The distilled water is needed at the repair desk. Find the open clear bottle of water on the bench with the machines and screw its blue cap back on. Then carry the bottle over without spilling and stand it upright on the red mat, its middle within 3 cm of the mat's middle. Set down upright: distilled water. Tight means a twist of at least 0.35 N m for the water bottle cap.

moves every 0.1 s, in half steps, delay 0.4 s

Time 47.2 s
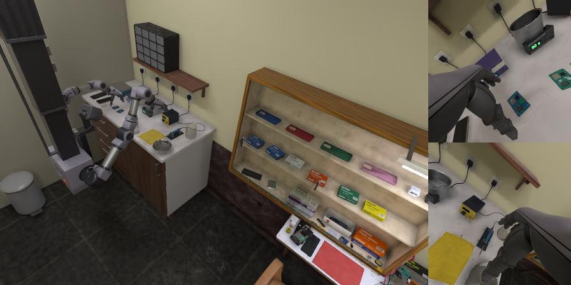C539 R418739621500600500566500575096t515488623i526605624m505606625r484606622l460602603e372757568 L308786715500600500434500425096t515512623i526395624m505394625r484394622l460398603e240741636

hold
R500498500 L500498500
R500492500e500492500 L500492500e500492500
R500486500e502486501 L500484500e500484500
R500478500e501480503 L500478500e500476500
R500472500e502474501 L500472500e500472500
R500464500e500464500 L500464500e500464500
R500458500e499456497 L500458500e500460500
R499452502e494446493 L500452500e503458499
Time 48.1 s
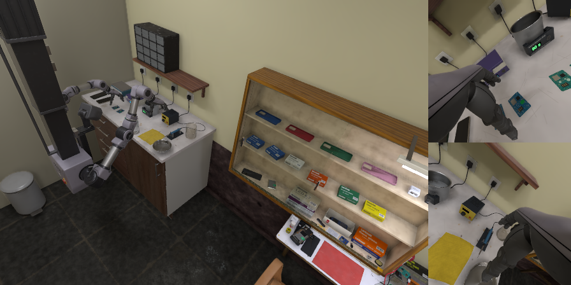C539 R418737621500600500566500575096t515488623i526605624m505606625r484606622l460602603e372754568 L308783715500600500434500425096t515512623i526395624m505394625r484394622l460398603e240738636

R500448500e492438488 L500448500e503456499
R500450500e495444491 L500452500e503458499
R502456501e500456500 L500458500e500458500
R502458501e502458501 L500458500e500458500
R500458500e500458500 L500458500e500458500
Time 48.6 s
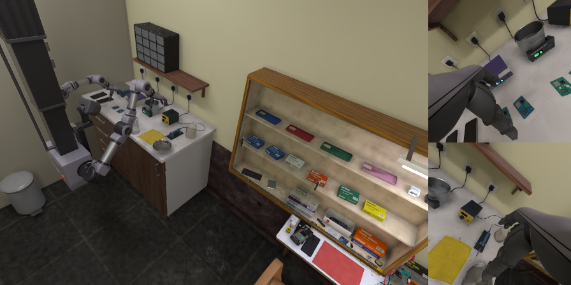C539 R418726621500600500566500575096t515488623i526605624m505606625r484606622l460602603e372744567 L308773715500600500434500425096t515512623i526395624m505394625r484394622l460398603e240730636

R500460500e501462503 L500460500e500460500
R500460500e501460503 L500460500e500458500
R500460500e501462503 L500462500e500460500
R500456500e500458500 L500458500e500458500
R500456500e498454499 L500456500e500458500
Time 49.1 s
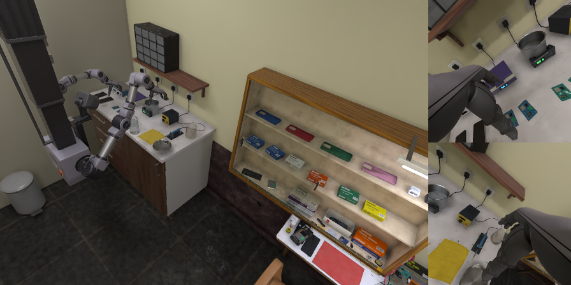C539 R418713621500600500566500575096t515488623i526605624m505606625r484606622l460602603e371729566 L308760715500600500434500425096t515512623i526395624m505394625r484394622l460398603e240716636

R500456500e500456500 L500456500e500458500
R500460500e501462503 L500458500e500458500
R500460500e501462503 L500460500e500458500
R500462500e501462503 L500462500e500460500
R500460500e502460501 L500460500e500460500
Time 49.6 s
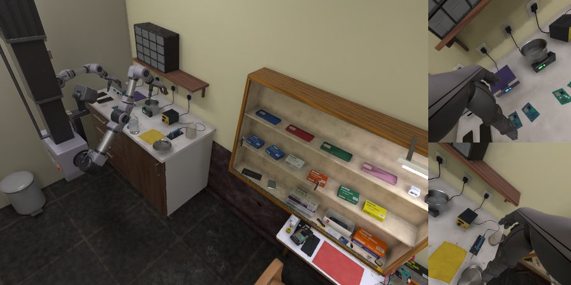C539 R418702621500600500566500575096t515488623i526605624m505606625r484606622l460602603e371717566 L308749715500600500434500425096t515512623i526395624m505394625r484394622l460398603e240705636

R500458500e499456497 L500458500e500460500
R500456500e497454497 L500456500e500458500
R500458500e500458500 L500458500e500458500
R500462500e501464503 L500460500e500460500
R500462500e501462503 L500462500e500460500
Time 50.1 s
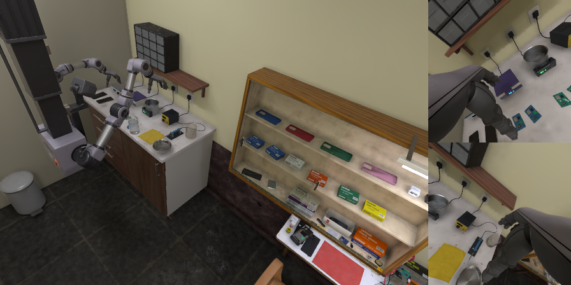C539 R418691621500600500566500575096t515488623i526605624m505606625r484606622l460602603e371707566 L308738715500600500434500425096t515512623i526395624m505394625r484394622l460398603e240694636

R500460500e501462503 L500462500e499460502
R500458500e500458500 L500460500e500458500
R500456500e499454497 L500456500e500458500
R500460500e502462501 L500460500e500460500
R500462500e501464503 L500462500e500460500
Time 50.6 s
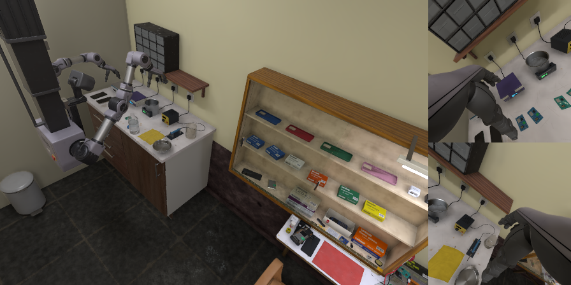C539 R418681621500600500566500575096t515488623i526605624m505606625r484606622l460602603e371696566 L308727715500600500434500425096t515512623i526395624m505394625r484394622l460398603e240684636

R500460500e502462501 L500460500e500460500
R500458500e498456499 L500458500e500458500
R500456500e499454497 L500456500e500458500
R500460500e500460500 L500458500e500458500
R500462500e501464503 L500462500e500460500
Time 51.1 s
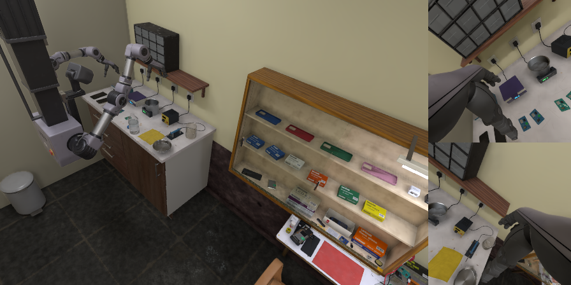C539 R418670621500600500566500575096t515488623i526605624m505606625r484606622l460602603e371685566 L308716715500600500434500425096t515512623i526395624m505394625r484394622l460398603e240673636

R500460500e500460500 L500460500e500460500
R500460500e500460500 L500462500e500460500
R500460500e501462503 L500460500e500460500
R500466500e505474509 L500466500e499460502
R500474500e510484513 L499474502e497464503
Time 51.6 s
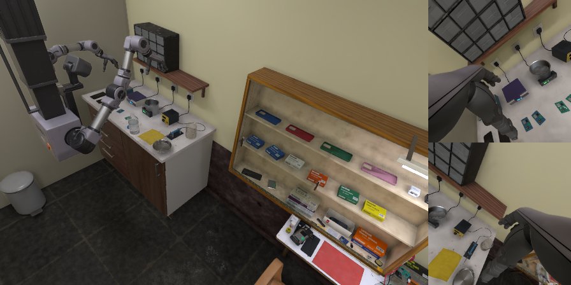C539 R418659621500600500566500575096t515488623i526605624m505606625r484606622l460602603e371674566 L308706715500600500434500425096t515512623i526395624m505394625r484394622l460398603e240662636

R499482502e505488509 L500482500e497474501
R500488500e501488503 L500488500e500486500
L500494500
hold
hold
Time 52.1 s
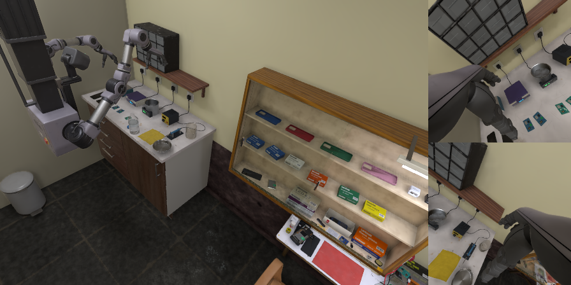C539 R418650621500600500566500575096t515488623i526605624m505606625r484606622l460602603e372668568 L308698715500600500434500425096t515512623i526395624m505394625r484394622l460398603e239652636

hold
B496498500
B487492500
B474484500
B463477500
B454472501
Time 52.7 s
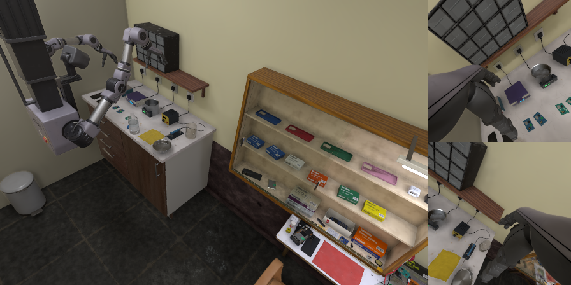C539 R418650620500600500566500575096t515488623i526605624m505606625r484606622l460602603e372667567 L308697715500600500434500425096t515512623i526395624m505394625r484394622l460398603e239652636

B449469501
R500500500 B447469501
B451471500
B458475500
B467480500
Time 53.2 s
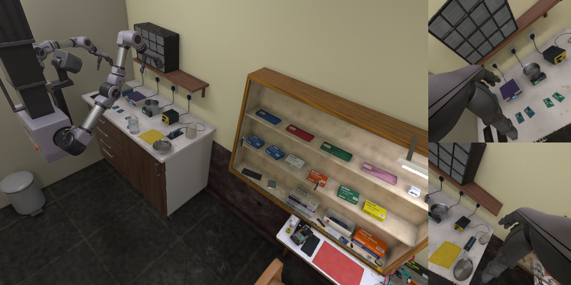C539 R414650597500600500566500575096t515488623i526605624m505606625r484606622l460602603e368667544 L303697692500600500434500425096t515512623i526395624m505394625r484394622l460398603e235652613

B480488500
B492495500
hold
hold
hold
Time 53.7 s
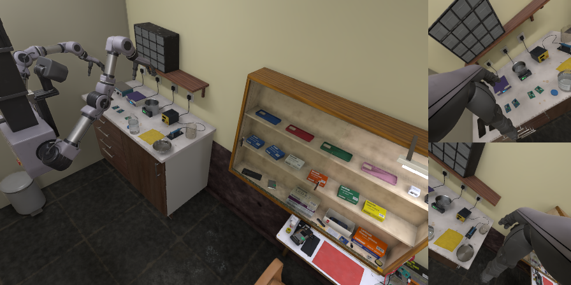C539 R409650575500600500566500575096t515488623i526605624m505606625r484606622l460602603e364667523 L299697669500600500434500425096t515512623i526395624m505394625r484394622l460398603e231652591

hold
hold
hold
hold
L497498501501502498500
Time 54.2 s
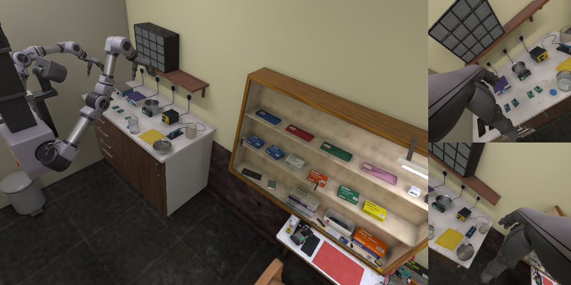C539 R409650574500600500566500575096t515488623i526605624m505606625r484606622l460602603e364667521 L299697669500600500434500425096t515512623i526395624m505394625r484394622l460398603e231652589

L492496503503504497500
L484494506504504495500
L481494509505506493500
L476492509506508492500
L471490512509512489500
L466490514512512488500
L463490515515514485500
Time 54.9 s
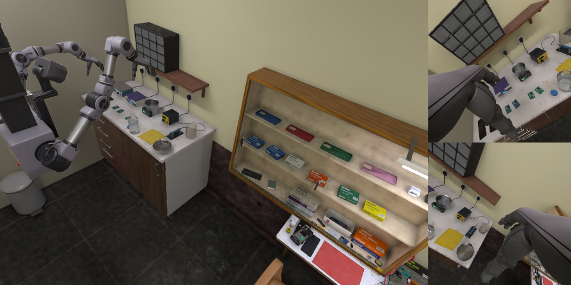C539 R409650574500600500566500575096t515488623i526605624m505606625r484606622l460602603e363667521 L297696670503600502432504427096t515512623i526395624m505394625r484394622l460398603e227653589

L461488516518514484500
L458490517521514483500
L458490517523516482500
L458492517526516481500
L460492518528514480500
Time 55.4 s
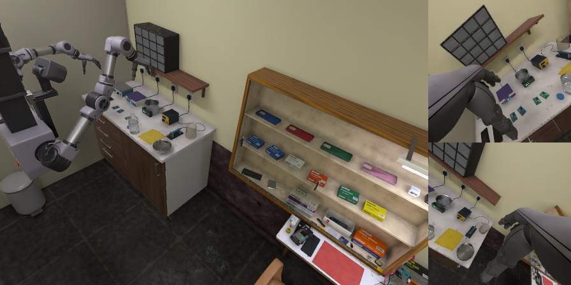C539 R409650574500600500566500575096t515488623i526605624m505606625r484606622l460602603e364667521 L289693674515598512426519436096t515512623i526395624m505394625r484394622l460398603e213659590

L460494518532512477500
L464494517534510476500
L469496517536508476500
L473496517538506477500
L478496515541504476500
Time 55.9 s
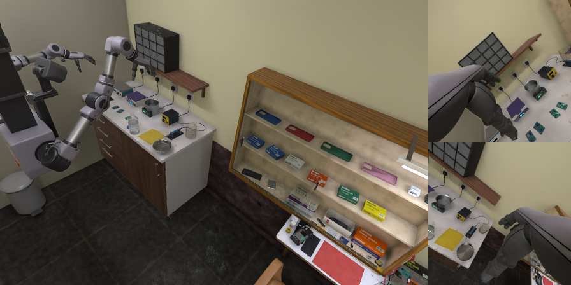C539 R409650574500600500566500575096t515488623i526605624m505606625r484606622l460602603e363667521 L278690679535588531424546454096t515512623i526395624m505394625r484394622l460398603e195676590

L486496513541500476500
L494496513542496474500
L502494512542494474500
L509490508541490476500
L517486505538486477500
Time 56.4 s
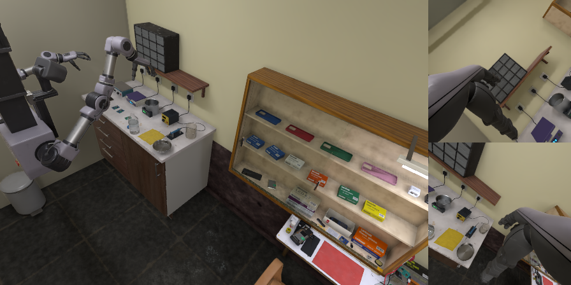C539 R409650574500600500566500575096t515488623i526605624m505606625r484606622l460602603e363667521 L272688684555563555436574480096t515512623i526395624m505394625r484394622l460398603e185703593

L525482502536484476500
L530480500534482477500
Re500500500 L534480502528478480500
L540484502522474483500
L546488505517472490500
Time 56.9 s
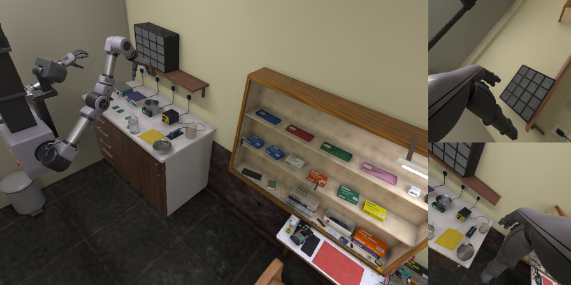C539 R409650574500600500566500575096t515488623i526605624m505606625r484606622l460602603e363667521 L273684687559529575453588502096t515512623i526395624m505394625r484394622l460398603e190729597

L552490501511472494500
L561488494507474499500
L572488485503476503500
L577490483499478508500
L577502488493480517500
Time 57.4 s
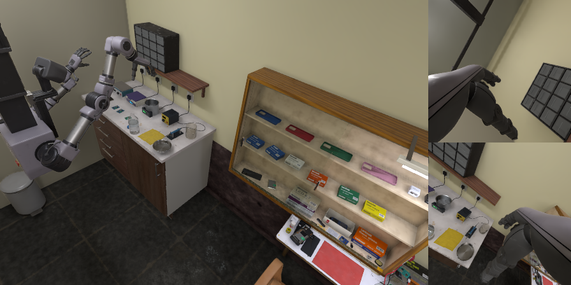C539 R409650574500600500566500575096t515488623i526605624m505606625r484606622l460602603e363667521 L283679688544501590466593516096t515512623i526395624m505394625r484394622l460398603e215754602

L578530496482480527500
L577564507469480537500
L572590509462482542500
L567602505457488545500
L563608496453494543500
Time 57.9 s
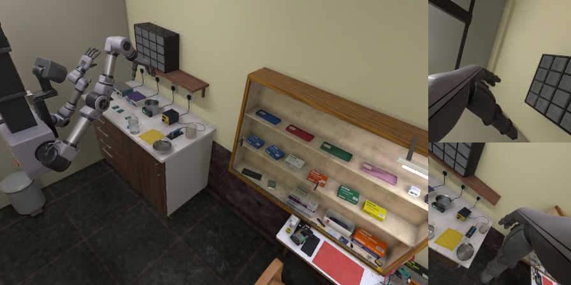C539 R409650574500600500566500575096t515488623i526605624m505606625r484606622l460602603e363667521 L302677685523504597456590507096t515512623i526395624m505394625r484394622l460398603e258763602

L559610489450500535500
L554610482446504525500
L544606478440504513500
L539604475435502505500
L532596472435498498500
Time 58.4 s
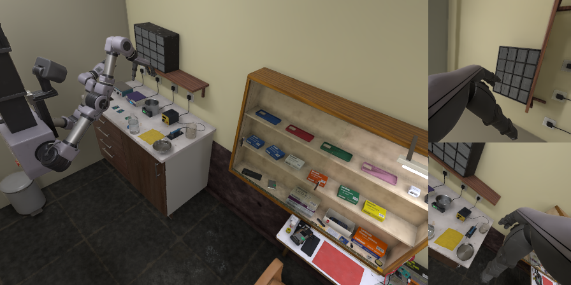C539 R409650574500600500566500575096t515488623i526605624m505606625r484606622l460602603e363667521 L320704685504544590427563472096t515512623i526395624m505394625r484394622l460398603e281762594

L523590471435492494500
L517576470440490494500
L512564472446488494500
L507552475452488495500
L501540477460488496500
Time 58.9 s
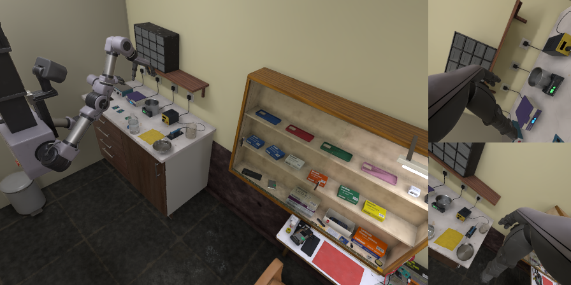C539 R409650574500600500566500575096t515488623i526605624m505606625r484606622l460602603e363667521 L330730678500581558422536449096t515512623i526395624m505394625r484394622l460398603e287759592

L500530480468490497500
L501524483477492499500
L500516489483494499500
L501510492489496500500
L499504497496498500500
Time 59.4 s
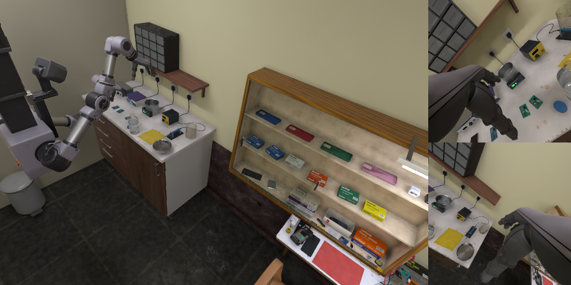C539 R409650574500600500566500575096t515488623i526605624m505606625r484606622l460602603e363667521 L332748668500599512430508429096t515512623i526395624m505394625r484394622l460398603e288756594

hold
hold
L500500500
hold
hold
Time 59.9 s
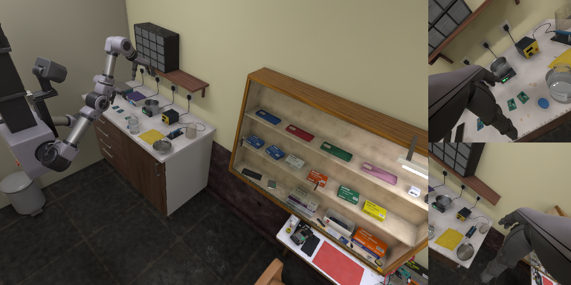C539 R409650574500600500566500575096t515488623i526605624m505606625r484606622l460602603e363667521 L332751666500600501433501425096t515512623i526395624m505394625r484394622l460398603e288755594

Lr500502500
Lr502525500l502510504
Lr505555484l508539504
Lr504559458l512561482
Lr502539446l510551455
Lr500512464l504524457
Lr500502484
Lr500500495l500501494
R501502503 Lt500498501i500502501m500502500l500500496
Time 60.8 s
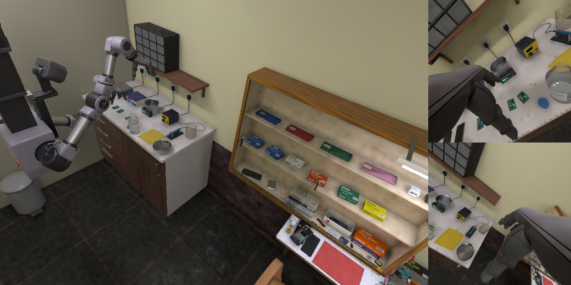C539 R409650574500600500566500575096t515488623i526605624m505606625r484606622l460602603e363667521 L332751666500600501433501425096t515512623i526395624m505394625r489455594l471451598e288755594

R501510509502498501500 L503504499t500495501i499505501m500506500l500500496
R503522519503496503500 L505510498t500492501i499508501m500509500
R507538534504492506500 L511518494t500490501i499510500m500510500l500500499
R510552548505488509500 L515522491497500501500t500489500i499510500m500511500
R509568560508484512500 L520528489t500489500i499510500m500511500
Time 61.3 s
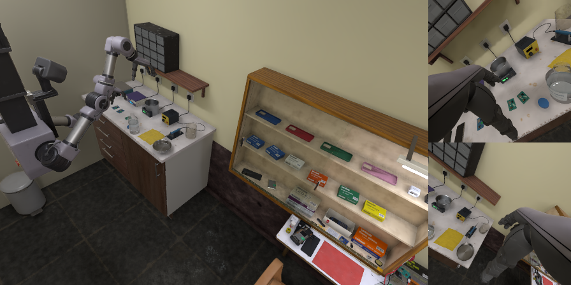C539 R409650574500600500566500575096t515488623i526605624m505606625r484606622l460602603e364668521 L332751666500600501433501425096t515511623i526396625m505395625r489460566l473463561e288755594

R508578569510484513500 L522532490500498500500t500496500i500501500m500502500
R506582568509484515500 L521536487t500486500i499508500m500507499r500500499l500500499
R502584566511484516500 L523536486t500498500i500501500m500502500r500500499l500500501
R501584564513486516500 L523534488t500497500i500504500m500505500r500500501l500500501
R497586562513486516500 L523536488t500490499i500505500m500506500r500500499l500500499
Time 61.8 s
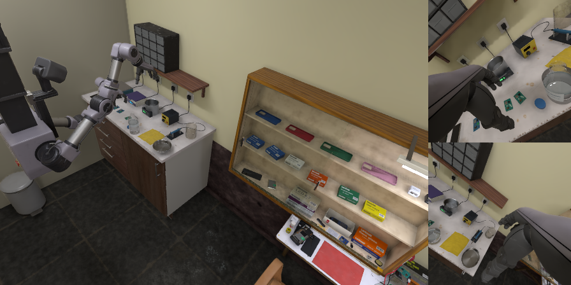C539 R411661585494600504559501581096t515488623i526605624m505606625r484606622l460602603e367675524 L336756664500600499433499425072t515497624i524410626m505410625r489460566l473462559e289757592

R494588559514486519500 L523536488t501474496i499513499m500513498r500500497l500500497
R492590555513488521500 L520536489t500501500i500500499m500501500r500500501l500500499
R488592554515490522500 L519536491t500511501i500496500m500496501r500500501l500500501
R484592552514490523500 L515538491m500493501r500500502
R481594549516492524500 L513540490
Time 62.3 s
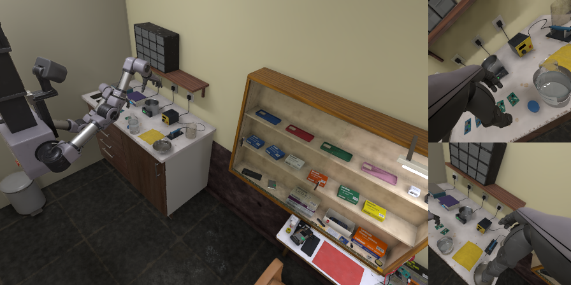C539 R411686604477597512546500589096t515488623i526605624m505606625r484606622l460602603e372693530 L342767660500600500434500425052t515485624i524417626m505418625r489460565l473462559e292763585

R479592543515492526500 L513542490
R476596540516494529500 L512540492
R475596537516496529500 L509538495
R472598534517498531500 L507538494
R469596530516500533500 L506536496
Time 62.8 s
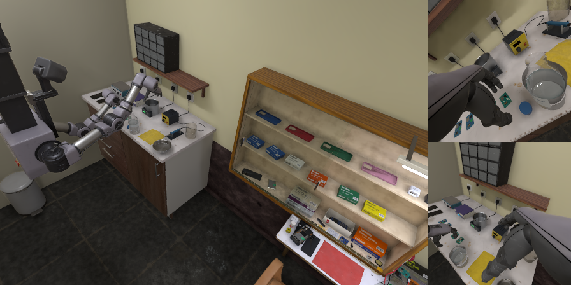C539 R406710618456587521538496593096t515488623i526605624m505606625r484606622l460602603e374712531 L347777658500600500434500425059t515490625i524416626m505416625r489460566l473462559e293767580

R471594522514500532500 L504536495
R471592518514502532500 L503532497
R472586514516504533500 L503530499
R471588512515506535500 L501526498
R474582504512508533500 L501516498
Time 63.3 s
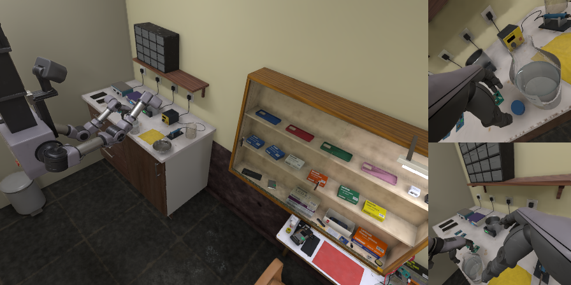C539 R398733627435570530536493593096t515488623i526605624m505606625r484606622l460602603e373729530 L348786656500600500434500425060t515491625i524416626m505416625r489460566l473462559e292770577

R476580500510510533500 L501508498
R477576497512510533500 L500504500
R477574492509512534500
R481570489508512532500
R484554491507510525500
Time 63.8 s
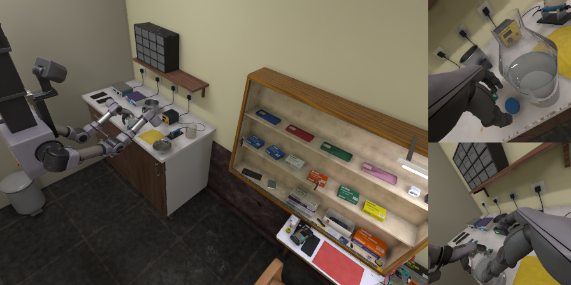C539 R390755631419543541542493591096t515488623i526605624m505606625r484606622l460602603e369749526 L349793656500600500434500425060t515491625i524416626m505416625r489460566l473462559e291773575

R492540494505506518500
R495522496502504512500
R498510499
hold
hold
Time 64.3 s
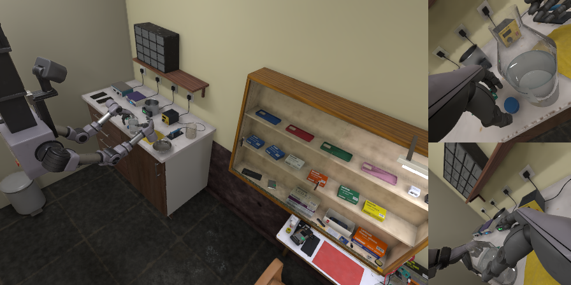C539 R385773630416515551552498586096t515488623i526605624m505606625r484606622l460602603e363765519 L349794656500600500434500425060t515491625i524416626m505416625r489460566l473462559e291773575

hold
R492504503 L500506500
R483508508 L501514498t500498500i500501500m500502500
R471514516502500501500 L501524498t500495500i500505500m500505500
R462518523 L501532498
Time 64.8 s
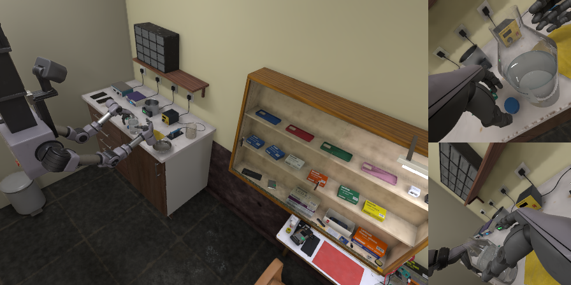C539 R384775629416510553553500585096t515488623i526605624m505606625r484606622l460602603e362767518 L349794656500600500434500425060t515491625i524416626m505416625r489460566l473462559e291773575

R451524529 L501534498t500496500i500505500m500505500
R447526532 L500532500t500496500i500505500m500505500
R450522531 L500526500i500505500m500505500
R458516528 L500518500t500496500i500505500m500505500
R466510523 L500512500t500495500i499506500m500505500
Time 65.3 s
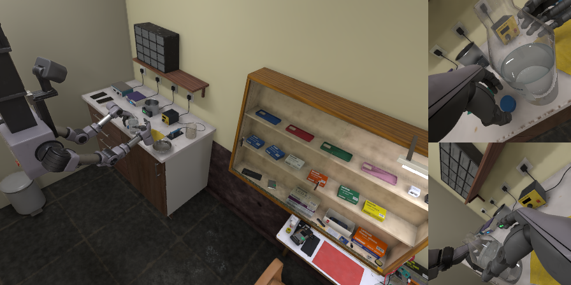C539 R376779634416509553553500585096t515488623i526605624m505606625r484606622l460602603e358766520 L349800655500600500434500425050t515486625i523421626m505421625r489460566l473462559e290775574

R473506517 Li499506500m500505500
R483502510 Lt500495500i499506500m500505500
R491500507 Lt500495500i499506500m500505500
R497500503 Lt500499499i500501499m500505500
L502500501t500494499i500503499m500501500
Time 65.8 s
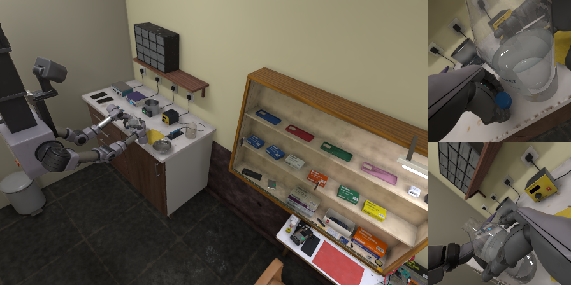C539 R366783640416509553553500585096t515488623i526605624m505606625r484606622l460602603e355763524 L349804655500600500434500425038t515481625i523428626m505428625r489460566l473462559e290776573

Lt501488497i500505498m500502498r500500498l500500498
Lt501482496i499508498m500504497r500500497
Lm500506497l500500497
L500492500t501485497r500500497
L500482500r500500497l500500498
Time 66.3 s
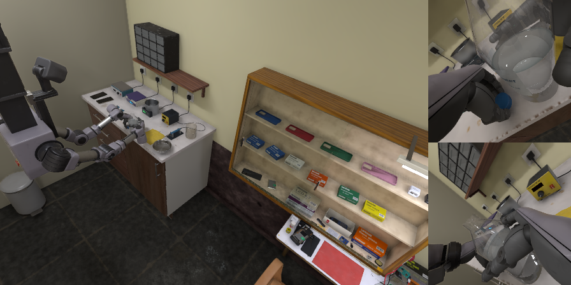C539 R364783642416510553553500585096t515488623i526605624m505606625r484606622l460602603e354762525 L349804655500600500434500425033t515480625i522431625m505432626r489460566l473462559e290776573

L500464500500494500500t502486497l500500498
L500446500500486500500r500500497l500500498
L500428500500476500500
L500418500500470500500r500499497l500499498
L501414498500466500500
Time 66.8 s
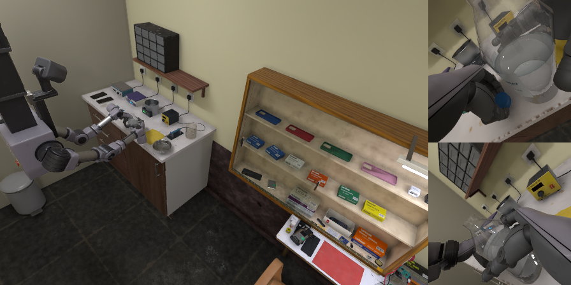C539 R364783642416510553553500585096t515488623i526605624m505606625r484606622l460602603e354762525 L349802655500600500434500425031t515478624i522431625m505431624r489460561l473462556e290775573

L501410498500464500500
L503418497499464502500r500499499l500499498
L507422494499462502500
L511428490500462500500
L514434488500462500500r500499499l500499499
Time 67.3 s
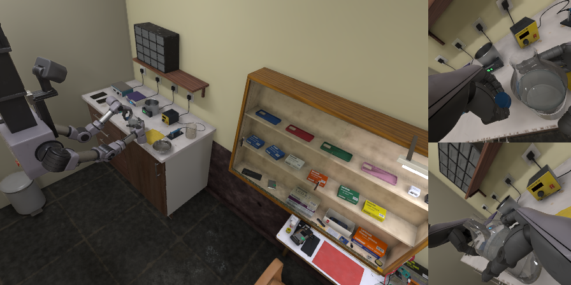C539 R364783642416510553553500585096t515488623i526605624m505606625r484606622l460602603e354762525 L349782655500600500455500411031t515478624i522431625m505431624r488459557l473461553e296770574

L517440486500462500500
L517446486499464502500
L521460481499464502500
L522474479500464500500
L526490476500462500500
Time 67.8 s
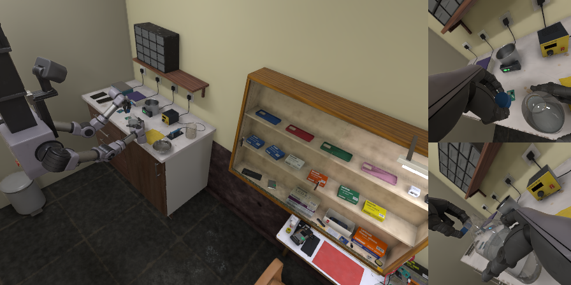C539 R364783642416510553553500585096t515488623i526605624m505606625r484606622l460602603e354762525 L352762653500600500489500401031t515478624i522431625m505431624r488458556l472460551e306758574

L526502474500464500500
L528508475500462500500
L527510479500464500500
L521512481500466500500
L515510485498472499500
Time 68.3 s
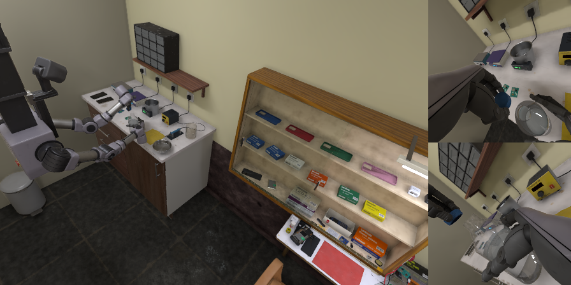C539 R364783642416510553553500585096t515488623i526605624m505606625r484606622l460602603e354762525 L358754647500600500523500403031t515478624i522431625m505431624r488457556l472460551e314747572

L511508490498480499500
L507506494500486500500
hold
hold
hold
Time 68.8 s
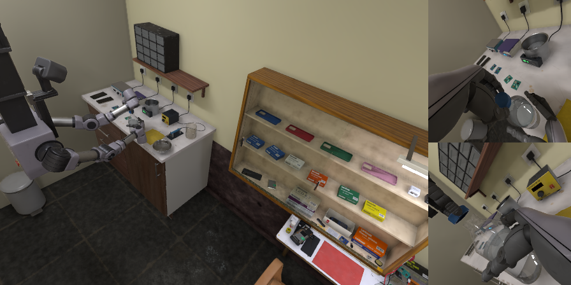C539 R364783642416510553553500585096t515488623i526605624m505606625r484606622l460602603e354762525 L363757642500600500551500414031t515478624i522431625m505431624r488457556l472460551e319738570

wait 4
Rt500503501i500497501m500497500r500497500l501498501 L501502503
Ri500498501m500499500r500496500l501497502 L501506503
Rt500508502i500496501m500498500 L502510501
Rt500502500i500498500m500498500l500500501 L502512501
Rt500504501i500499500 L500512500
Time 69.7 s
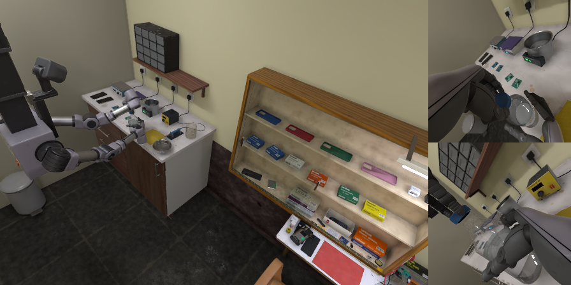C539 R364783642416510553553500585096t515488623i526605624m505606625r484606622l460602603e354762525 L364758642500600500555500416031t515478624i522431625m505431624r488457556l472460551e319736570

Rt500498499i500503499m500498500 L500512500
Rt500498500 L500512500
Ri500504498 L500510500
Ri501505498l500501500 L500510500
Ri501506498 L500510500
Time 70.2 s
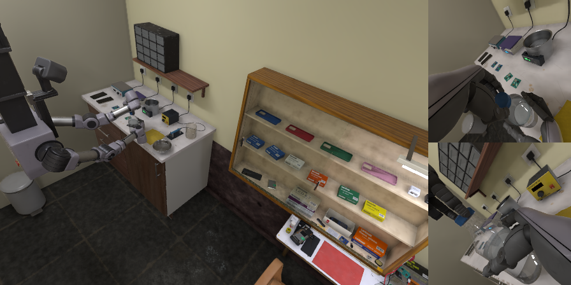C539 R364783642416510553553500585091t515494625i525598627m505603625r484602622l461599605e354762525 L364760642500600500555500416031t515478624i522431625m505431624r488457556l472460551e319737570

Ri501506497 L500500500
Ri500504498
Ri500502499
hold
Ri500504499
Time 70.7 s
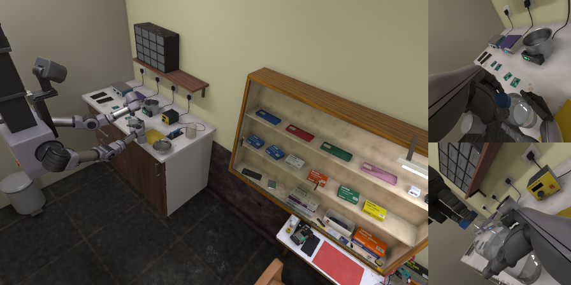C539 R364783642416510553553500585095t515492624i525600626m505602625r484602622l461599605e354762525 L364762642500600500555500416031t515478624i522432625m505432624r488457556l472460551e319738570

Ri501505498
Rt500503500m500497500r500497500
Rt500505500i500502499m500495500r500495500l500499501 L500500500500502500500
Rt500505500m500495500 L500500500500510500500
Rt500505500m500495500r500495500l500498501 L500500500498522499500
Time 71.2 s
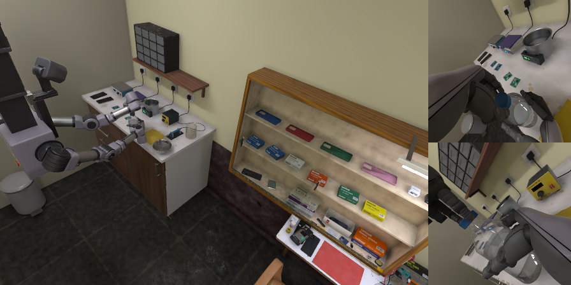C539 R364783642416510553553500585095t515492624i525601626m505602625r484602622l461599605e354762525 L364762642500600500555500416031t515478624i522432625m505432624r488457556l472460551e319738570

Rt500505500m500495500r500495500l501496502 L500500500498542499500
Rt500505500m500495500r500495500l501496502 L500500500500574500500
Rt500505500m500495500r500495500l501496502 L501502498502600501500t502486497m500505499
Rt500505500m500495500r500495500l501496502 L499502497502606501500
Rt500501500i500503499m500499500r500499500l500498501 L498500499500606500500
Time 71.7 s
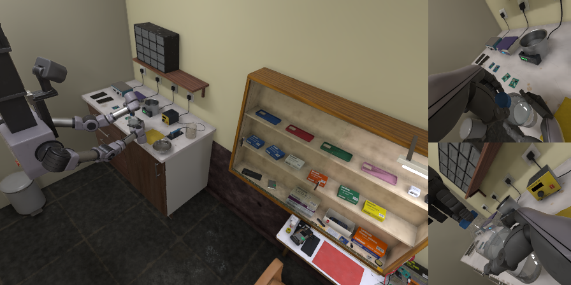C539 R364783642416510553553500585084t515498624i525600626m505596625r485596622l461597606e354762525 L364762642500600499545499411031t515478624i522432625m505432624r488457556l472460551e318743568

Rt500507501i500501500r500501500 L500500500500608500500
Rt500513501i500498501m500499500 L500502500500610500500
Rt500515500i500497501m500497500r500499500 L498500499500608500500
Rt500512500m500496500r500497500 L498500499498610499500
R500502500m500495500 L498500499498610499500t500487498
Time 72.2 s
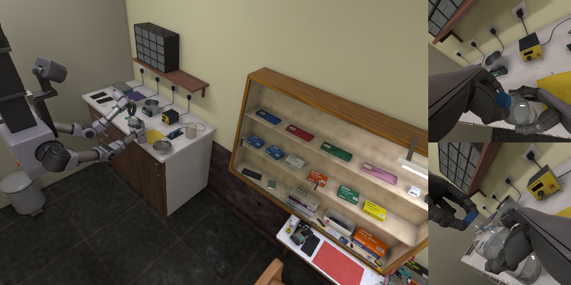C539 R364783642416510553553500585079t515501624i525599626m505591625r485591622l463591609e354762525 L364762642500600500457500410031t516478624i522432625m505432625r488457556l472460551e310757568

Ri500498501r500496500 L498502499497610501500
Rt501511500i500497501m500494500 L496502498497610501500
L496500498497604501500t501492498i500505499m500503499
Rr500496500l500499500 L496500500498584499500t501499500i500501500m500501500
Rt500511500 L496500500498562499500t501500500i500499500m500499500
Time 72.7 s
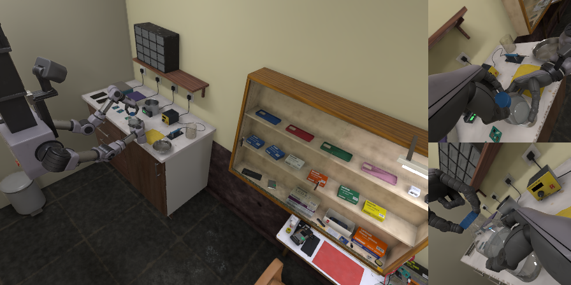C539 R364783642416510553553500585074t515505625i525598627m505592625r485592621l463591608e354762525 L364762642500600501401500486031t516478624i522431625m505431625r488457556l472460551e301752585

Rr500498500 L496500500500532500500t500501500
Rt500512500 Li500499500m500499500
Lt500501500m500499500
Lt500504500i500496500m500496500
Rt500516499i500497500m500495499 L500500500499494502500t500507500i501491500m500491500r500502504l500501504
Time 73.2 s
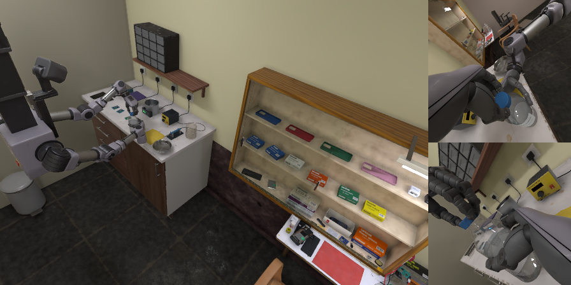C539 R364783642416510553553500585072t515506625i525596627m505590625r485591621l463590608e354762525 L364762642501600500417501555034t516479625i523430625m505430625r488457556l472460551e302733594

Rt501520499i500495501m500494500r500498501 L500500500499482502500i501491500m500490500r500501505l501502505
Ri500494501m500494500r500497501 L501500498500462500500t499504500i500495500m500494500r500500506l501502506
Rt501521499i500495501m500494500r500496500 L501502498500432500500m500499500r500501506l500501505
Rt501520498 L501502498500408500500
Ri500496500 L503502499498396499500r500501503l500500502
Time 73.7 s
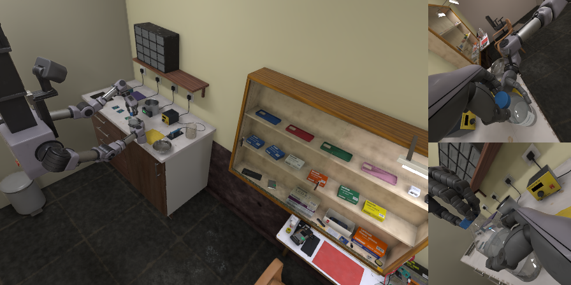C539 R364783642416510553553500585071t515506625i525596627m505590625r485591621l463590608e354762525 L363762642500600500418500557042t516482625i523425625m505425625r488458557l472460551e302732594

Ri500496500m500494499r500499500 L503500499498392499500
L502498501500394500500r500500501
L502498501502394501500l500500501
L502500501502392501500
L503500499501392503500
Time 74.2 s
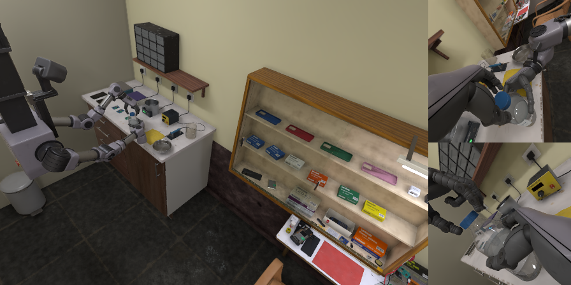C539 R364783642416510553553500585068t516508625i525594628m505589625r485589622l463590608e354762525 L364762642500600500400500495052t515486625i524420625m505420625r489460565l473462559e301752585

L502500501501392503500
L504498502501392503500
L504498502499392502500
L502498501499396502500t500497500i500503500m500502500
Rt500520498i501497500 L502500501501406503500t500495500i500505500m500505500
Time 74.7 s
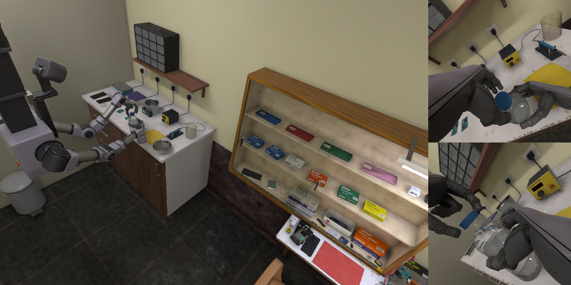C539 R364783642416510553553500585068t516508625i525594628m505588625r485589622l463590608e354762525 L364762642501600499458499409052t515486625i524420625m505420625r489460566l473462560e312757567

L499500502502428501500t500495500i500505500m500505500
L497500501500460500500t500495500i500505500m500505500
Lt500496500i499505500m500505500
L500500500t500496500i499505500m500505500
Lt500501500i499505500m500505500
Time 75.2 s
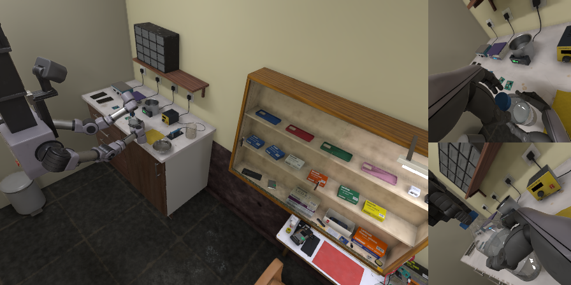C539 R364783642416510553553500585068t515508625i525594628m505588625r485589622l463590608e354762525 L364762642500600500546500411045t515483625i523423625m505423625r489460566l473462560e319740569

L500500500500506500500i499506500m500505500
Ri501497500m500495500r499499500 L500500500500524500500i499506500m500505500
Ri501497500r499499500 L501500498500546500500i500501500m500505500
Ri501497500r499499500 L502502496500572500500t501486498i499507498m500505498l500500499
Ri501497500r499499500 L502502496500590500500t502469491i499515495m500512494r500500497l500500497
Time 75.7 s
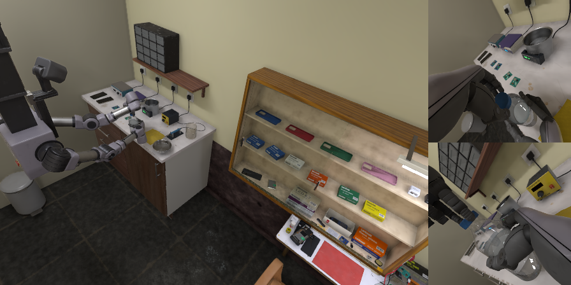C539 R364783642416510553553500585068t515508625i525594628m505588625r485589622l463590608e354762525 L364762642500600499555499416035t515481625i523430626m505431625r489460566l473462560e319738570

Ri501497500r499499500 L499502497502596501500t504455482i498523491m500519490
Ri501497500r499499500 L499500497502596501500t505456481i498524491m500521490r500500497
Ri501497500r499499500 L499500497500596500500t506456481i498526490m500523489r500500497l500500498
Ri501498500r499499500 L498500499500600500500l500500498
Rt501519498i501498500r499499500 L498500499500598500500r500500497l500500498
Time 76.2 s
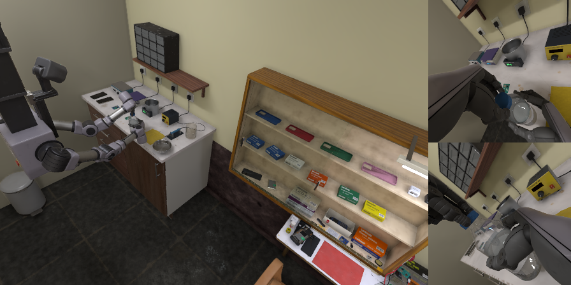C539 R364783642416510553553500585068t515508625i525594628m505588625r485589622l463590608e354762525 L364762642500600499500499400030t515478624i522432626m505433625r489460564l473462558e314753566

Ri501498500r499498500 L499500497500592500500r500499497l500500498
Ri501498500r499498500 L498500499498578499500
Ri501498500r499499500 L498500499497564501500r500499497l500499498
Ri501498500r499499500 L498500499497548501500
Ri501498500r499499500 L498500499498540499500
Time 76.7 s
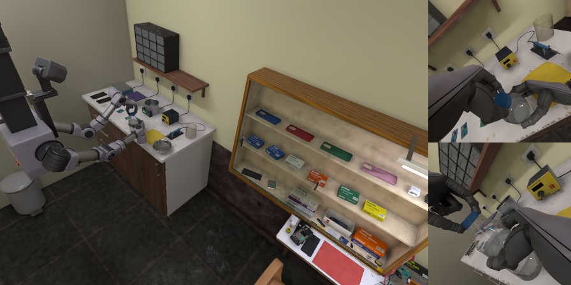C539 R364783642416510553553500585068t515508625i525594628m505588625r485589622l463590608e354762525 L364763642500600501423500437029t514477624i522433625m505433625r489460560l473462555e306758574

Ri501498500r499499500 L496500498498536499500r500499499l500499498
Rt502519499i502498500r499499501 L496500498499534502500
Ri502498500r499499501 L498500499499536502500
Ri502498500r499498500 L498500499497536501500
Ri502498500r499497500 L496500500497536501500
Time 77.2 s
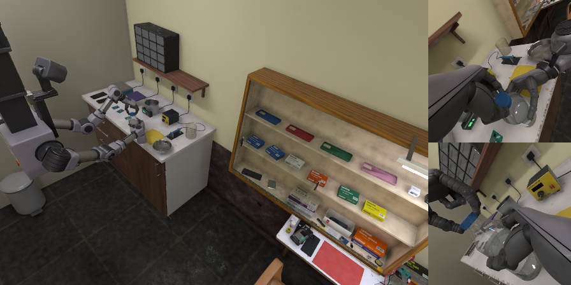C539 R364783642416510553553499584068t515508625i525594628m505588625r485589621l463590608e354762525 L364763642501600500402501478029t515477624i522432625m505434625r488458557l473461553e302756582

Ri502498500r499497500 L496500498499536502500
Rt501520498i502498500r499499500 L498500499499536502500
Ri502499500r499500500 L498500499499534502500t501456480m500521490l500499500
Ri502499500r499500500 L496500498497524501500
Ri502500500r499499500 L496500498497518501500
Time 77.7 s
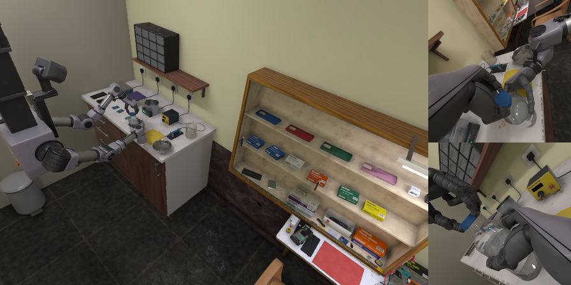C539 R364783642416510554554499584068t515507625i525594628m505588625r485589622l463590608e354762525 L364763642501600500401501510029t517477624i522432625m505434625r488457556l472460551e300750588

Ri502500500r499498500 L496500500499514502500t498456480
Ri502499500r499497500 L496500500498512504500
Ri502499500r499496500 L496500500498512504500
Ri502498500r499497500 L496502500498514504500
Ri502498500m500496500r499499500 L496502500498514504500
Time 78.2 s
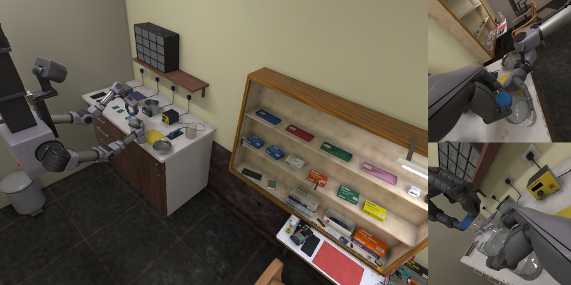C539 R364784642416510554554500584067t516508625i525593628m505588625r485590622l463590608e353762525 L364762642502600500406501534029t520477624i522432626m505435625r488457556l472460551e300743591

Ri502498500r498499500 L493502501500512504500t498456480
Rt500518498i502498500r498499500 L493502501500514504500
Ri502498500r499499500 L493502501498514504500
Ri502498500r498499500 L493502501498514504500t497456480
R500500500500500500500t499518498i502498500r498499500 L500500500500498500500
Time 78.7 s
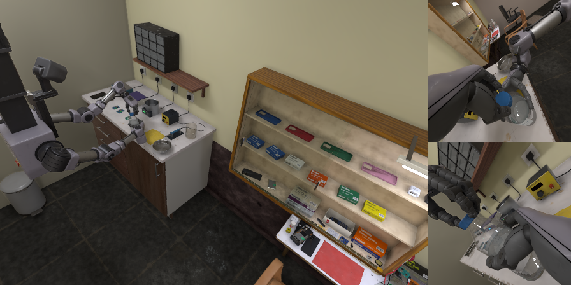C539 R364784642416509554554500584067t516509625i525594628m505587625r485589622l463590608e353762525 L365762641502600500410502544029t519477624i522432626m505435625r488457556l472460551e301739593

Ri502498500r498499500
Ri502498500r498499500
Ri502497500r498499500 Lt497457480m500521490
Ri502497500r498499500
Ri503497500r498499500 Lt498470490i499518495m500514494
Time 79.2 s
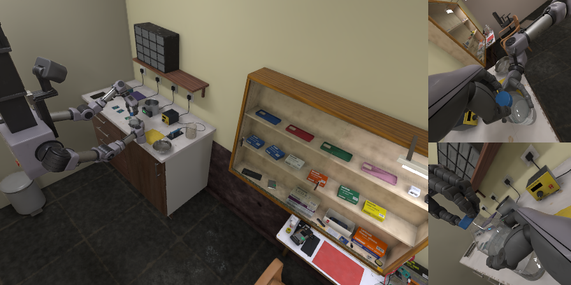C539 R364784642417509556556500583066t516510625i525595628m505588625r485589622l463590608e352763525 L365762642504600500412503548029t518477624i522432626m505434625r488457556l472460551e301738593

Ri503497500r498499501 Lt500493499i500504499m500504499
Ri503497500r498499501 L498500499501506503500t501500500i500499500m500499500
Ri503497500r498498500 Lt500501500
Ri503497500r499497500 L498500499499506502500m500499500
Rt500516499i503497500r498497500 L498500499499506502500t499500500i500500499m500499500
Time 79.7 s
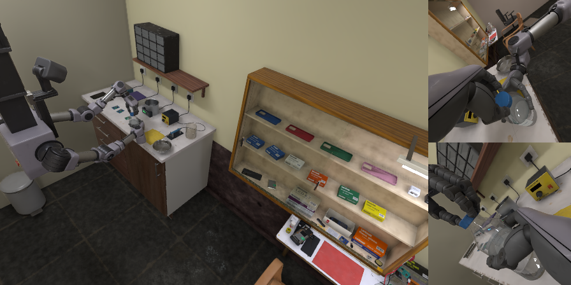C539 R364784642417509555556500583066t516510625i525595628m505588625r485589622l463590608e352763525 L365762642503600500412503548030t517478624i522432626m505434625r488457556l472460551e301738593

Ri503498500r498497500 Lt499503500i500497500m500496500
Ri503498500r498497500 L498496499500502500500t498505500i501494500m500492500r500501504l500501503
Rt501517499i503498500r498498500 L497488501t498507500i501490500m500488500r500501505l501502505
Ri503498500r498498500 L491478505500498500500t498507500i501490500m500489500r500501505l501502506
Ri503498500r498498500 L483472510499492497500t499508500i501491500m500490500r500501505l500502505
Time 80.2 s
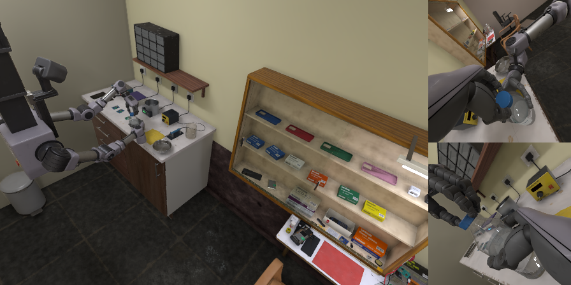C539 R364783642417509555555500584066t515510624i525595628m505588625r485589622l463591608e353763525 L365762642502600500414502551034t518480625i523429626m505432625r488457556l472460551e301736594

Ri503497500r498498500 L469470521497484497500t499507500i501493500m500493500r500501505
R498498499i503497501m500495500r498497500 L452470530496478494500i500497500r500501504l500500502
R501492498i503497500r498497500 L437474534497472492500
R505482493i503497500r498497500 L427480527497468488500m500499500l500500501
R514468487i503497500r498496500 L422486504498470484500
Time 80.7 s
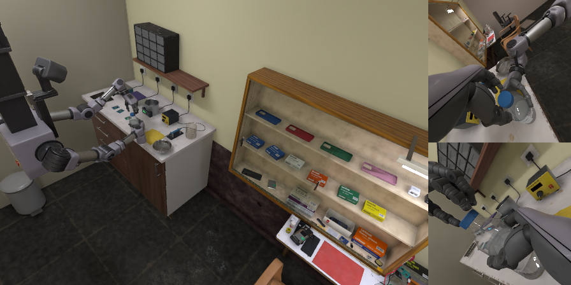C539 R364784642417509554554500584066t515510625i525595627m505588625r485589622l463591608e353763525 L362757643503600500412503548059t516490625i524416626m505417625r489459563l473462558e299736596

R525456478500502500500t503517498i503498500r498497500l500499501 L418492478502474479500
R536450461500506500500i503498500r498497500 L417500451505480474500
R545446445501510498500t504517498i503498500r498497500 L416506433506482470500
R553450432501512498500t504517499i503498500r498497500 L423508430506486472500
R560452426500514500500i503498500r498497500 L438506441506490476500
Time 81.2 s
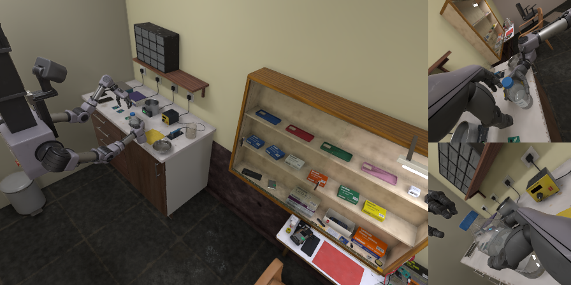C539 R365780640417509554554500584066t513510625i525594628m505588626r485589622l463591608e352765524 L347751649512599500404512526065t515493625i524414626m505414625r489460566l473462559e286749599

R562456422500516500500i503498500r498498500 L458502460503492484500
R557460418502518501500i503498500r498498500 L476502474500496489500
R548474409502518501500i503498500r498498500 L491502490
R544482403501520498500i503498500r498498500
R540488397501522498500i503498500r498498500
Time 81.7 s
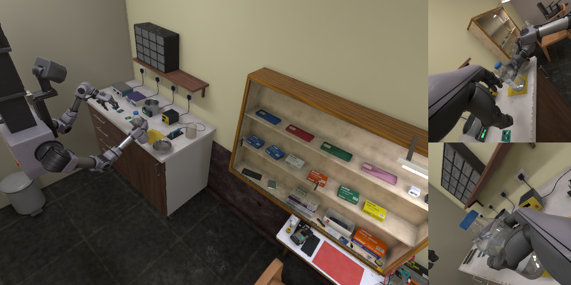C539 R379767623423510563563500577066t515510625i525594628m505587626r485589622l463590609e348779512 L326752634536593510407535512065t515493625i524414626m505413625r489460566l473462559e244773595

R536492396502522501500i503498500r498498500 L500500500
R534496397502522501500i503498500r498498500
R532496401500522500500i503498500r498498500
R531496409500520500500i503498500r497498500
R527496422503516499500i503498500r497498500
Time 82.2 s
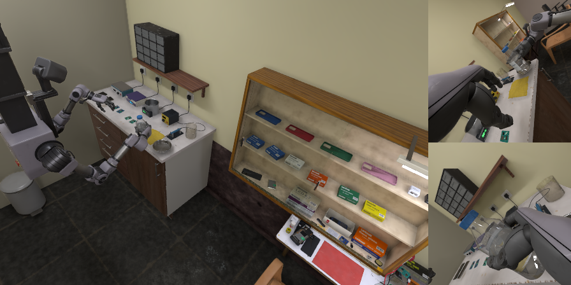C539 R390762601435511575576500565066t515510625i525594628m505587626r485589622l463590609e346789498 L324752632539592510408538511065t515493625i524414626m505413625r489460566l473462559e239773595

R518496447501512498500i503498500r497498500
R511496470500506500500i503498500r497498500
R505496489t504517498i503498500r497498500l499500500
R503498497i503498500r497498500
Ri503498500r497498500l499499500
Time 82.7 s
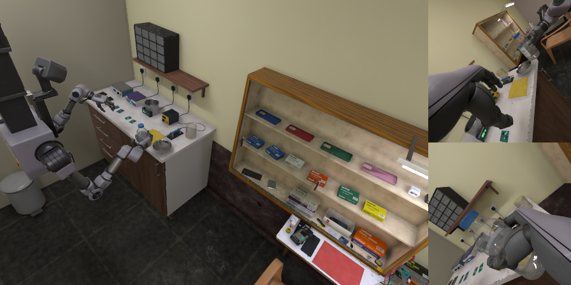C539 R399761574451510587587500549066t515510625i525594628m505587626r485589622l463590609e346798473 L324752631539592510408538511065t515493625i524414626m505413625r489460566l473462559e239773595

Rt503517499i503498500r497498500l499499500
Ri503498500r497498500
Ri503498500r497499500 B501498500
Ri503498500r497499500 B501494500
Ri503498500r497499500 B502490500
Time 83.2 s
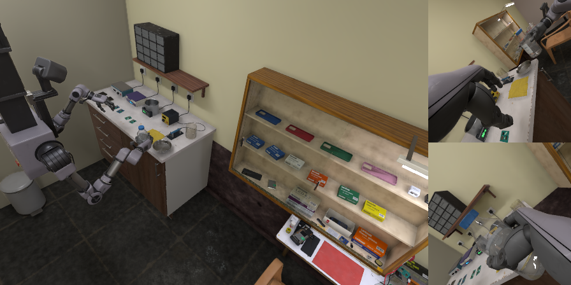C539 R400761572453510587588500548066t516510624i525594628m505587626r485589622l463590609e347798471 L324752632539592510408537511065t515493625i524414626m505413625r489460566l473462559e239773595

Ri503498500r497498500 L503500499 B503486500
Ri503498500r497498500 B504483500
Ri503498500r497498500 B505480500
Ri503498500r497498500 B506476500
Ri503498500r497499500 B507472500
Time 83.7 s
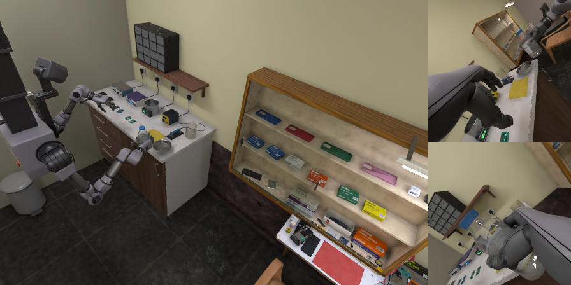C539 R403761570453510587588500548066t516510625i525594628m505587626r485589622l463590608e350798469 L326752630538592510408537511065t515493625i524414626m505413625r489460566l473462559e242773593

Rt502517498i503498500r497499500 B508469500
Ri503498500r497499500 B508466501
Rt502517499i503498500r497498500 B509462501
Rt503517499i503498500r497498500 B510459500
Ri503498500r497498500 B511455500
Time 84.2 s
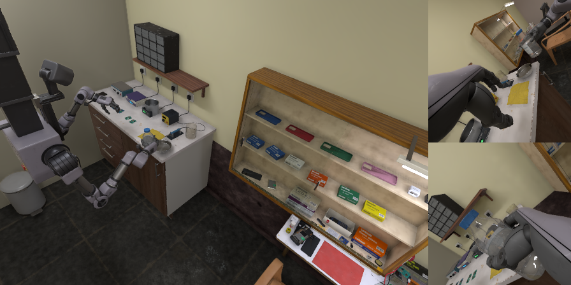C539 R414761565453510587588500548066t516510625i525594628m505587626r485589622l463590608e362798463 L338752624539592510408538511065t515493625i524414626m505413625r489460566l473462559e254773586

Ri503498500r497498500 B511453500
Ri503498500r497498500 B512450500
Ri503498500r497498500 B513447500
Ri503498500r497498500 B514445501
Ri503498500r497498500 B514442501
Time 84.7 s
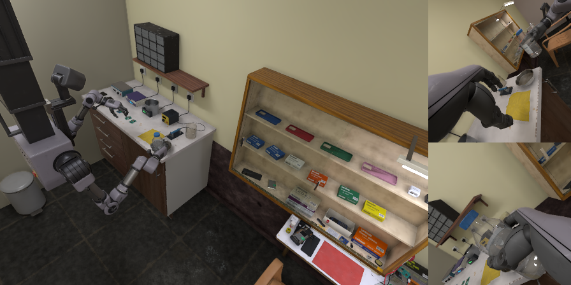C539 R431761556452510587588500548066t515510625i525594628m505587626r485589622l463590608e378798454 L355752615539592510408538510065t515493625i524414626m505413625r489460566l473462559e270773578

Ri503498500r497498500 B514440500
Ri503498500r497498500 B515438500
Ri503498500r497498500 B516435501
Rt504517499i503498500r497498500 B516434501
Ri503498500r497498500 B517431500
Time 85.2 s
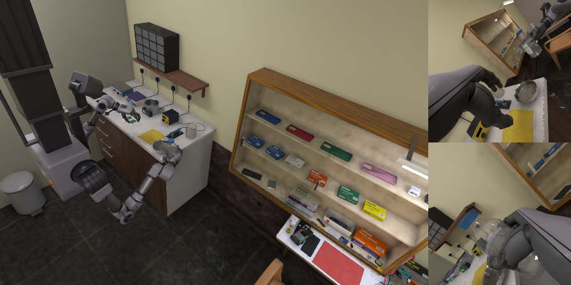C539 R457761542452510587588500548066t515510625i525594628m505587626r485589622l463590608e404798441 L380752602538592510408537510065t515493625i524414626m505413625r489460566l473462559e296773564

Ri503498500r497498500 B517431500
Ri503498500r497499500 B517428501
Ri503498500r496499500 B517427501
Ri503498500r496499500 B518427500
Ri503498500r497498500 B518427500
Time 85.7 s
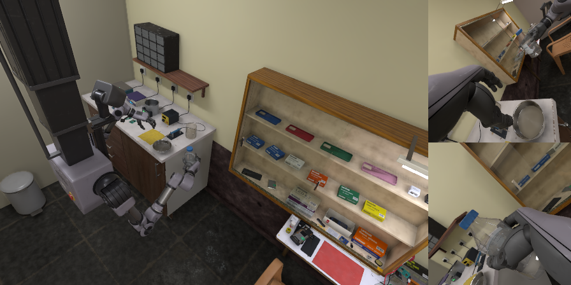C539 R488761526452510587588500548066t516510625i525594628m505587626r485589622l463590608e435798425 L412752585538592510408537510065t515493625i524414626m505413625r489460566l473462559e327773548

Ri503498500r497498500 B518426501
Ri503498500r497498500 B518425501
Ri503498500r497499501 B519423500
Rt502517498i503498500r497499501 B518425500
Ri503498500r497498500 B518424501
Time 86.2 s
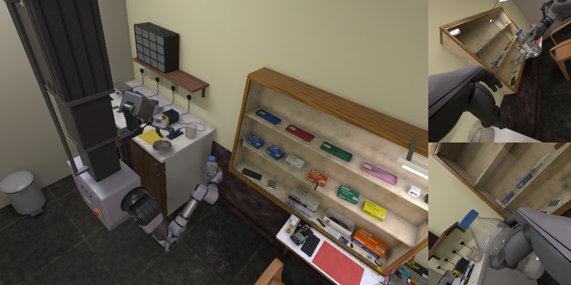C539 R527761506452510587588500548066t516510625i525594628m505587626r485589622l463590608e478798403 L450752565538592511408537510065t515493625i524414626m505413625r489460566l473462559e369773526

Rt502517499i503498500r497497500 B518424501
Rt503517499i503498500r497497500 B518425500
Ri503498500r497498500 B518426500
Ri503498500r497498500 B518426501
Ri503498500r497498500 B518428501
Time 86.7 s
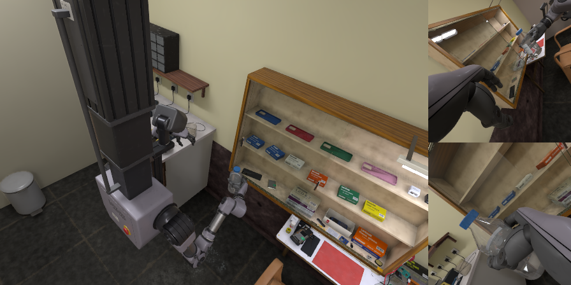C539 R560761489452510587587500548066t515510624i525595628m505587626r485589622l463590608e507798387 L483752548538592511408537510065t515493625i524414626m505413625r489460566l473462559e399773510

Ri503498500r497498500 B518428500
Ri503498500r497498500 B517429500
Ri503498500r497498500 B516432500
Ri503498500r497498500 B516433501
Ri503498500r497498500 B516435501
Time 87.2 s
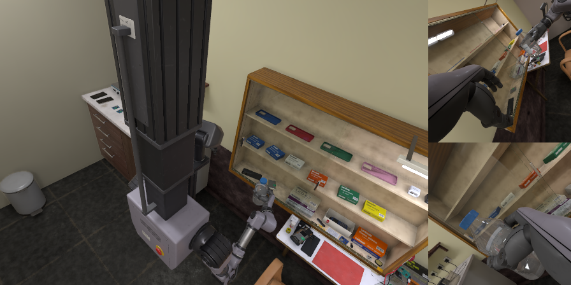C539 R596761470452510587587500549066t515510625i525594628m505587626r485589622l463590608e544798369 L519752529538592511408537510065t515493625i524414626m505413625r489460566l473462559e435773491

Ri503498500r497498500 B515437500
Rt504517499i503498500r497498500 B515438500
Ri503498500r497498500 B514441500
Ri503498500r497498500 B514442501
Ri503498500r496498500 B513445501
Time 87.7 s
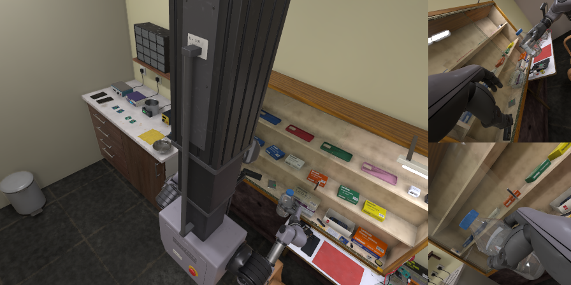C539 R632761452451510587587500549066t515510625i525594628m505587626r485589622l463590608e584798348 L555752510538592511408537509065t515493625i524414626m505413625r489460566l473462559e474773471

Ri503498500r496498500 B513448500
Ri503498500r496498500 B512451500
Ri503498500r496499500 B512453500
Rt502517498i503498500r496499500 B511457501
Ri503498500r496498500 B510460500
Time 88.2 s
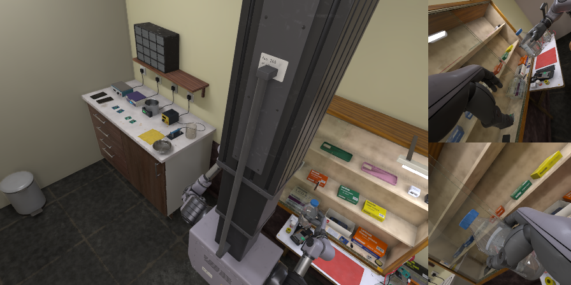C539 R661761437451510587587500549066t516510625i525595628m505587626r485589622l463590608e611798334 L584752496538592511408538509065t515493625i524414626m505413625r489460566l473462559e502773457

Rt502517499i503498500r497498500 B509463500
Rt503517499i503498500r497498500 B508466500
Ri503498500r497498500 B507470501
Ri503498500r497498500 B506473500
Ri503498500r497498500 B505477500
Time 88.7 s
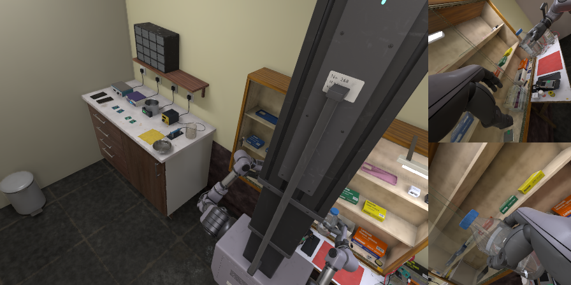C539 R682761427451510587587500549066t515510624i525595627m505587626r485589622l463590608e632798324 L605752485538592511408537509065t515493625i524414626m505413625r489460566l473462559e522773446

Ri503498500r497498500 B505480500
Ri503498500r497498500 B504484500
Ri503498500r497498500 B503488500
Ri503498500r497498500 B502491500
Ri503498500r497498500
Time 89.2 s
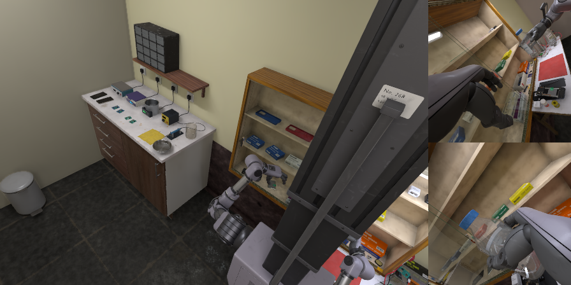C539 R695761420451510587587500549066t515510625i525595628m505587626r485589622l463590608e644798317 L618752478538592511408537509065t515493625i524414626m505413625r489460566l473462559e535773439

Ri503498500r497498500
Rt504517499i503498500r497498500
Ri503498500r497498500
Ri503498500r496498500
Rt503517499i503498500r496499500
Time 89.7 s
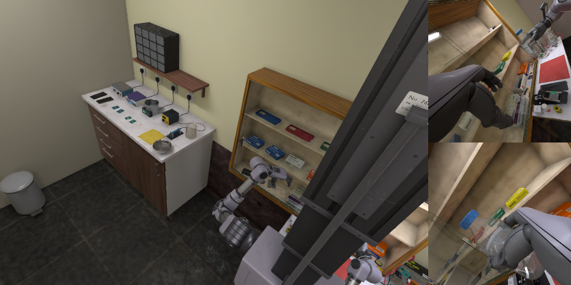C539 R700761417451510587587500549066t515510625i525595628m505587626r485589622l463590608e648798315 L623752476538592511408538509065t515493625i524414626m505413625r489460566l473462559e538773438

Ri503498500r496499500
Ri503498500r496499500
Ri503498500r497498500
Ri503498500r497498500
Ri503498500r497498500
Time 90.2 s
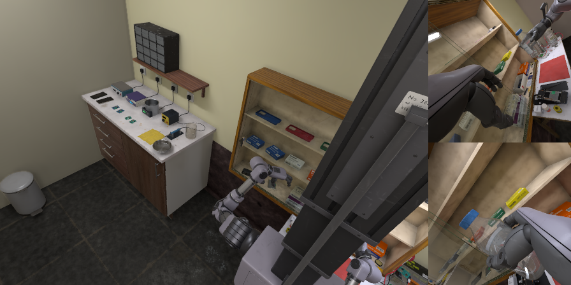C539 R700761417451510587587500549066t516510625i525595627m505587626r485589622l463590608e648798316 L623752476538592511408537509065t515493625i524414626m505413625r489460566l473462559e538773438

Ri503498500r497499501
R504506500i503498500r497499501
R509518495500502500500t502517498i503498500r497498500
R516538489500504500500i503498500r497497500
R523556486502506501500t502517499i503498500r497497500
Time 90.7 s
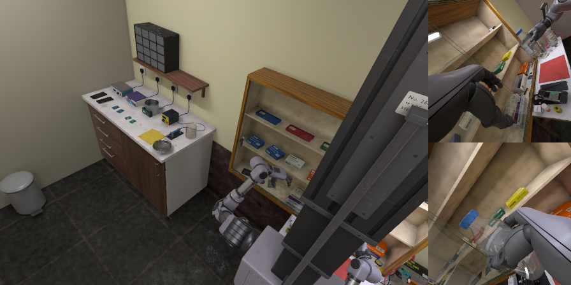C539 R700761417451510587587500549066t516510625i525595627m505587626r485589622l463590608e648798316 L622752476538592511408537509065t515493625i524414626m505413625r489460566l473462559e538773438

R531576483501508503500i503497500r497498500
R537590481501510503500t503517499i503498500r497498500
R540594478501510503500i503498500r497498500
R540596478501512503500i503498500r497498500
R540594478501512503500i503498500r497498500
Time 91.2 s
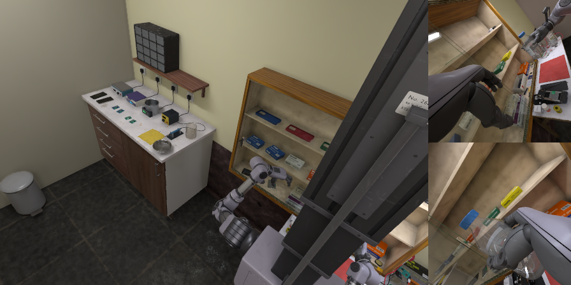C539 R704771415454509588589500546066t515510625i525595628m505587626r485589622l463590608e648799307 L622752476538592511408537509065t515493625i524414626m505413625r489460566l473462559e538773438

R537592479501510503500i503498500r497498500
R532588481501508503500i503498500r497498500
R526580485500506500500i503498500r497498500
R518566493500504500500i503498500r497498500
R510548498i503498500r497498500
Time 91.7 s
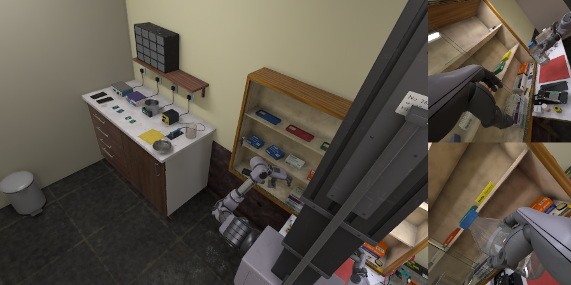C539 R714796410462506592593502538066t515510625i525595627m505587626r485589622l463590608e651798298 L622752476538592511408537509065t515493625i524414626m505413625r489460566l473462559e538773438

R504534500i503498500r497498500
R503520499i503498500r497498500
R503508499i503498500r497498500
R500502500i503498500r497498500
Ri503498500r497498500
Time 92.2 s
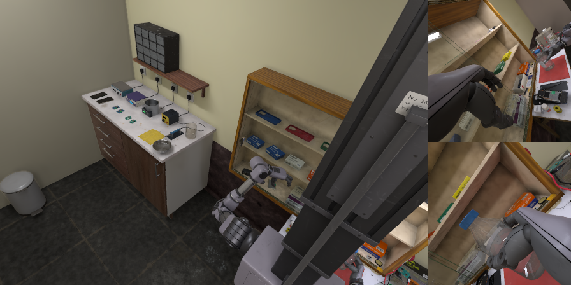C539 R719813407466505594594502534066t515510625i525595627m505587626r485589622l463590608e655797297 L623752476538592511408537509065t515493625i524414626m505413625r489460566l473462559e538773438

Ri503498500r497498500
Rt504517499i503498500r497498500
R502500501i503498500r497498500
R502504501i503498500r497498500
R502508501i503497500r496498500
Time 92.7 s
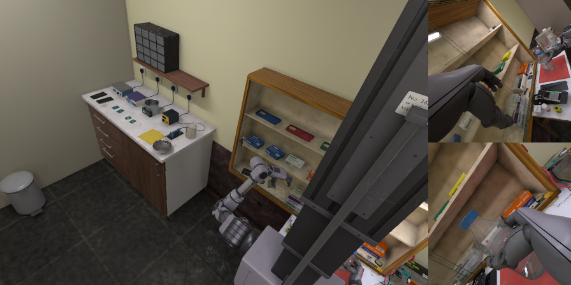C539 R719816407466505594594502534066t515510625i525595627m505587626r485589622l463590608e656797297 L622752476538592511408537509065t515493625i524414626m505413625r489460566l473462559e538773438

R500510500t503517499i503497500r496499500
R500508500i503498500r496499500
R502508501i503498500r496499500
R500498500t501517498i503498500r496498500
Ri503497500r500501500
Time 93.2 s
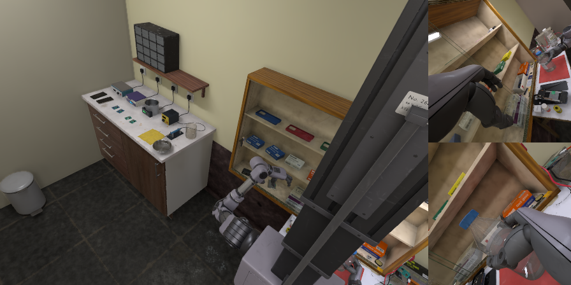C539 R719818407466505594594502534066t516510625i525595627m505587626r485589622l463590608e656797297 L622752476538592511408537509065t515493625i524414626m505413625r489460566l473462559e538773438

R500498500t499518498i503497500
Rt501518499i503497500r500499500
Ri503497500
Ri503497500
R500502500t502516499i503498500r500499500l500499501
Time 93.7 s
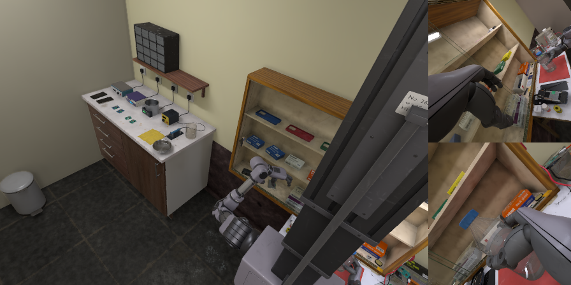C539 R719818407466505594594502534066t516510625i525595627m505587626r485589622l463590608e656797297 L622752476538592511408537509065t515493625i524414626m505413625r489460566l473462559e538773438

Rt501507500i501499500m500498500l500499500
Rt500499500i500501500m500500501r500501500l500500499
R497504501m500501500l500501500
Rm500501500l500502500
R497504501t499500500i500501500r500501500
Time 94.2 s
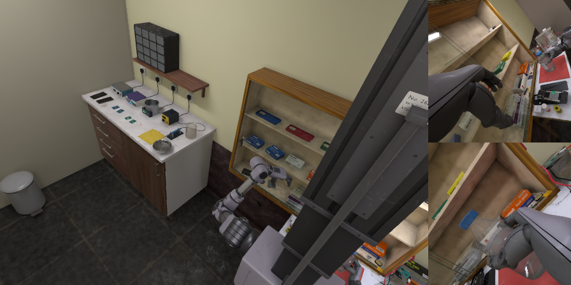C539 R719818407466505594594502534066t515510625i525595627m505587626r485590622l463590609e657796297 L623752476538592511408538509065t515493625i524414626m505413625r489460566l473462559e538773438

R498504499t500499500m500502500r500502500l500501500
R502502496t500495500i500502499m500507499r499507500l499504498
R505500489t500486499i501506498m500512499r499510500l499505498
R508496477t499482497i501509497m500513499r499510500l498511495
R512492466t500483497i501511497m500511500r499508500l498508496
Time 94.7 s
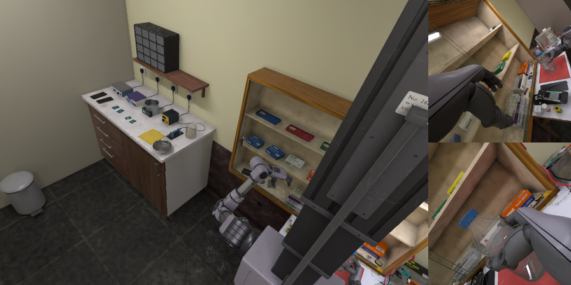C539 R719818407466505594594502534071t515506625i525597627m505589626r485591622l462593608e657796297 L623752476538592511408538509065t515493625i524414626m505413625r489460566l473462559e538773438

R517488455t500493499i501508498m500506500r499506500
R520482448t500500501i500504499
R523476436
R526470430
R526468430
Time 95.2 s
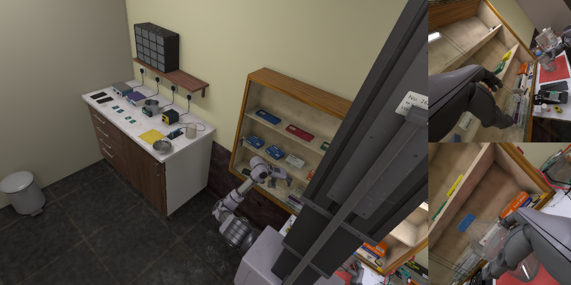C539 R721818401466506594594502534096t515486622i526604625m505605625r484604622l460601604e659795291 L623752476538592511408537509065t515493625i524414626m505413625r489460566l473462559e538773438

R524470439
R518476453
R510486472
R504494486
hold
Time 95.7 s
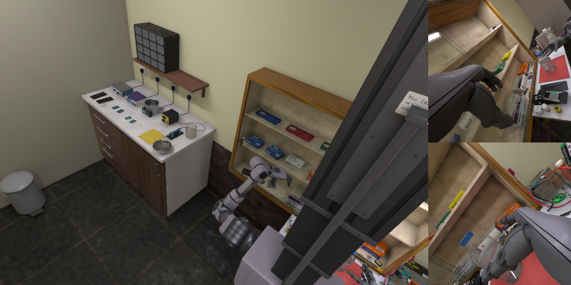C539 R727811384466506594594502534096t515488623i526606624m505606625r484607622l460602603e668786272 L623752476538592511408538509065t515493625i524414626m505413625r489460566l473462559e538773438

hold
hold
hold
R500500500500502500500
hold
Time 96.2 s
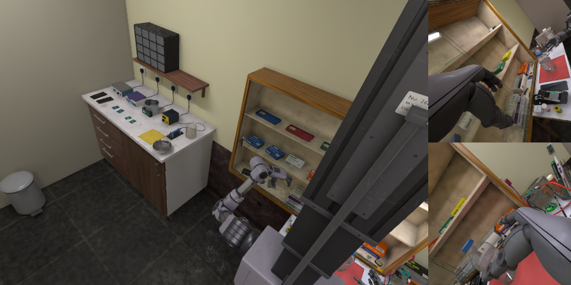C539 R729808379466506594594502534096t515488623i526606624m505606625r484607622l460602603e671782267 L623752476538592511408538509065t515493625i524414626m505413625r489460566l473462559e538773438

hold
hold
hold
hold
hold
hold
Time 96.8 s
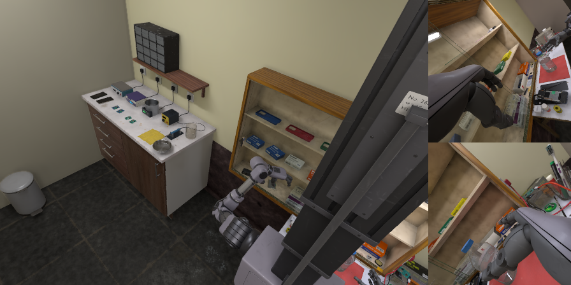C539 R729808379467505594594502533096t515488623i526606624m505606625r484607622l460602603e670782267 L623752476538592511408537509065t515493625i524414626m505413625r489460566l473462559e538773438

hold
hold
hold
hold
hold
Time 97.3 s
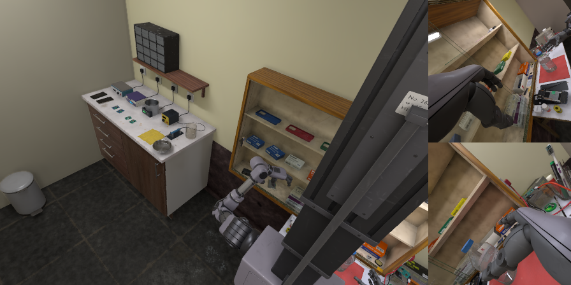C539 R729808379467505594594502533096t515488623i526606624m505606625r484607622l460602603e670782267 L623752476538592511408537509065t515493625i524414626m505413625r489460566l473462559e538773438

hold
hold
hold
hold
hold
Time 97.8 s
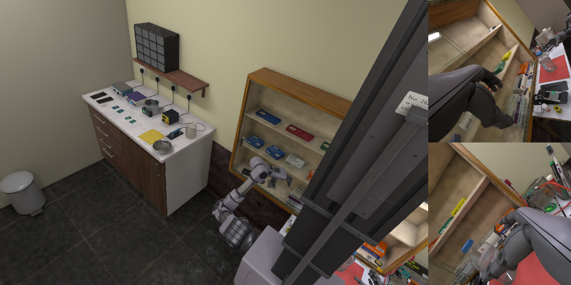C539 R729808379467505594594502533096t515488623i526606624m505606625r484607622l460602603e670782267 L623752476538592511408537509065t515493625i524414626m505413625r489460566l473462559e538773438

done
